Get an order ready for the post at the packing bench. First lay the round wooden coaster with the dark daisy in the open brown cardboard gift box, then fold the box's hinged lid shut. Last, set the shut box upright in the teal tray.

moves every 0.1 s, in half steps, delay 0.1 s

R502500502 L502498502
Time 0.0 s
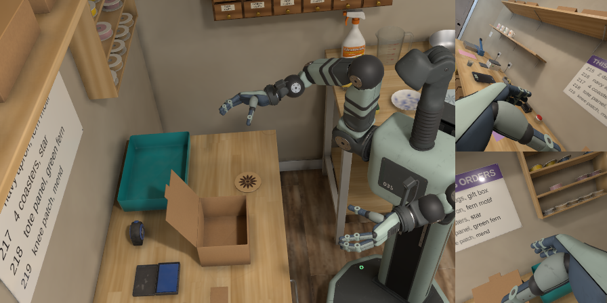C545 R481749533442531425420490558081t513490603i518589604m503590605r489590602e572708519 L548748427407508535535500593081t513510603i518411604m503411605r489410602e659737404

R502494502 L502494502
R502480502e500482498 L502480502e500482500
R502462502e498464498 L502462502e500464500
R502454502e500456498 L502454502e500456500
R502456502e500458498 L502456502e500458500
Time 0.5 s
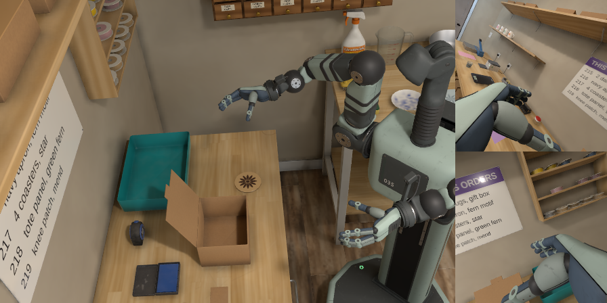C545 R481744532442531425420490558081t513490603i518589604m503590605r489590602e572704519 L548742427407508535536500593081t513510603i518411604m503411605r489410602e659733404

R502464502e496458502 L502464502e498464496
R502480502e494474501 L502480502e496478496
hold
hold
hold
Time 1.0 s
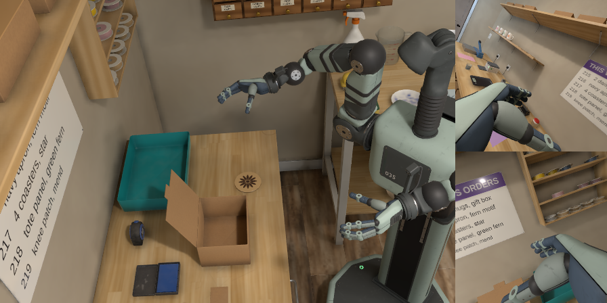C545 R481738533442531425420490558081t513490603i518589604m503590605r489590602e571696519 L548737427407508535535500594081t513510603i518411604m503411605r489410602e659725403

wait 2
Rr500497501
Ri501500500m501500500r500480499
Ri502500500r501451484
Rm502500500r502449462
Rr502467457
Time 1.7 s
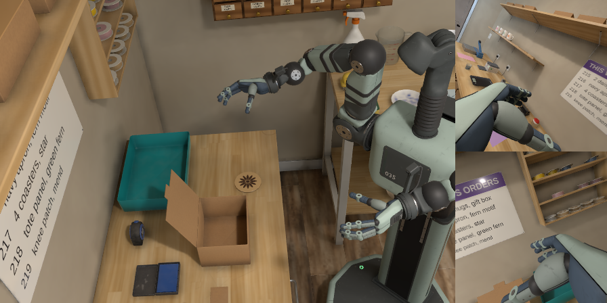C545 R481738533442531425420490558081t513490603i519589604m504590605r489566601e572696519 L548736427407508535535500594081t513510603i518411604m503411605r489410602e659725404

hold
Rr500500487
Rr500501495
R500504504500502498500t500502501i500498501m500498500
R493522509502506494500t500505501i500496501r500500498e472506480
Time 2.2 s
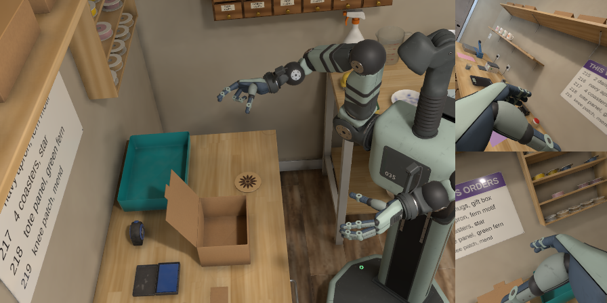C545 R481738533442531425420490558081t513489603i520589604m505590605r491534557e572696519 L548736427407508535535500594081t513510603i518411604m503411605r489410602e659725404

R485544513505512490500t501500500i500498501m500499500r500500499e443514459
R474568518507518485500t500501500i500497500m500497500e422526443
R470580524510522479500t500504500i500495500m500495500e420534443
R470586528512524477500t499507501m500495500e428540446
R472586528512524479500t500507501i500495500m500495500e432546446
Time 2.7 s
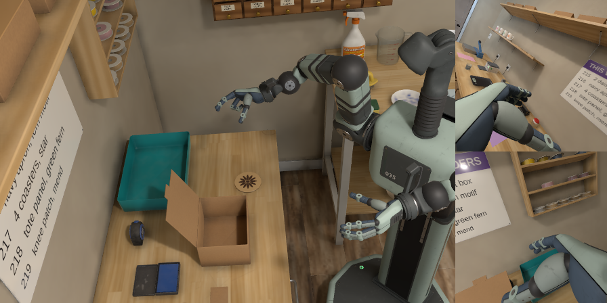C545 R475752536437543435427495568079t513493604i520583605m505586605r491534555e557701509 L548736427407508535535500594081t513510603i518411604m503411605r489410602e659725404

R476586528512524479500t500506500i500495500m500495500e437558441
R478586526510524477500i500495500m500495500e441568437
R482584525510526477500t500504500i500496500m500495500
R486584525512526477500i500499500m500499500
R490580523512524479500t500512500i500494500m500494500r500500499
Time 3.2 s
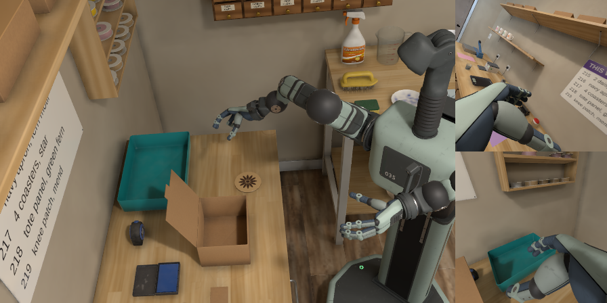C545 R468777544436562455444502583063t513502604i519576605m505578605r491534555e540717494 L548736427407508535535500594081t513510603i518411604m503411605r489410602e659725404

R492580523512524479500t500501500i500499500m500498500r500500501
R496580524512526477500i500501500r500500501
R498580524512526477500i500502500e479590460
R498584522512524477500e479594468
R499588518510524479500
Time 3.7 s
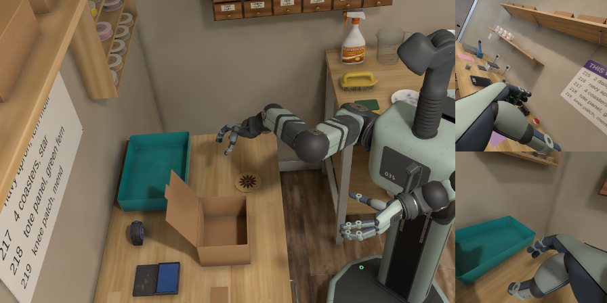C545 R466800550444579477465502593058t513505605i519574605m505575605r491534556e532739482 L548736427407508535535500594081t513510603i518411604m503411605r489410602e659725404

R501588514510522481500
R503584512509518485500
R503584508507514487500
R504582504505512488500e492566497
R506582500505512490500
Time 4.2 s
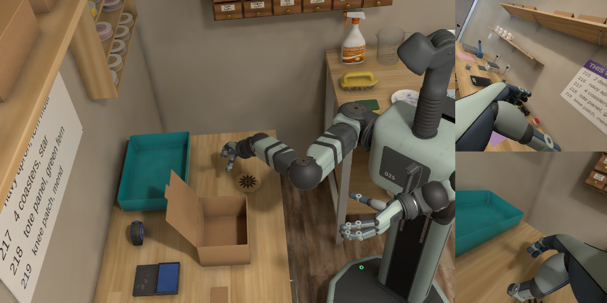C545 R466824554455589493482498598058t513504605i519574605m505575605r491534556e528760478 L548736427407508535535500593081t513510603i518411604m503411605r489410602e659725404

R506576500505510492500
R504560500504508494500
R504544500502506494500
R504520500
R502504502
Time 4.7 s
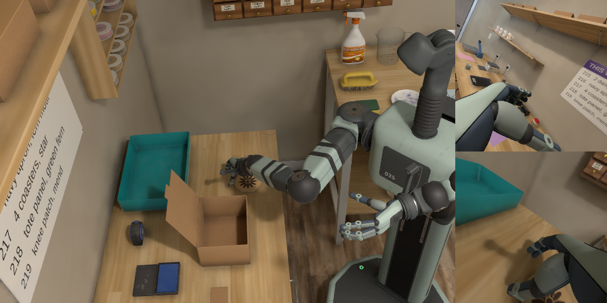C545 R467843554462593501491496599058t513504605i519574605m505575605r491534556e527772478 L547736427407508535535500593081t513510603i518411604m503411605r489410602e659725404

hold
hold
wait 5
R502502500
R502508500
R502510502
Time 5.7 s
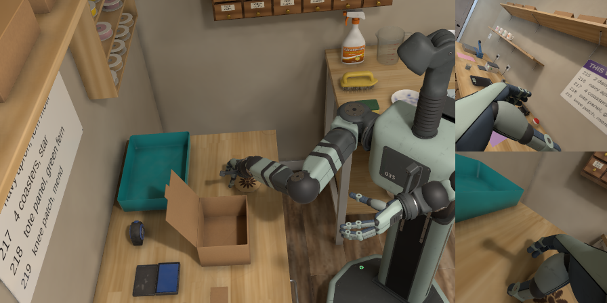C545 R467844554462593500491496599058t513504605i519574605m505575605r491534556e527773478 L548736427407508535535500593081t513510603i518411604m503411605r489410602e659725404

R502510502
R502510502
R502510502
R500510502
R500510500e502514500
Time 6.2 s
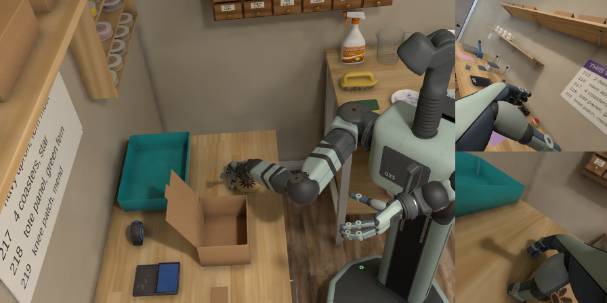C545 R467847554463593500491496599058t513504605i519574605m505575605r491534556e527775479 L548736427407508535535500593081t513510603i518411604m503411605r489410602e659725404

R502510500
R502498500
Rt499500500
Rm500499500
hold
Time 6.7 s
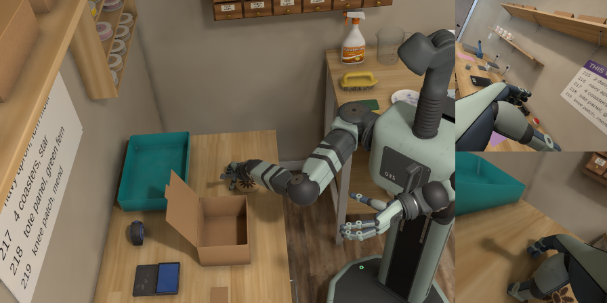C545 R467848554463593500491496599059t513504605i519574605m505575605r491534556e527776479 L548736427407508535535500593081t513510603i518411604m503411605r489410602e659725404

hold
hold
R522500500501500492500
R542500497499500484500
R558500497500500476500
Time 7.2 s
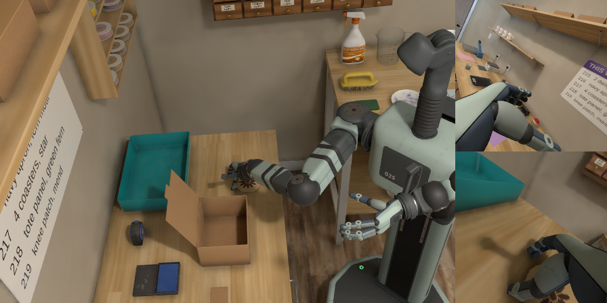C545 R470848554466594501490496599058t513504605i519574605m505575605r491534556e527775478 L548736427407508535535500593081t513510603i518411604m503411605r489410602e659725404

R568500498500500470500
R573500496499500468500
R573500496498500470500
R564500497500500474500
R556500499502500480500e509480493
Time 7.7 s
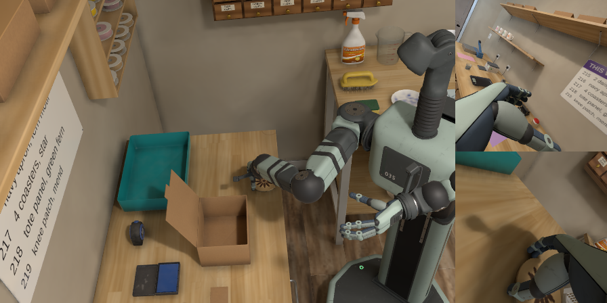C545 R489848553492600500490499599058t513504605i519574605m505575605r491534556e530770476 L548736427407508535535500593081t513510603i518411604m503411605r489410602e659725404

R546500498501500488500e506474499
R534500499e504474498
R520500500e504486498
Re502496500
hold
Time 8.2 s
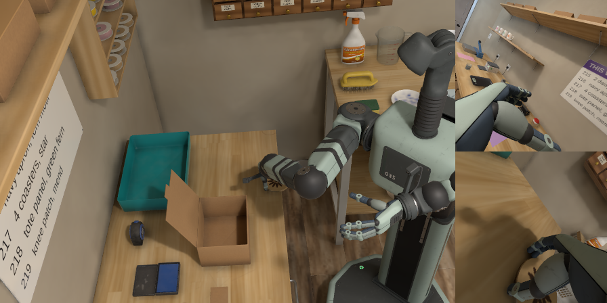C545 R498848552499600501489499599058t513504605i519574605m505575605r491534556e531764475 L548736427407508535535500593081t513510603i518411604m503411605r489410602e659725404

hold
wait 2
R500476502498500500500e498470504
R500456504496502500500t500501500e493442511
R507458509486504499500
R517472511474506500500
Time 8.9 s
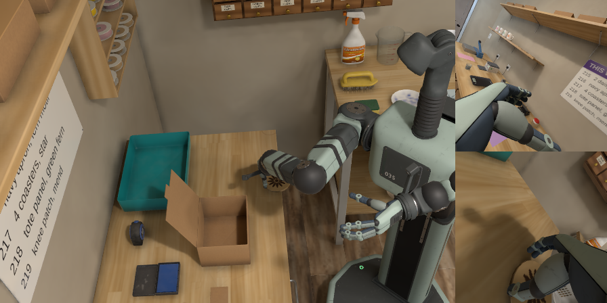C545 R498843553499600500490500600058t513504605i519574605m505574605r491534556e530758476 L548736427407508535535500593081t513510603i518411604m503411605r489410602e659725404

R523484514468506501500
R525492516466508501500
R525496516464508501500
R525496514464508501500t500501500i500499500m500499500
R525496514464508501500t500504500i500498500m500498500r500500499
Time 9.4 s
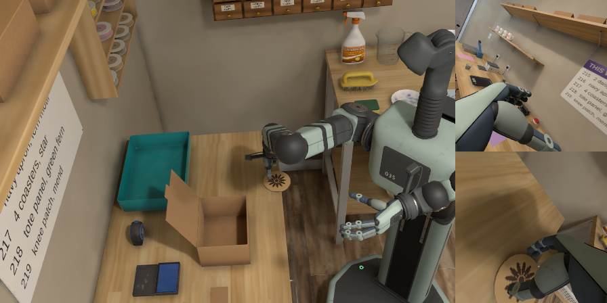C545 R503839555498596471496528596058t513504605i519574605m505574605r491534556e518743492 L548736427407508535536500593081t513510603i518411604m503411605r489410602e659725404

R525496514464508501500t500501500i500499500m500499500r501500500
R527496514464508501500
R527496512464506501500
R525496512464506501500
R525498512464508501500t500501500r499500500
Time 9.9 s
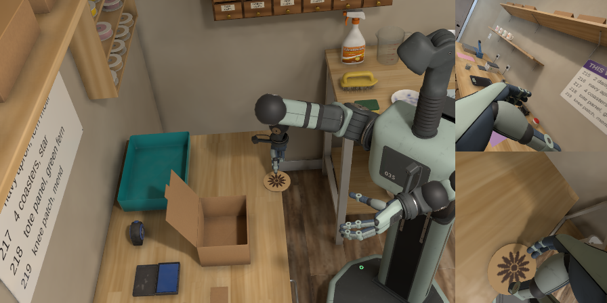C545 R509837558494583444502556583055t513506605i519573605m505573605r492534556e507733522 L548736427407508535536500593081t513510603i518411604m503411605r489410602e659725404

R525498512464508501500t499500500i500499500m500499500
R525496512466508501500t499500500i501500500m500499500
R527496512466508501500t500501500i500499500
R527498512464508501500t501500500i501500500
R525498510464508501500t500501500i500499500
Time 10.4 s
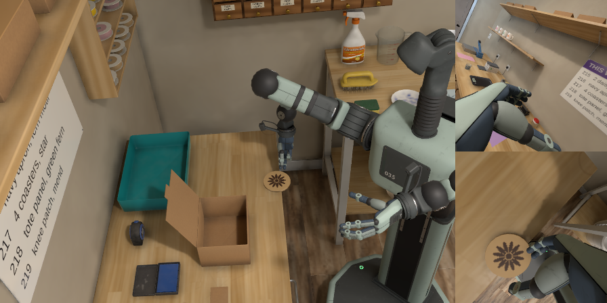C545 R516836560488557419507582557054t512506605i520573605m505572605r491534556e506735551 L547736428407508535536500593081t513510603i518411604m503411605r489410602e659725404

R525500510466508501500t500501500i500499500m500499500
R527508512468508501500t500505500i500498500m500498500
R527522510474508502500t500501500i500499500m500499500e524544578
R518540505492506501500t500502500i500499500m500499500e518530552
R508554501512502501500t500511499i499494500m500494499r500500498
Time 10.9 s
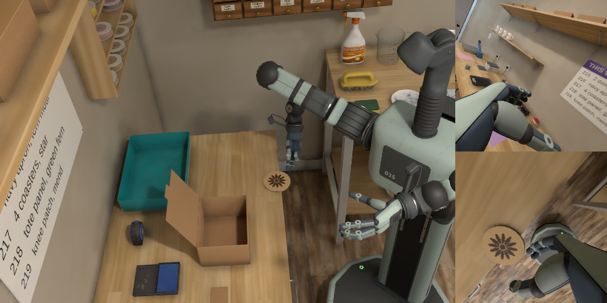C545 R522837563481530407509595529050t513509605i520571605m505571605r491534556e511745574 L547736428407508535536500593081t513510603i518411604m503411605r489410602e659725403

R502550498520500500500t500501500i500499500m500499500r501500500
R500538498518500499500t500503500i500498500m500498500
R500520500t500496500r500500501
Rt500498500
hold
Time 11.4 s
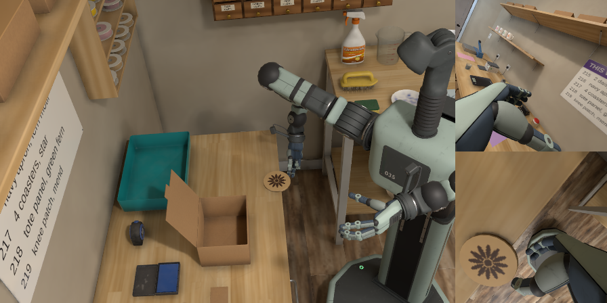C545 R522849563480540411509592539043t513513604i520568605m505568605r492534555e511748577 L547737427407508535535500594081t513510603i518411604m503411605r489410602e659725403

hold
R493500489t500502500i500498500m500498500
R482502478t500505500i500495500m500495500
R478502476
R480500478t500505500i500495500m500495500
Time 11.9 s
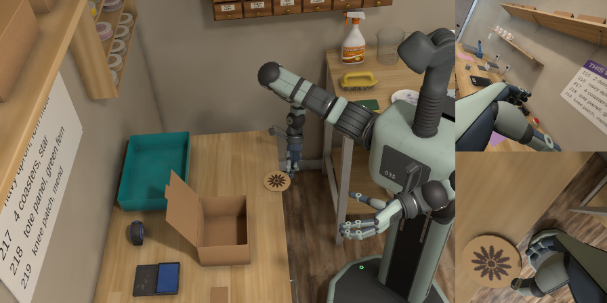C545 R520850561480540411509592539041t513513604i520566605m505566605r491534556e511747576 L547736428407508535535500593081t513510603i518411604m503411605r489410602e659725403

R489500487t500504500i500495500m500495500
Rt500504500
Rm500499500
Rt500507499i500496499m500497499r500500498
Rt500502500i500497500m500497500r500499500
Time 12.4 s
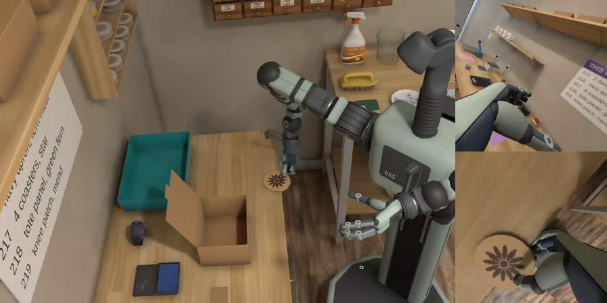C545 R517850558480540411509592539028t513519605i520559605m505559605r491534556e510746574 L547736428407508535535500593081t513510603i518411604m503411605r489410602e659725403

Rt500504500i500495500m500496500r500500501
Rt500503500m500496500r500500501
Rt500504500i500495500m500496500
Rt500504500i500495500m500496500
Ri500495500m500496500
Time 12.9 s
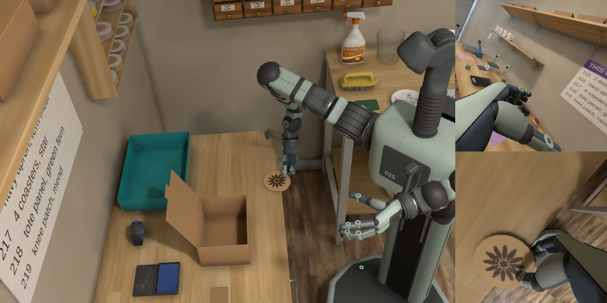C545 R517850558480540411509592539017t513525604i520554605m505554605r491534556e510746574 L547736427407508535535500593081t513510603i518411604m503411605r489410602e659725403

Rt500504500i500495500m500496500
Rt500504500i500495500m500496500
Rt500504500i500495500m500496500
Rt500504500i500494500m500496500
Rt500499500i500499499m500496500
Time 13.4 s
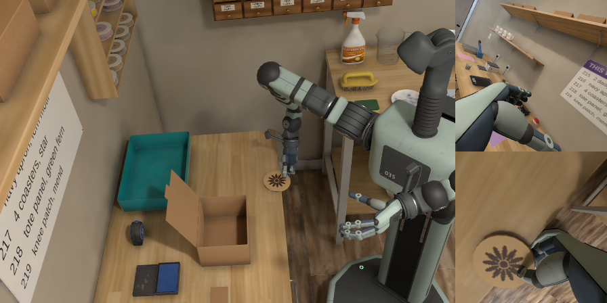C545 R517850558480540411509592539006t513529605i520547606m505548605r491534556e510746574 L547736428407508535535500593081t513510603i518411604m503411605r489410602e659725403

hold
Rt501508498i499496499m500499499r500500499
Rt501514495i499493498m500498498r500500497
Rt501518494i498491497m500496497
Rm499494497
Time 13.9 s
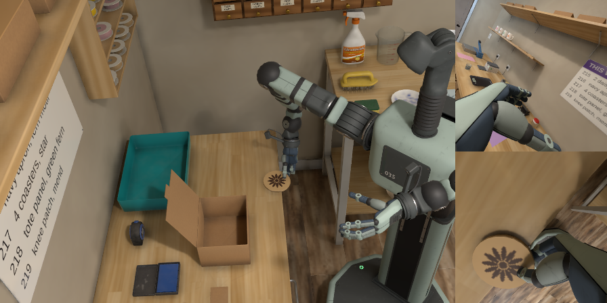C545 R517850558480540411509592539004t513529605i520544606m505547605r491534555e510746574 L547736428407508535535500593081t513510603i518411604m503411605r489410602e659725403

Rt502515495r500500498
Rr500500498
Rr500500498
hold
Rt503515495r500500498
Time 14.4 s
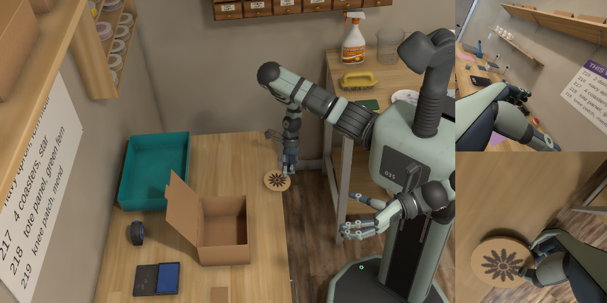C545 R517850558480540411509592539002t512530604i520544605m505547605r492534551e510746574 L547736428407508535535500593081t513510603i518411604m503411605r489410602e659725403

R502500500502500500500
R502488500
R502466500t504515495r500501498
R500446496502500500500
R495434488506498500500
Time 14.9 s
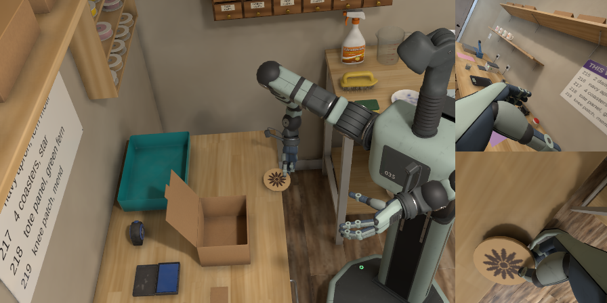C545 R517847559480541411509591540002t512531604i520544605m505546605r492534549e510743572 L547736428407508535535500593081t513510603i518411604m503411605r489410602e659725403

R484426475512494499500
R468424455518492497500r500501499
R461426443524490496500
R459428440526490496500
R459426440528490496500
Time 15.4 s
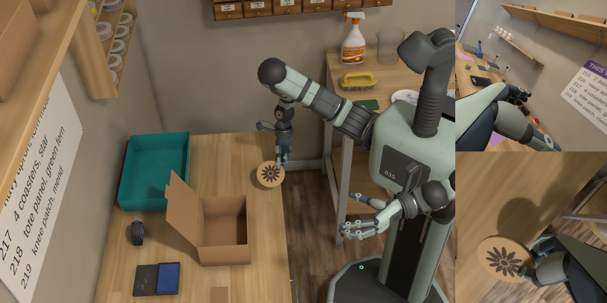C545 R511828550486553417508585553002t513530605i520544605m505545604r491536547e512723545 L547736428407508535535500594081t513510603i518411604m503411605r489410602e659725403

R459426440528490498500
R457430438524490498500
R451434436522490498500
R447446431520490498500
R444460427516490499500
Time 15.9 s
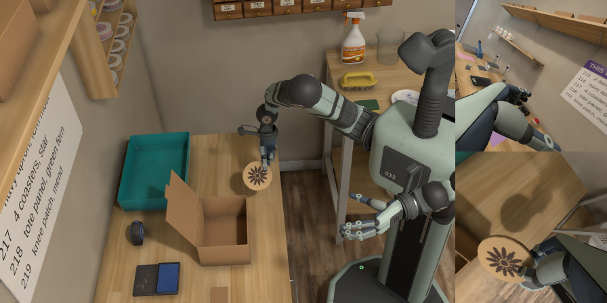C545 R499810533495573431505569572002t513530605i520544605m505545604r491536547e532712508 L548736427407508535535500594081t513510603i518411604m503411605r489410602e659725404

R440474425510490499500
R440488423504490500500e500518476
R440498421502490500500t501515494
R440502421500492500500
R442504423498492502500
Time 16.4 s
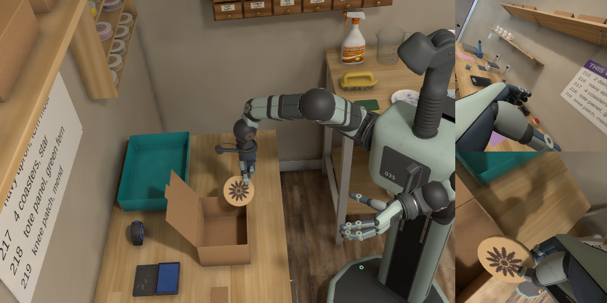C545 R483804511502579439498561579002t513530605i520544605m505545604r491536547e537716497 L548736427407508535535500594081t513510603i518411604m503411605r489410602e659725404

R444504427498492502500
R453502438500492502500
R464502453
R478502472498498500500
R493500489
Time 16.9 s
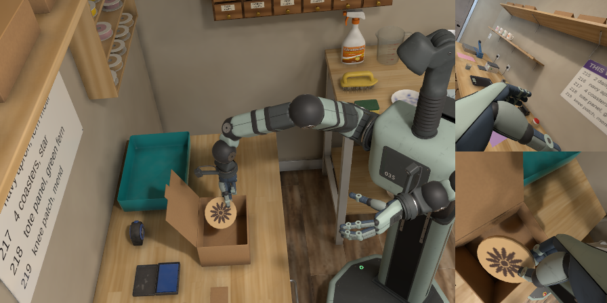C545 R469806492506579439493561579002t512531604i520544605m505545604r491536547e530720498 L547736427407508535535500594081t513510603i518411604m503411605r489410602e659725404

R502498500
R504498502500500502500
hold
R502498502
hold
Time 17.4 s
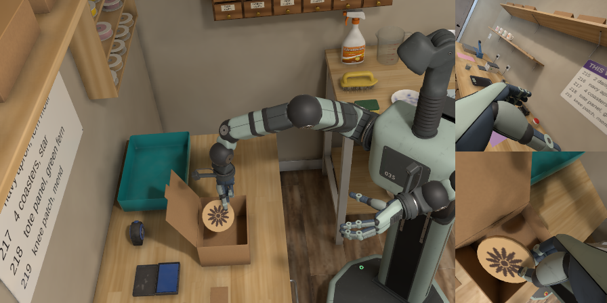C545 R468806491506579439492562578002t512531604i520544605m505545604r491536547e529721499 L548736427407508535535500593081t513510603i518411604m503411605r489410602e659725404

hold
hold
hold
R502522502500506500500e491518489
R498546500500510500500
R496566498500512500500
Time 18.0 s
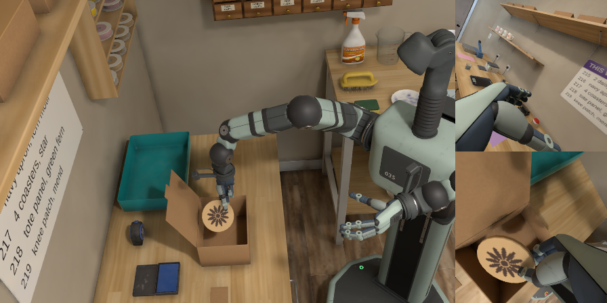C545 R468808491505579438493562578002t512531604i520544605m505545604r491536547e529722498 L548736427407508535535500593081t513510603i518411604m503411605r489410602e659725404

R498576498500510500500
R502582500
R502578502
R502570502
R502562502t502511496i498494498m500497498e481548486
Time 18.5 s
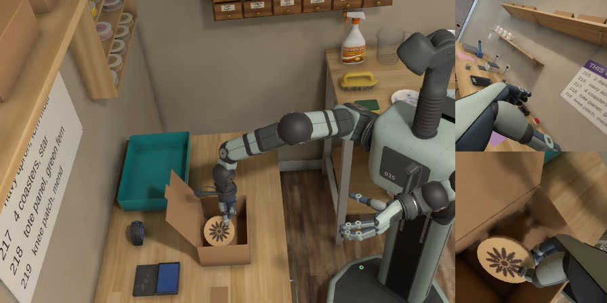C545 R467828490501579438499562579002t512531604i520544605m505545604r491536547e522733494 L547736427407508535535500593081t513510603i518411604m503411605r489410602e659725404

R502546500t501504499i499498499m500499499e487538489
R502532500t500499500i500501500m500501500
R504524502
R504520502
R502518502
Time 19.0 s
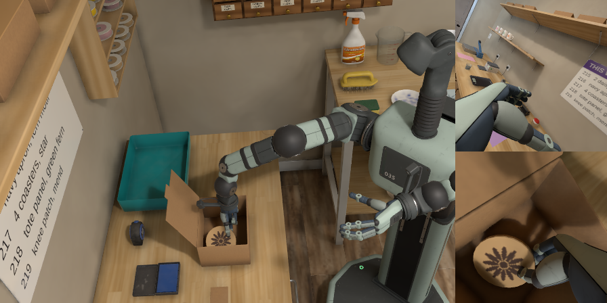C545 R467840490501579438499562579005t512529605i520545606m505547605r491536547e519741493 L548736427407508535535500593081t513510603i518411604m503411605r489410602e659725404

R500516500t500499500i500502500m500502500
R500510500t501495499i500507499m500506499r500499501
Rt501491499i500514499m500511499r500499504
Rt501487499i501516498m500512500r500498505
Rt500491500i499511500m500509501r500498505
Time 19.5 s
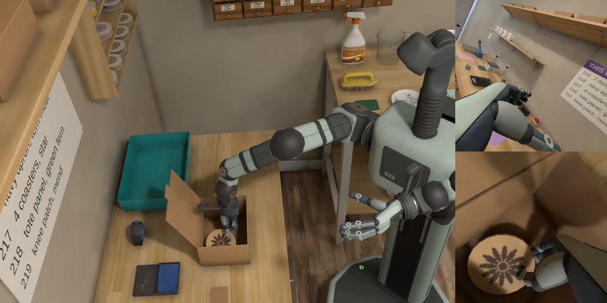C545 R467844490501579438499562579017t512524604i520552605m505553604r492535548e518743493 L547736427407508535535500593081t513510603i518411604m503411605r489410602e659725404

Rt500497500i499504500r500499505
Rt500501501i499500501
Rm501502501
R505500506
R509500513i500499500
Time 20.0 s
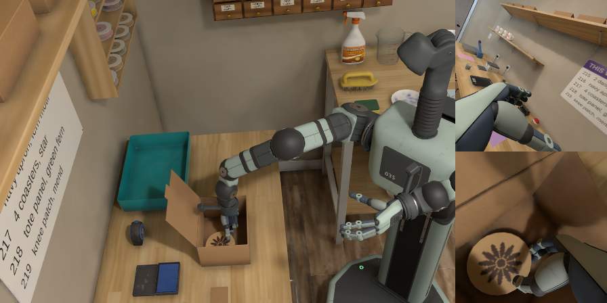C545 R467844490501579438499562579033t513516605i520562605m505561605r492533555e518743493 L548736427407508535535500593081t513510603i518411604m503411605r489410602e659725404

R511496517
R511490517
R509472511
R506444504m499500500
R502418502
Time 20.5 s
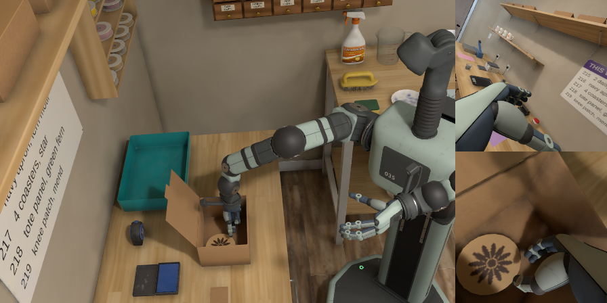C545 R469841494501579438499562579033t513517605i520561605m506562606r492533555e519740493 L547736427407508535535500593081t513510603i518411604m503411605r489410602e659725404

R502402500m500499500e532446507
R500398500506494504500t500499500i500501500m500500499
R494404501513484509500
R488418499519478512500t500497500i500503500m500503500
R486436499523476514500
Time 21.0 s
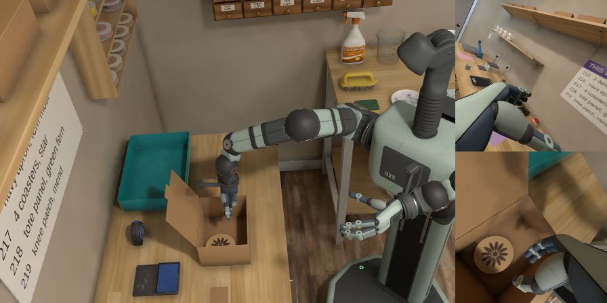C545 R468817494501582442492558581033t513517605i520562605m505562605r492533555e529727493 L548736427407508535535500593081t513510603i518411604m503411605r489410602e659725404

R488450499523474514500t500497500i500503500
R488458499521474514500m500502500
R488462499521474514500t500498500i500502500m500502500
R488462501523474516500t500497500i500503500m500503500
R492470501517480511500
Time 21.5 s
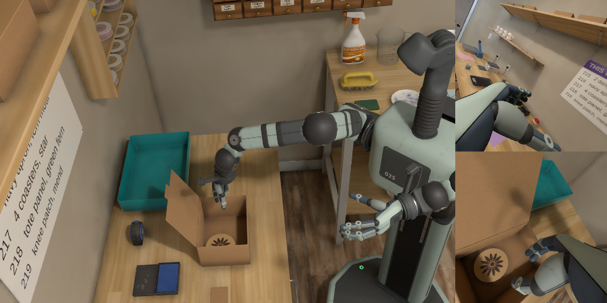C545 R464803494502592461465537586040t513513605i520565605m505566605r492533555e539726486 L548736427407508535535500594081t513510603i518411604m503411605r489410602e659725404

R498486502508490505500e510486505
R500498502e500468526
Re497464534
Re495466536
Re493468538
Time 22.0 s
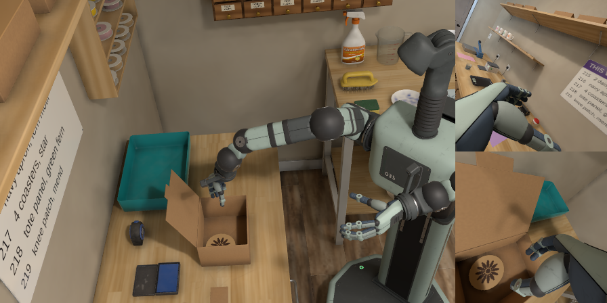C545 R463800494500595468456528585045t512511605i520568605m505568605r492533555e542721488 L548736427407508535536500593081t513510603i518411604m503411605r489410602e659725404

Re489472539
R502500500e487476539
R502500500e485480541
Re483484539
R498488502508492505500t500499500i500501500m500501500e497490516
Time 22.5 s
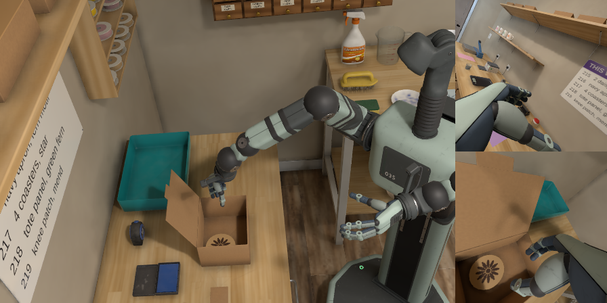C545 R463800494500595468456529585045t512511605i520568605m505568605r492533555e540713499 L548737427407508535536500593081t513510603i518411604m503411605r489410602e659725404

R492472501517482511500t500500499i500501500m500501500e517500485
R490464499521476514500t500497500i500503500m500503500
R490460497523474516500t500499500i500501500m500501500
R490462499523474516500t500496500i500503500m500503500
R490464501523474514500t500499500i500501500m500501500
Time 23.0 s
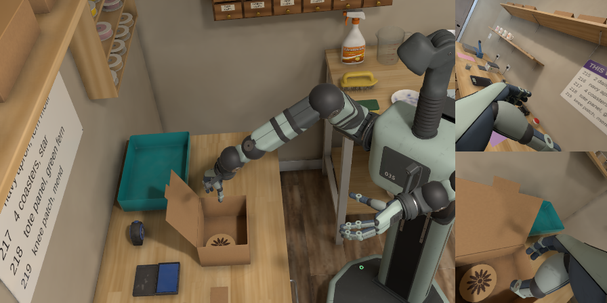C545 R460793494495598482440512579048t512509605i520570605m505570605r492533555e544712497 L548736427407508535535500593081t513510603i518411604m503411605r489410602e659725404

R490464501523474514500t500496500i500504500m500504500e521502486
R488464501521474516500t500499500i500501500m500501500e514494497
R488464501521474516500t500496500i500503500m500503500e510492503
R486466501521474514500t500499500i500501500m500501500e505494506
R482470499519472514500t500496500i500504500m500504500e499494512
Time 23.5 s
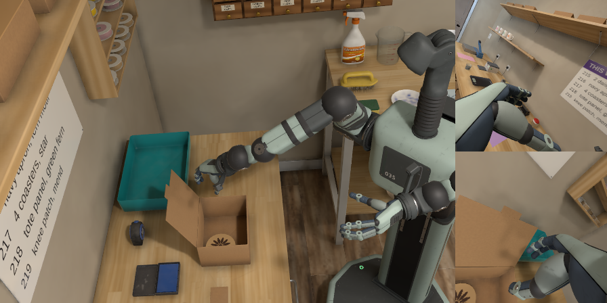C545 R457783494483599500423487562054t512506605i520573605m505573605r492533555e551711494 L548736427407508535535500593081t513510603i518411604m503411605r489410602e659725404

R476470498517470513500t500499500i500501500m500501500e495492512
R470474498517468511500t500496500i500503500m500504500e493496507
R466478497513468511500
R456484494509466509500i500502500m500502500
R446490494505464506500
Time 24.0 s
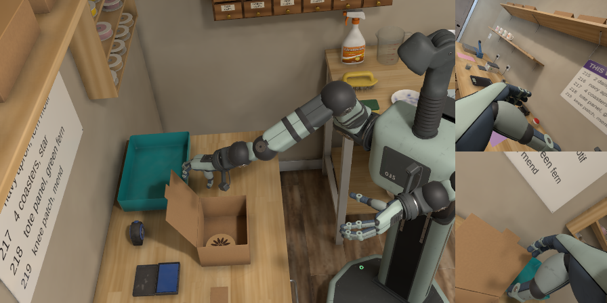C545 R449776493470595509411469534063t512502605i520576605m505577605r492533555e550710497 L548736427407508535535500593081t513510603i518411604m503411605r489410602e659725404

R441498491502464502500
R439500491500466500500
R448500494498472502500
R462500497498478502500
R482498497500486500500
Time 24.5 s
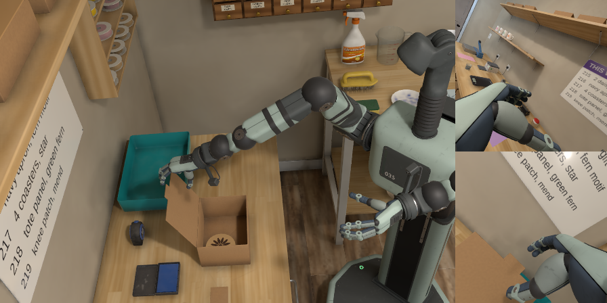C545 R433775490466594502406466504064t512501605i520577605m505578605r492533555e538711504 L547736427407508535535500593081t513510603i518411604m503411605r489410602e659725404

hold
R502498500
hold
hold
Ri500501500r500500501
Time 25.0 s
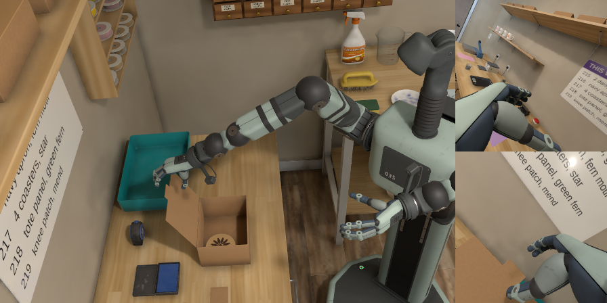C545 R431775489466594500406466498064t512501605i520577605m505578605r492533555e535711506 L548736427407508535535500593081t513510603i518411604m503411605r489410602e659725404

Rt500496500i499505500m500503500r500499507
R504498502t500492499i498507500m499507500r499501524
Rt501490499i498507500m498510500r498525543
Rt501492499i498507499m498509500r498550540
Rr499550522
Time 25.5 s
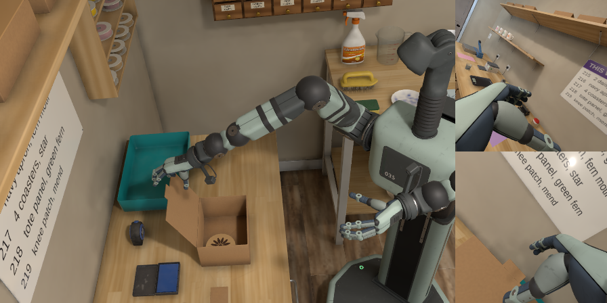C545 R431775489466594500406466499081t513492604i518586605m504586605r491543591e535711506 L548736427407508535535500593081t513510603i518411604m503411605r489410602e659725404

hold
Rr500515498
Ri500499500r500504499
R498516502t500504501i500496501m500496500r500498499
R492540501t500505501i500495501m500495500
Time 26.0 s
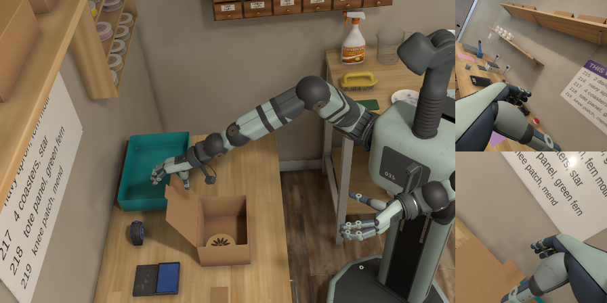C545 R431775489466594500406466499081t513490603i517588605m503589605r490586603e535711506 L548736427407508535535500593081t513510603i518411604m503411605r489410602e659725404

R492560501t500508501i500493501m500492500r500496500
R498570500t500507500m500495500r500495500
R524546502500500498500i500496500m500495500
R554502504500500496500t499501500i500501500m500499500
R578474502498500496500t500506501i500497500m500497500
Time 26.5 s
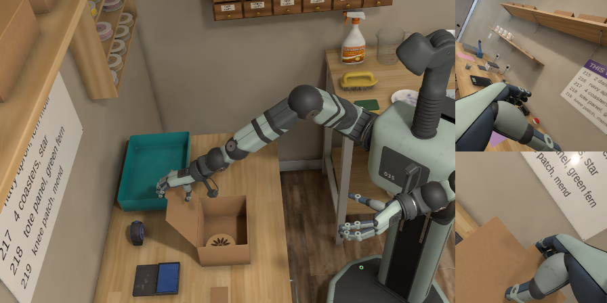C545 R432789489467595500405467498068t513499604i517580606m503580605r490579602e531716503 L547737427407509535535500594081t513510603i518411604m503411605r489410602e659725404

R592470502498500496500t500511501i500494501m500496500r500495500
R596480502500500494500t500516501i500490501m500495500
R596494502501500492500t500513500i500493500m500496500r500501500
R596508502501500492500t500492499i500503499m500501500r500503500
R594520502501500492500
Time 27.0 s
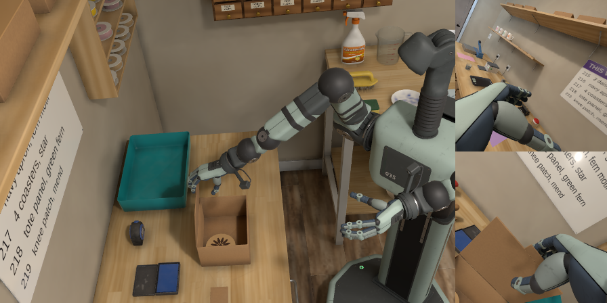C545 R455784490471596499404471499048t513513605i517572606m503576605r490575602e549705505 L548736427407508535535500593081t513510603i518411604m503411605r489410602e659725404

R592536504501500492500e546490500
R586548503501500492500e517490515
R574558502501500492500e497496508
R558566503501500492500e478504498
R544570504501500492500e465514485
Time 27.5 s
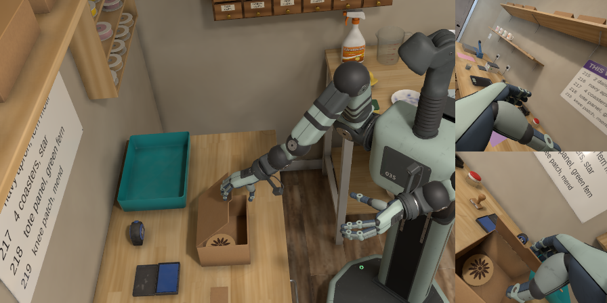C545 R480796490478598500402478499064t513501604i517578605m503578605r490578602e559702506 L548736427407508535536500593081t513510603i518411604m503411605r489410602e659725404

R532568503499500494500
R522562502499500494500
R514550501500500496500
R508540503500500498500
R504534502500500498500
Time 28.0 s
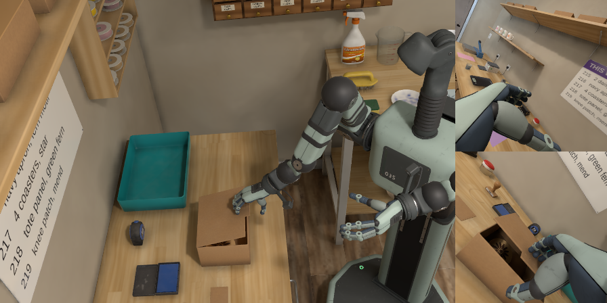C545 R487813490483599500401483499064t513501604i517578605m503578605r490578602e551708499 L548736427407508535535500594081t513510603i518411604m503411605r489410602e659725404

R500530502
R500526502
R500520502
R500512502
R502508504
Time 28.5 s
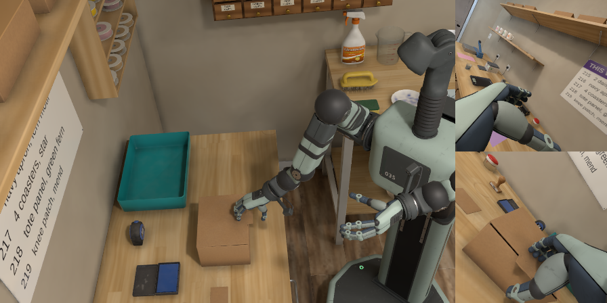C545 R487821490484599500401484499064t513501604i517578605m503578605r490578602e547713494 L548736427407508535535500594081t513510603i518411604m503411605r489410602e659725404

R502506502
R500508502
R500510502
R500510502
hold
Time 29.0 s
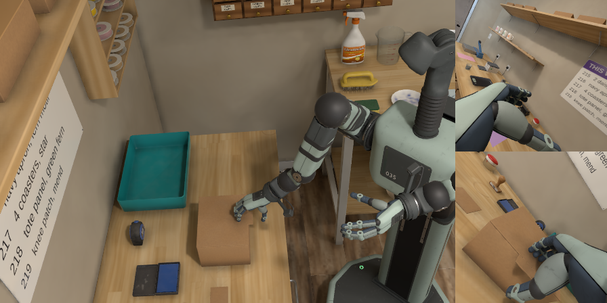C545 R487821490483599500401483499064t513501604i517578605m504578605r490578602e546715492 L548736427407508535536500593081t513510603i518411604m503411605r489410602e659725404

hold
R502488502
R500464506t500501500i500499500m500499501r500499500
R486444521
R477440540500500502500t500502500
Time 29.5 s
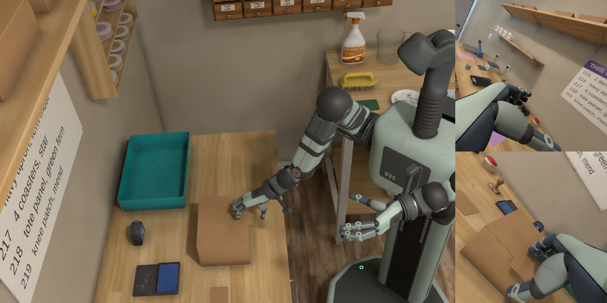C545 R486817490484599500401484499064t513501604i517577605m503577605r490578602e548712495 L547737427407508535535500594081t513510603i518411604m503411605r489410602e659725404

R461468559500500504500t500503500i500499500r500498500
R446500572500500506500t500508500i500496500m500498499r500497500
R437516577500500506500t500502500i500497500m500497500
R437518579500500506500t500504500m500498500r500497500
R439518581499500508500t500508500i500496500m500497500
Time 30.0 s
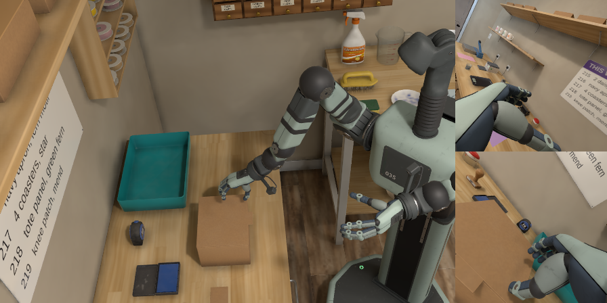C545 R473813507480598500402480499055t513506604i517574605m503575605r490575602e538707511 L548736427407508535536500593081t513510603i518411604m503411605r489410602e659725404

R443516582499500508500t500502500i500497500r500497500
R443514582499500508500t500502500i500499500
R443514580499500508500t500506500i500496500m500497500r500497500
R441516577500500506500t500499500i501498500
R439516577500500506500t500502500m500499500r500497500
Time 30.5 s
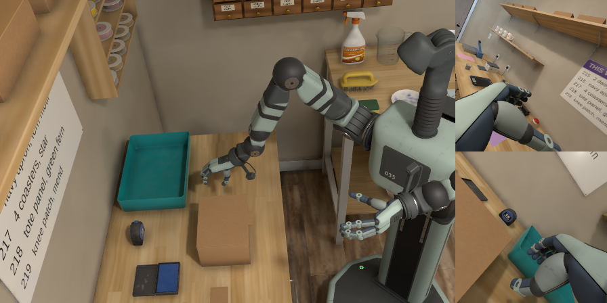C545 R456817529473596499404473499045t513513605i517570605m503571605r490571602e522713531 L548736428407508535536500593081t513510603i518411604m503411605r489410602e659725404

R441516577499502508500t500506499i500496500m500497500
R443516578499502508500t500501500i500497500r500497500
R443514578499500508500t499500500i500499500m500499500
R443514580501500508500t500504500i500497500m500498500r500497500
R446514576501500506500t500499500i500498500m500497500
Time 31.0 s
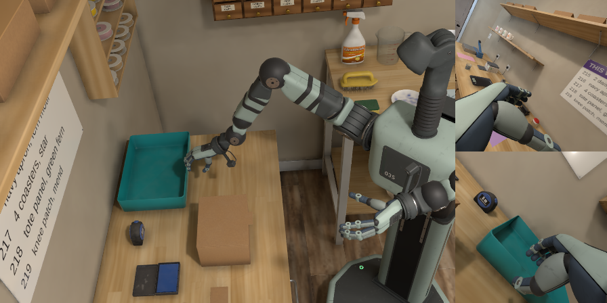C545 R439822551467594500406467500041t513514604i518566605m504568605r490567602e513723546 L547736427407508535536500593081t513510603i518411604m503411605r489410602e659725404

R450512568500500506500t500501500m500499500r500497500
R459510555500500506500t500505499i500496499m500498500
R473506538t500499500i500499500m500498500
R488500519500502504500t500503500i500498500m500499500
Rt500497500i500501500m500498500
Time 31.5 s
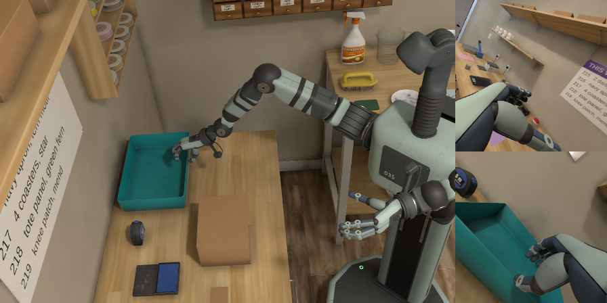C545 R427825566463593500407463499034t513518604i518563605m504565605r490564602e508734555 L547736428407508535535500593081t513510603i518411604m503411605r489410602e659725404

Rt500498500
R504498500500500500500i500501500
hold
R502502502
R502520500500500498500
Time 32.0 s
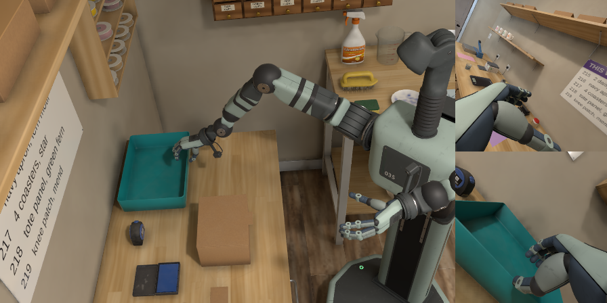C545 R427825566463593500407463500036t513516604i518564605m504564605r490564602e508735556 L547736427407508535535500593081t513510603i518411604m503411605r489410602e659725404

R502542500
R504554502500500496500
R512556503499500494500
R526538502497498494500
R540518499497498494500
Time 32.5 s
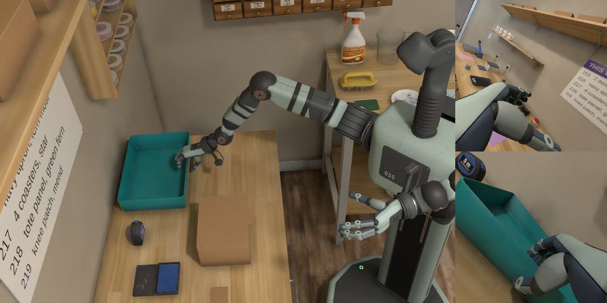C545 R428838566467594499406467500036t513516604i518564605m504564605r490564602e505743558 L547736428407509535535500593081t513510603i518411604m503411605r489410602e659725404

R550504500495498494500
R554496500495498492500
R568494500493498485500e514472505
R580494499490498481500e518468505
R592494500486498479500e516468501
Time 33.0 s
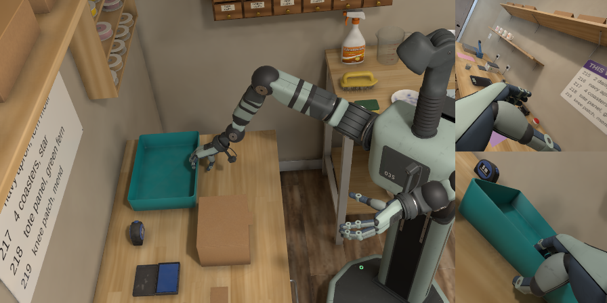C545 R443839566476597493403476500036t513516604i518564605m504564605r490564602e506739559 L547736427407508535535500593081t513510603i518411604m503411605r489410602e659725404

R598492500486498477500e516470499
R600492498486498475500
R598492498486498477500
R598494498488498477500
R598494498490498479500
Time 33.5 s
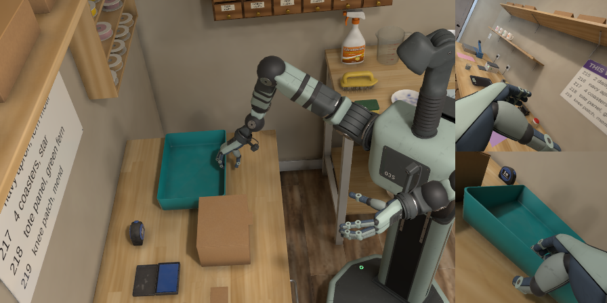C545 R470837566497598481400497500036t513516604i518564605m504564605r490564602e511730559 L547736427407508535536500593081t513510603i518411604m503411605r489410602e659725404

R598494498490500479500
R598496498492500479500
R600496498494500481500
R596496498494500481500
R582496499493500483500
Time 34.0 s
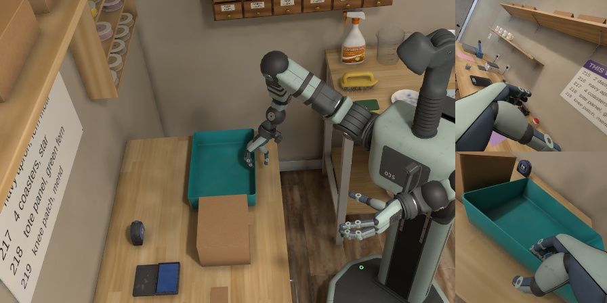C545 R497836565516595474401516500036t513516604i518564605m504564605r490564602e514727560 L547736428407508535535500593081t513510603i518411604m503411605r489410602e659725404

R568496500493500487500e498506506
R554498500495502492500e488514497
R542498501497502492500e490514497
R524498502
R510498501
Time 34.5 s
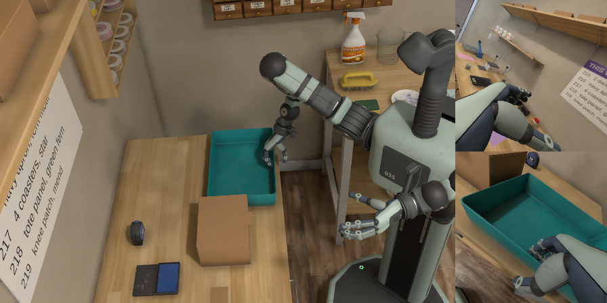C545 R512836565525592469403526500036t513516604i518564605m504564605r490564602e513728561 L547736427407508535535500593081t513510603i518411604m503411605r489410602e659725404

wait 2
Rr499500500
hold
R504500500m500499500
R506500499
hold
Rm499498500r500499500
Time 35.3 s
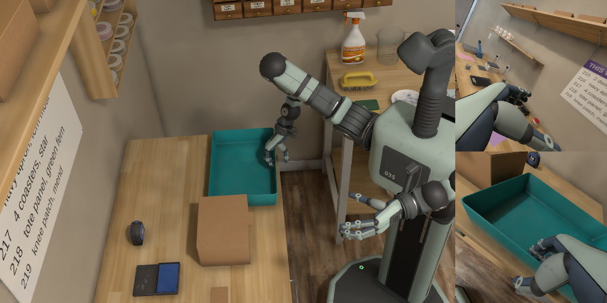C545 R513836565525592469403526500036t513515604i518564605m504564605r489565602e513729561 L547736428407508535535500593081t513510603i518411604m503411605r489410602e659725404

hold
Rr501499500
Rm500499500 Lt504498501i500498499
Lt528480501i501489495m500493499r500498499
Lt548454491i503481490m500482495r499490496
Lt545432474i504472480m500473490r497480490
Rm501499500 Lt514425461m500474487r497477487
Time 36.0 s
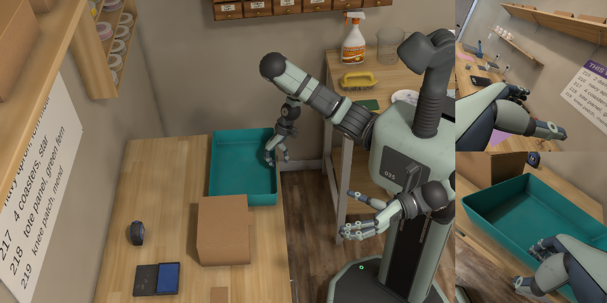C545 R513836565525592469403526500036t513515604i518564605m503564605r490564602e513729561 L547736428407508535535500593078t540493605i519402600m503403604r489407601e659725404

Lt488442467m500479486r497480485
Rr499500500 Lr498488489
Lt490489493i501496496m500494494r499493493
Lt493496499
R500486500 L498510504502504498500i501497497
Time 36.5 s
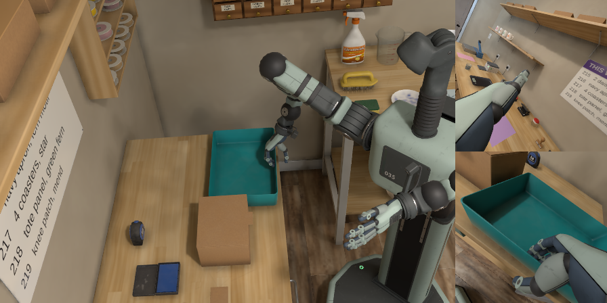C545 R513836565525592469403526500036t513515604i518564605m504564605r489564602e513729561 L547736428407508535535500593024t551415563i522383586m503373587r485380583e659725404

R496462500 L487526511502512496500i500498497
R490440497500502500500t500499500m499500500r501500500 L474546518506520495500t498499499i500498497
R483426491500508498500m500501500 L464566523509528493500
R475436484499516494500t500496500i500503500m500504500r500503500 L457578529509532493500
R468462475497526490500r500503500 L455580530509534493500
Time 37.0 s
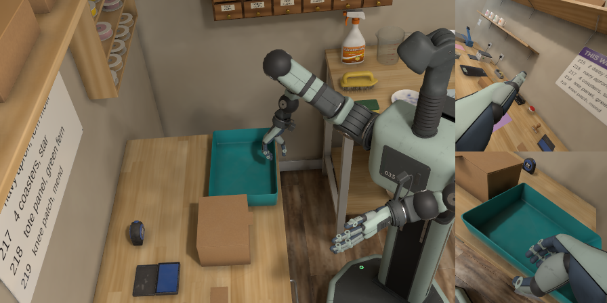C545 R510825564525592468404527502036t512515604i518564605m503563605r490564602e516720551 L542746432413511549548494587024t546413563i522381584m503372586r485378582e655732398

R464482473497532486500i500503500m500503500r500503500 L453582536511536491500
R462490471497534486500t500496500i500504500m500504500r500504500 L453582538511536491500
R462490471497536488500t500497500i500503500m500503500r500503500 L453582538509534491500e441558483
R464490469497536488500t500495500i500505500m500505500r500505500 L453582536509536491500
R466490469497536486500t500498500i500502500m500502500r500502500 L453580534511536491500
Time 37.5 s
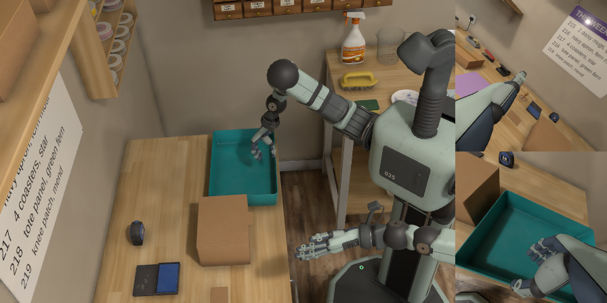C545 R500818555525588459412538528046t512510604i518569605m504569605r489569602e518716532 L528769442434512574572482567024t546413562i522381584m503372586r485378582e640748392

R466490469497536486500t500496500i500504500m500504500r500504500 L453582536511534491500
R465492467497536486500t500498500i500502500m500502500r500502500 L453584536511534491500
R464492469499534488500t500495500i500505500m500505500r500505500e508512447 L453582536509534491500
R464490469499534488500t500498500i500502500m500501500r500502500e508510452 L451582538509534491500
R466490469497536486500t500495500i500504500m500504500r500504500e509508465 L449580538511532491500
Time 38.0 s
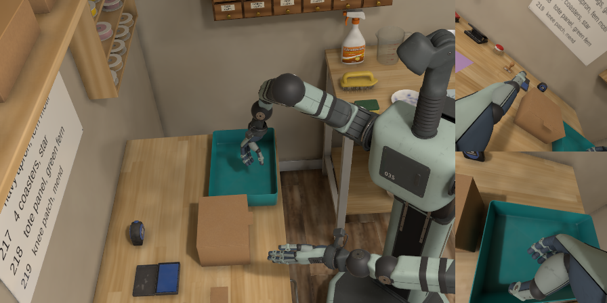C545 R490816546521584449431550553056t512505604i518573605m503574605r489574602e521718517 L516791452464509593588470537024t546413562i522381583m503372586r485378582e620762394

R466490469497536486500t500498500i500501500m500501500r500501500e508506475 L451576534509530491500
R467490467497536488500t500495500i500505500m500505500r500505500e506504480 L451568532507524493500
R467490467497536488500t500498500i500502500m500502500r500502500e503504486 L449556530504518494500
R467490467497534488500t500496500i500505500m500505500r500505500 L448550526504514496500
R467490467497534488500t500498500i500501500m500502500r500502500 L450542522502510498500
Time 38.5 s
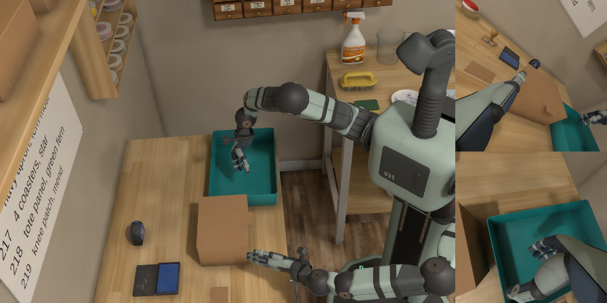C545 R479814537513580441460559570066t512500604i518579605m503578605r489579602e523719511 L502811461489503599591461511024t546413562i522381583m503372586r485378582e598777407

R467490467497536488500t500495500i500504500m500505500r500505500 L458532519502506498500
R463494463497536486500t501498500i500502500m500502500r500502500 L475522514502504498500
R462500455497532488500t501495500i500505500m500505500r500504500 L492508505
R460510449497526490500t500494499i500506499m500507500r500507500
R462522447499516494500i500505499
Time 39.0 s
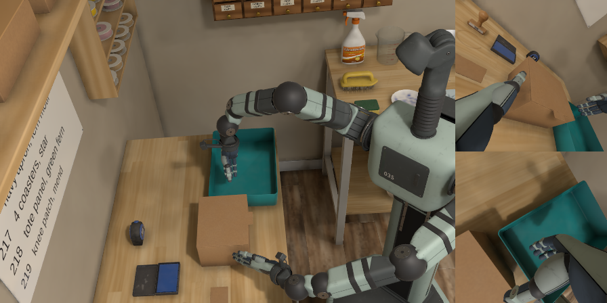C545 R468813526504577436491564577076t513495604i518584605m503583606r489584603e521720512 L492819466496501600591459504024t546413562i522381583m503372586r485378582e587786422

R466528451500508498500t500497499
R473528460
R484520475
R495508490
hold
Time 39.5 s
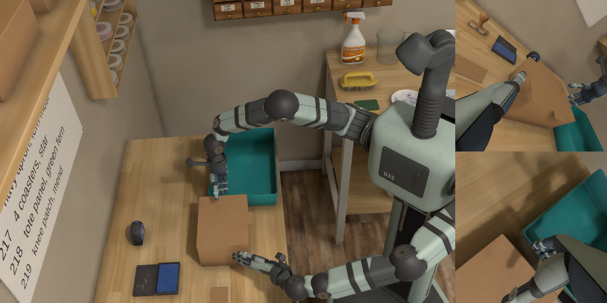C545 R459820514501577436500564577081t513490603i518589604m503589606r489590602e516726512 L492819465496501600591459504024t546413562i522380583m503372586r485378582e587786422

hold
hold
hold
hold
L508496501
hold
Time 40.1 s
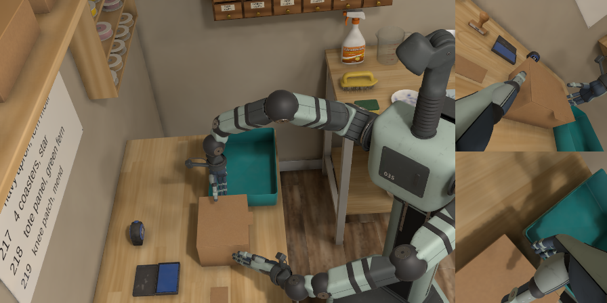C545 R459820514501577436499564577081t513490603i518589604m503589606r489590602e516726512 L492819465496501600591459504024t546413562i522380583m503372586r485378582e587786422

hold
hold
hold
R503498490 L505498512
R504498480 L504498524i500498498
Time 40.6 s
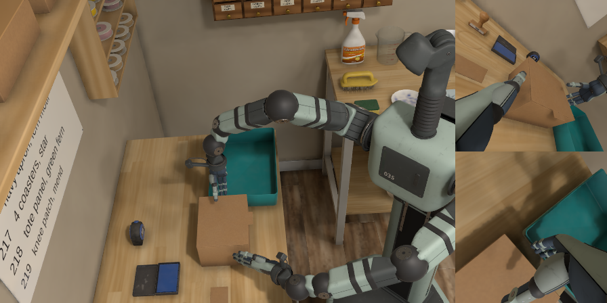C545 R459820514501577436499564577081t513490603i518589604m503589606r489590602e516726512 L492819465496501600591459504024t546413562i522380582m503372586r485378582e588786421

R504498476e499508486 L504498528
R502498476e499510486 L504498526i500498497
R502498476 L504498526i500499499
R504498478 L504498526i500501501
R503498484 L504498520500500500500
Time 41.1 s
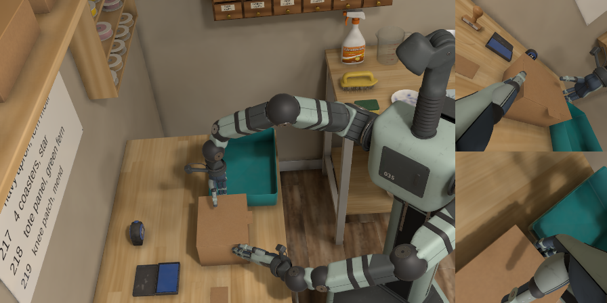C545 R459820508501577436499564577081t513490603i518591604m504592605r489591602e517727509 L492819472495502600591459505027t546413562i522378579m503369583r485378582e587785422

Ri499497501m500496501r500498500 Li500501501m501502502
Rm500495501 Li500501501r500501500
Ri499495502m499494501r500497500
R505494490m499493501 L507494511m500502504r500502502
R505476490i499494502r500497501 L507474511i500502502r499501502
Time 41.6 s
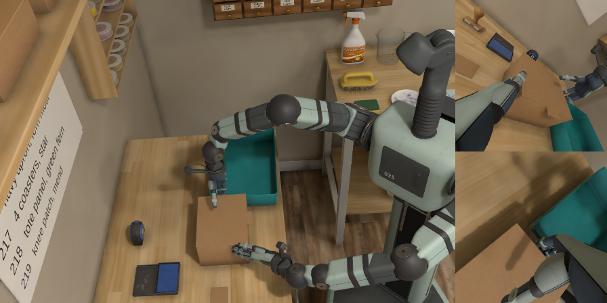C545 R459820508501578437499563578081t513489603i518592603m504593604r489591601e517727508 L492819473493503600591459508027t546413562i522378580m504368581r486377580e587784422

R507454491i499494502m500493501r500497501 L507452513r500503504
R507432493i499494502m500492501r500497501 L507428513m501505506r500502503
R509418493i499493502m500492502 L507414515i501503504m502505507r500503503
R510414499m499492502 L508410519
R511418509i499493502m499492502r500497501 L511414531i501503504m502506507
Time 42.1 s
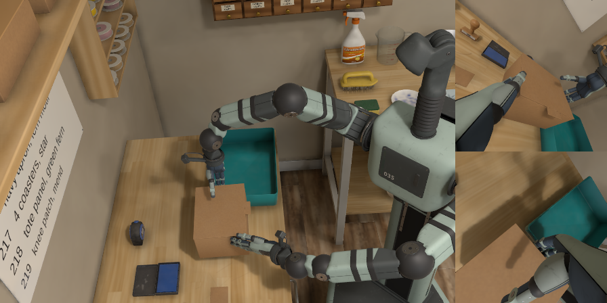C545 R459805508500578437499563578081t513490603i518591604m504591604r490590602e522720511 L492804473492503600591459508027t546413562i522378580m503368582r484378581e589776417

R519442538m499492502e514474523 L519436560r501502503
R527468564r500498501e508482523 L527460589i501504504r501502503
R531486581i499493502m499492502e504488524 L534480603m503507507
R535494587m499491502e500492526 L535490609m503508508r501502502
R535498587e496494528 L535492611m503508509r501501501
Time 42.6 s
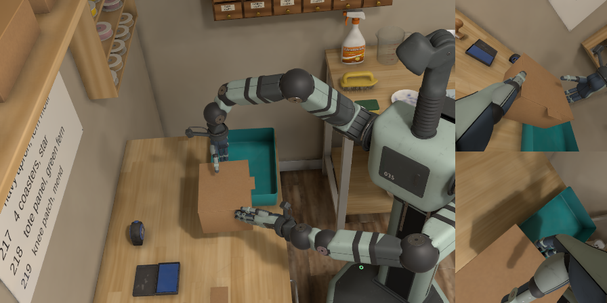C545 R464794524500578437499563578081t513490603i518590604m503591605r490590602e527712517 L497793489492503600591459509025t546413562i522380582m503370584r485379582e589766416

R535500583e491496531 L535492609i501502502r501501501
R535500583i499493502e489498533 L537492609
R535500585m499490501 L537494609m502509509e475514538
R535502585i499492502 L535494609e472518544
R535502583i498491502 L535494609m502509509
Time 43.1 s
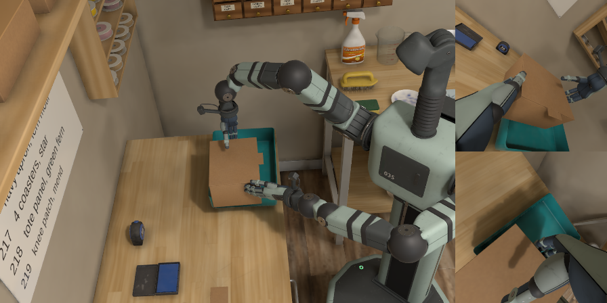C545 R471794550500578437499563578081t513490603i518590604m503590605r490590602e526711524 L504793515492503600591458509025t546413562i523380582m504370584r485379583e584766423

R536508579i498490502 L533498605504510502500
R536514573494502498500i498489503r500499500 L532504595504512502500r500501500
R530516555494504500500i499488503 L526506576506512502500m502509510
R523514536496504500500i499487503 L521506558506512502500m502510510
R515508513i499486503m500491502 L515500537r501500500
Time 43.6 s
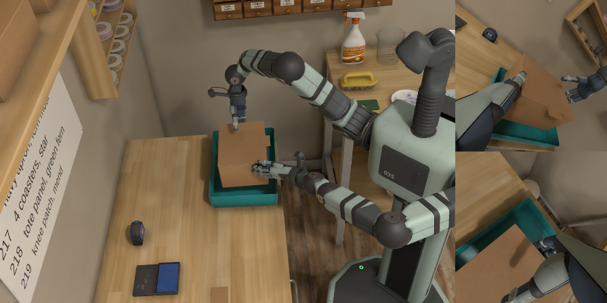C545 R478796571499578437500563578081t513490603i517589604m503590605r490589602e523712535 L510795535493504600591459508025t546413562i523380582m503370584r485379582e579768434

Rr500500501 L510496521r500499500
Lm503511511
Rr500501500 Li500502503r500500501
hold
Li500502502r500501500
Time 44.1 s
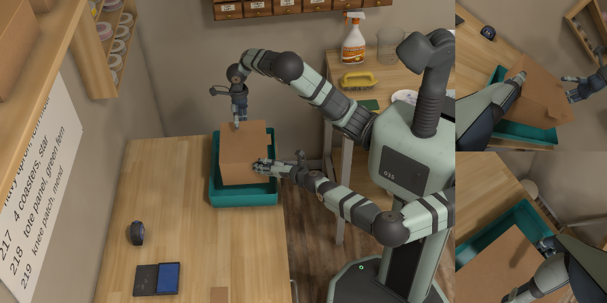C545 R479796573498578437501563578081t513490603i518588604m504589605r490590603e522712537 L511796537494504600591459507025t546413562i522380582m503370584r485378582e578768436

Li501501502m503512512r500499499
Rm499492501 Lr500499499
R507506487 L509496515r499500500
R507522489 L509514515i500501501r500501500
R507540489m499493501 L509532515i500502502m503513513
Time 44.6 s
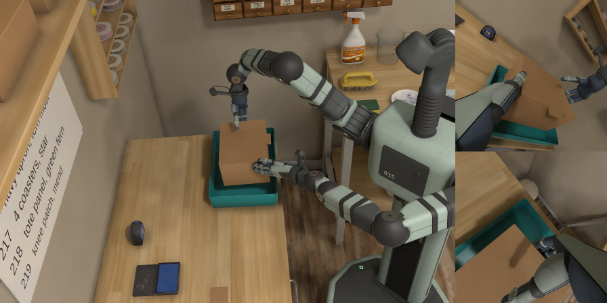C545 R479797573498578438501562578081t513490603i518588604m503589605r490590602e522712537 L511797537493504600591459508025t546413562i523379582m503370584r485378582e578769436

R507556489 L509548517r501500500
R507564489 L509556517i500501501r500500501
R507564489e467536507 L509554517i500501501r500500501
R507558487 L509548515
R507544487m499494501 L511536515
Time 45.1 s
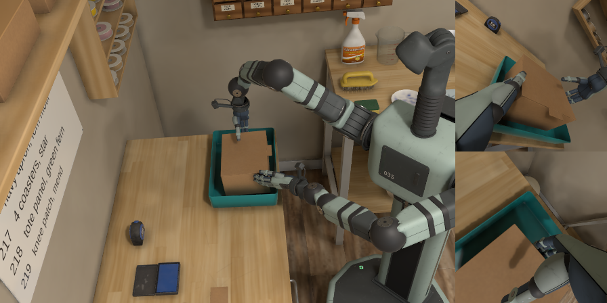C545 R479812574499578438501562578081t513490603i518588604m503589605r490590602e516719538 L511812537494504600591459507025t546413562i522380582m503370585r485378582e578777438

R507530487 L511522515
R507524487 L509516517m504513512
R507520487 L509512517
R505514486 L509506517i501501500
Lm503513512
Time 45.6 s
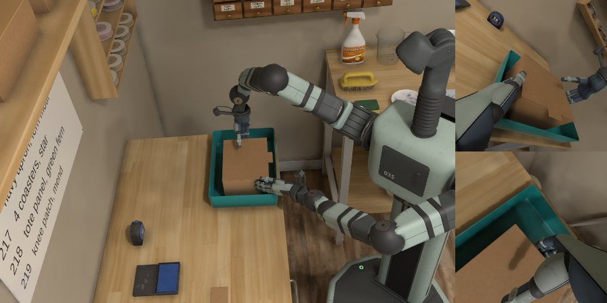C545 R479819574498578438501562578081t513490603i518588604m503589605r490590602e512723538 L511819537493504600591459508024t546413562i523380582m505371585r485378582e578783439

hold
Rm499494502 Li499499500m500513511
R507502487
Li499499499m499512511
Rm499494501 Lm499513512
Lm499514512
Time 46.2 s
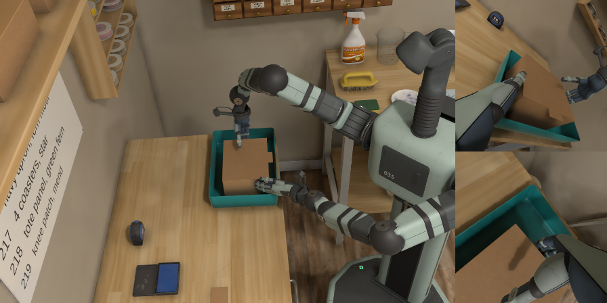C545 R479819574498578438501562578081t513490603i518588604m503590606r490590602e512723539 L511819537493504600591459508024t546413562i522380582m506372586r485378582e578783439

L509494515m499513512
R506502495 L506494504m498513513
R507500507 L502492494m499514513
R513496517 L502484480m499511511
R520492526 L505474468504508500500m500510508
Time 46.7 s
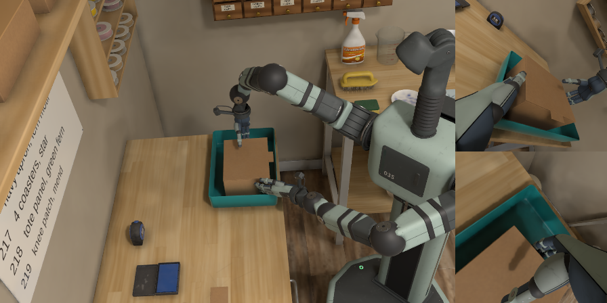C545 R479819575499578437501563578081t513490603i517584606m503586606r490590602e512724540 L510818535495503600591459506021t546413562i522380581m503378593r485378582e578783439

R540488527m500501499 L506464454m501505504
R560484521i500503500m501505499 L507458438m501497497
R579486511i501511498 L508456424m501490492
R592488500i501512497 L507460410m500490491
R597498490504500500500i501509498 L506460402
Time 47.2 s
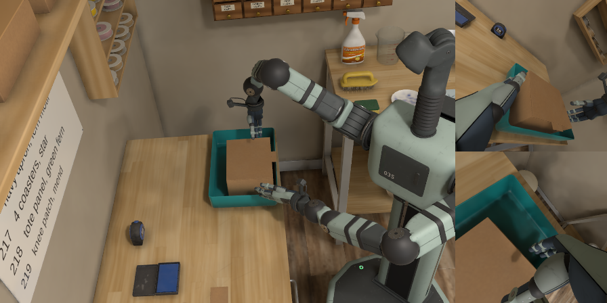C545 R494817581499577436501564577081t513490603i517583606m503589606r490590602e514721542 L511808519498502600591459503022t546413562i522380581m504377593r485378582e582775427

R592510484508500499500e495506461 L506460402m500497496e541476441
R576526478516500497500 L504462402m500496496e543478445
R557542471524500498500 L504464402
R540540473524498500500 L504462402
R530530480518498499500 L504462402m500499499
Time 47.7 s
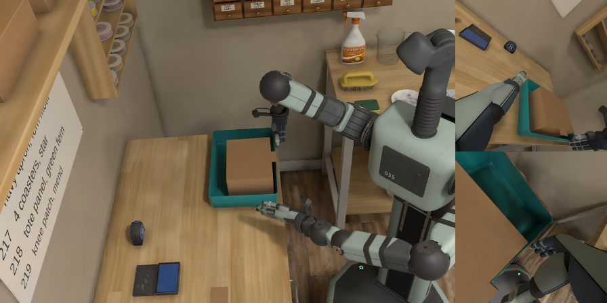C545 R513823575499585447501553585081t513490603i518589604m503589606r490590602e513723531 L512798492498502600591459503025t546413562i522380581m504371586r485378582e594767411

R519516492510500499500 L506460404m500499498
L508462408
L506470426
L504478446m500499498
L502488470m500499498
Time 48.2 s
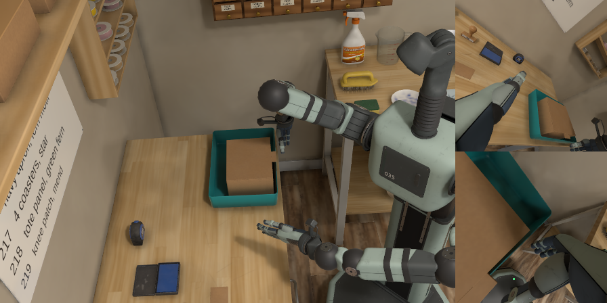C545 R516827574500588453501547588081t513489603i518589604m503589606r490590602e511727525 L513789469498502600591459503024t546413562i522380581m504372587r485378582e604761402

hold
L502498498
hold
hold
hold
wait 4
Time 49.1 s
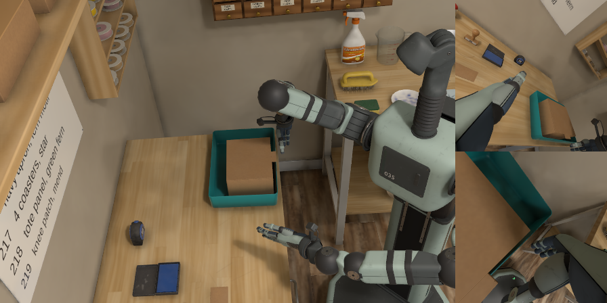C545 R516827573500588453501547588081t513489603i518589604m503589606r490590602e511727525 L513788466498502600591459502024t546413562i522380581m504373588r485378582e606761402

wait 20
R502514496508502499500
R501532490516502495500
R499544486525504492500
R495550486527504490500
R485538491522504496500
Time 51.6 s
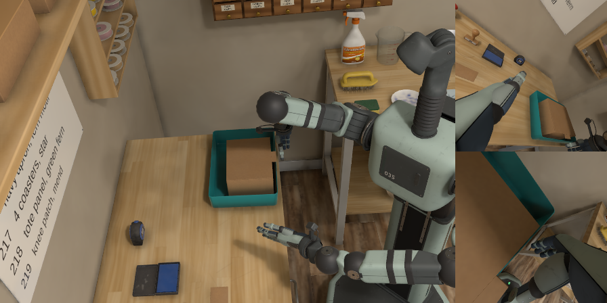C545 R516833572502593463505537593081t513489603i518589604m503589606r490590602e509734516 L513788466498502600591459503024t546413562i522380581m504373588r485378582e605761402

R474520496516502501500
R464506499512502505500
R454500500507502507500
R436500503509502511500
R417500503511500513500
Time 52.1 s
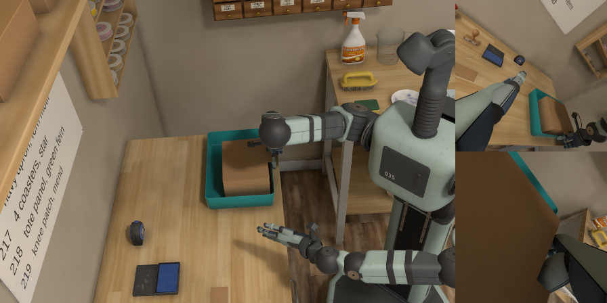C545 R507839571501597476507524597081t512489603i517589604m503589606r490590602e510743504 L513788466498502600591460502024t546413562i522380581m504373588r485378582e605761402

R405498502511500513500e501522482
R404498502511502513500t502501500
R404500502513502515500t503501500
R405500502513502515500
R405498502511502515500
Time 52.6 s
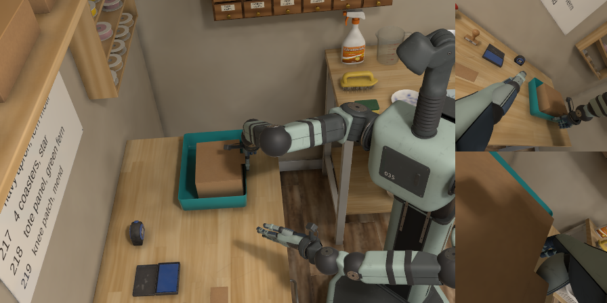C545 R482839571489598486506514599081t512490603i518589604m503589606r490590602e510748501 L513788466498502600591459502024t546413562i522380581m504373588r485378582e605760402

R405498504509502513500 L504498500
R405498504507500513500
R405498504507500515500t502501501e482532521
R405498504507500515500t502502501 Lm500498497
R409498503507500513500t503503501 Lm500499498
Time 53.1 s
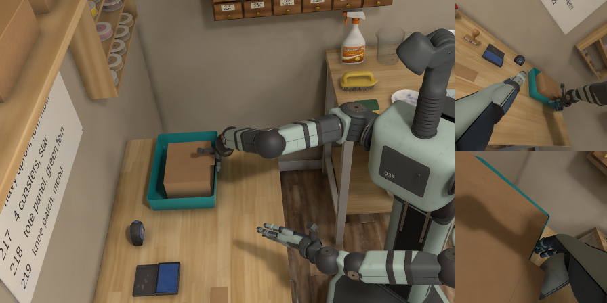C545 R454839572476597494505507600081t512490603i518589604m503589606r490590602e506754505 L513788466498502600591459503024t546413562i522380581m504372588r485378582e605760402

R424498502505500510500t503504501
R440498503503500510500 Lm500498497
R454500502503500508500
R464498501501500508500t501501500 Lm500497497
R480498500
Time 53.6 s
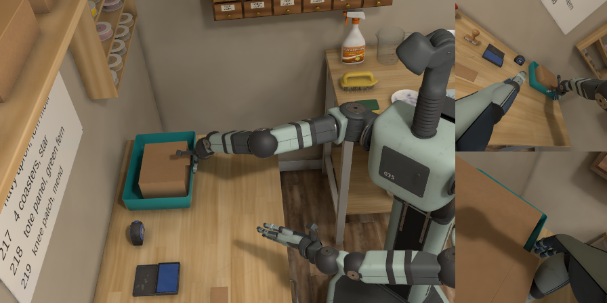C545 R434839573468595498505503600081t514493604i518589604m503589606r490590602e502760513 L513788466498502600591459502023t546413562i522380581m504373589r485378582e606760402

Lm500498497
Lm500498497
R504496498 Lm500500499
Rt500500499
hold
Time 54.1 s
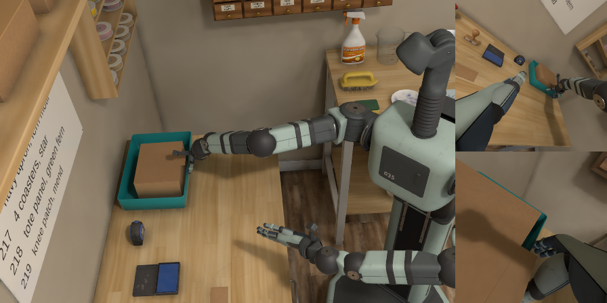C545 R431839573466594498505504600081t514494604i518589604m503589606r490590602e501761514 L513788466498502600591459502025t546413562i522380581m504370585r485378582e606760402

hold
R524492500t500497501
R546484500t499497501
R560464499500500502500
R566444499t499499500e528456456
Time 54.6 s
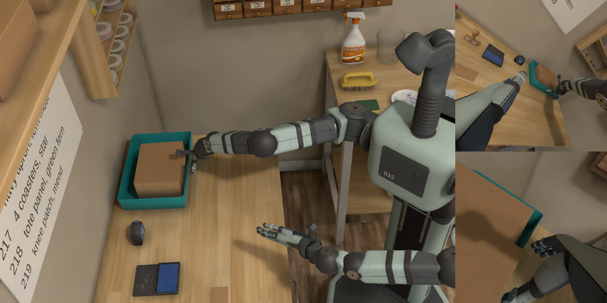C545 R436838573466594498505504600081t514491604i518589604m503589606r490590602e503758511 L513788466498502600591459502025t546413562i522380581m504371585r485378582e606760402

R566430499500500504500e532452456
R562422501500500506500t500499500
R558418501500500506500
R558420501502500504500
R556422501502500504500
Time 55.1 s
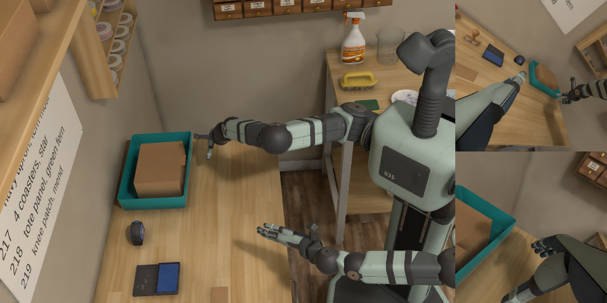C545 R452819573461592498504504600081t513490603i518589604m503589606r490590602e512744501 L513788466498502600591459502025t546413562i522380581m504371585r485378582e606760402

R550428500500500504500
R542442499500502504500e533468485
R530460500e523484486
R516480501
hold
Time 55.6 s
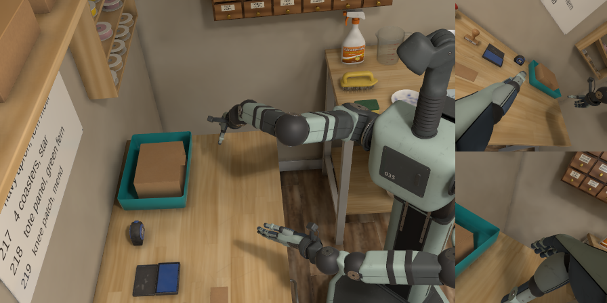C545 R463802573458591499505503600081t513490603i518589604m503589606r490590602e522732496 L513788466498502600591460502025t546413562i522380581m504371585r485378582e605761402

R502498500
hold
hold
hold
hold
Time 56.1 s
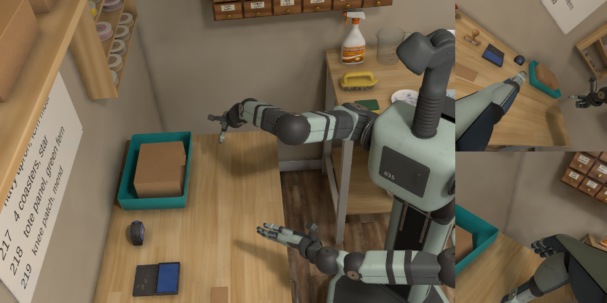C545 R464802573458591499505503600081t513490603i518589604m503589606r490590602e522732495 L513788466498502600591459502025t546413562i522380581m504371585r485378582e605760402

R502496500
hold
hold
hold
hold
hold
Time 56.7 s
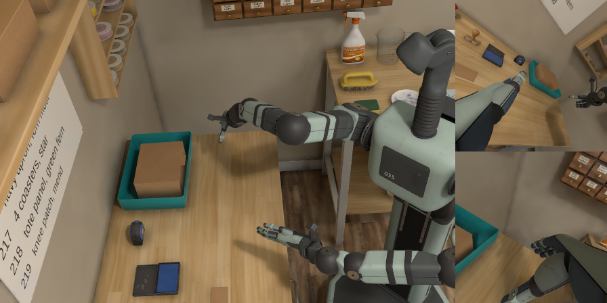C545 R464802573458591499505503600081t513490603i518589604m503589606r490590602e522732495 L513788466498502600591459502025t546413562i522380581m504371585r485378582e605760402

hold
hold
hold
hold
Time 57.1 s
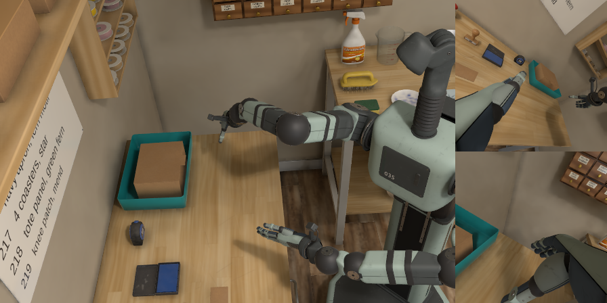C545 R464802573458591499505503600081t513490603i518589604m503589606r490590602e522732495 L513788466498502600591459502025t546413562i522380581m504371585r485378582e605760402

hold
hold
hold
hold
hold
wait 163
done
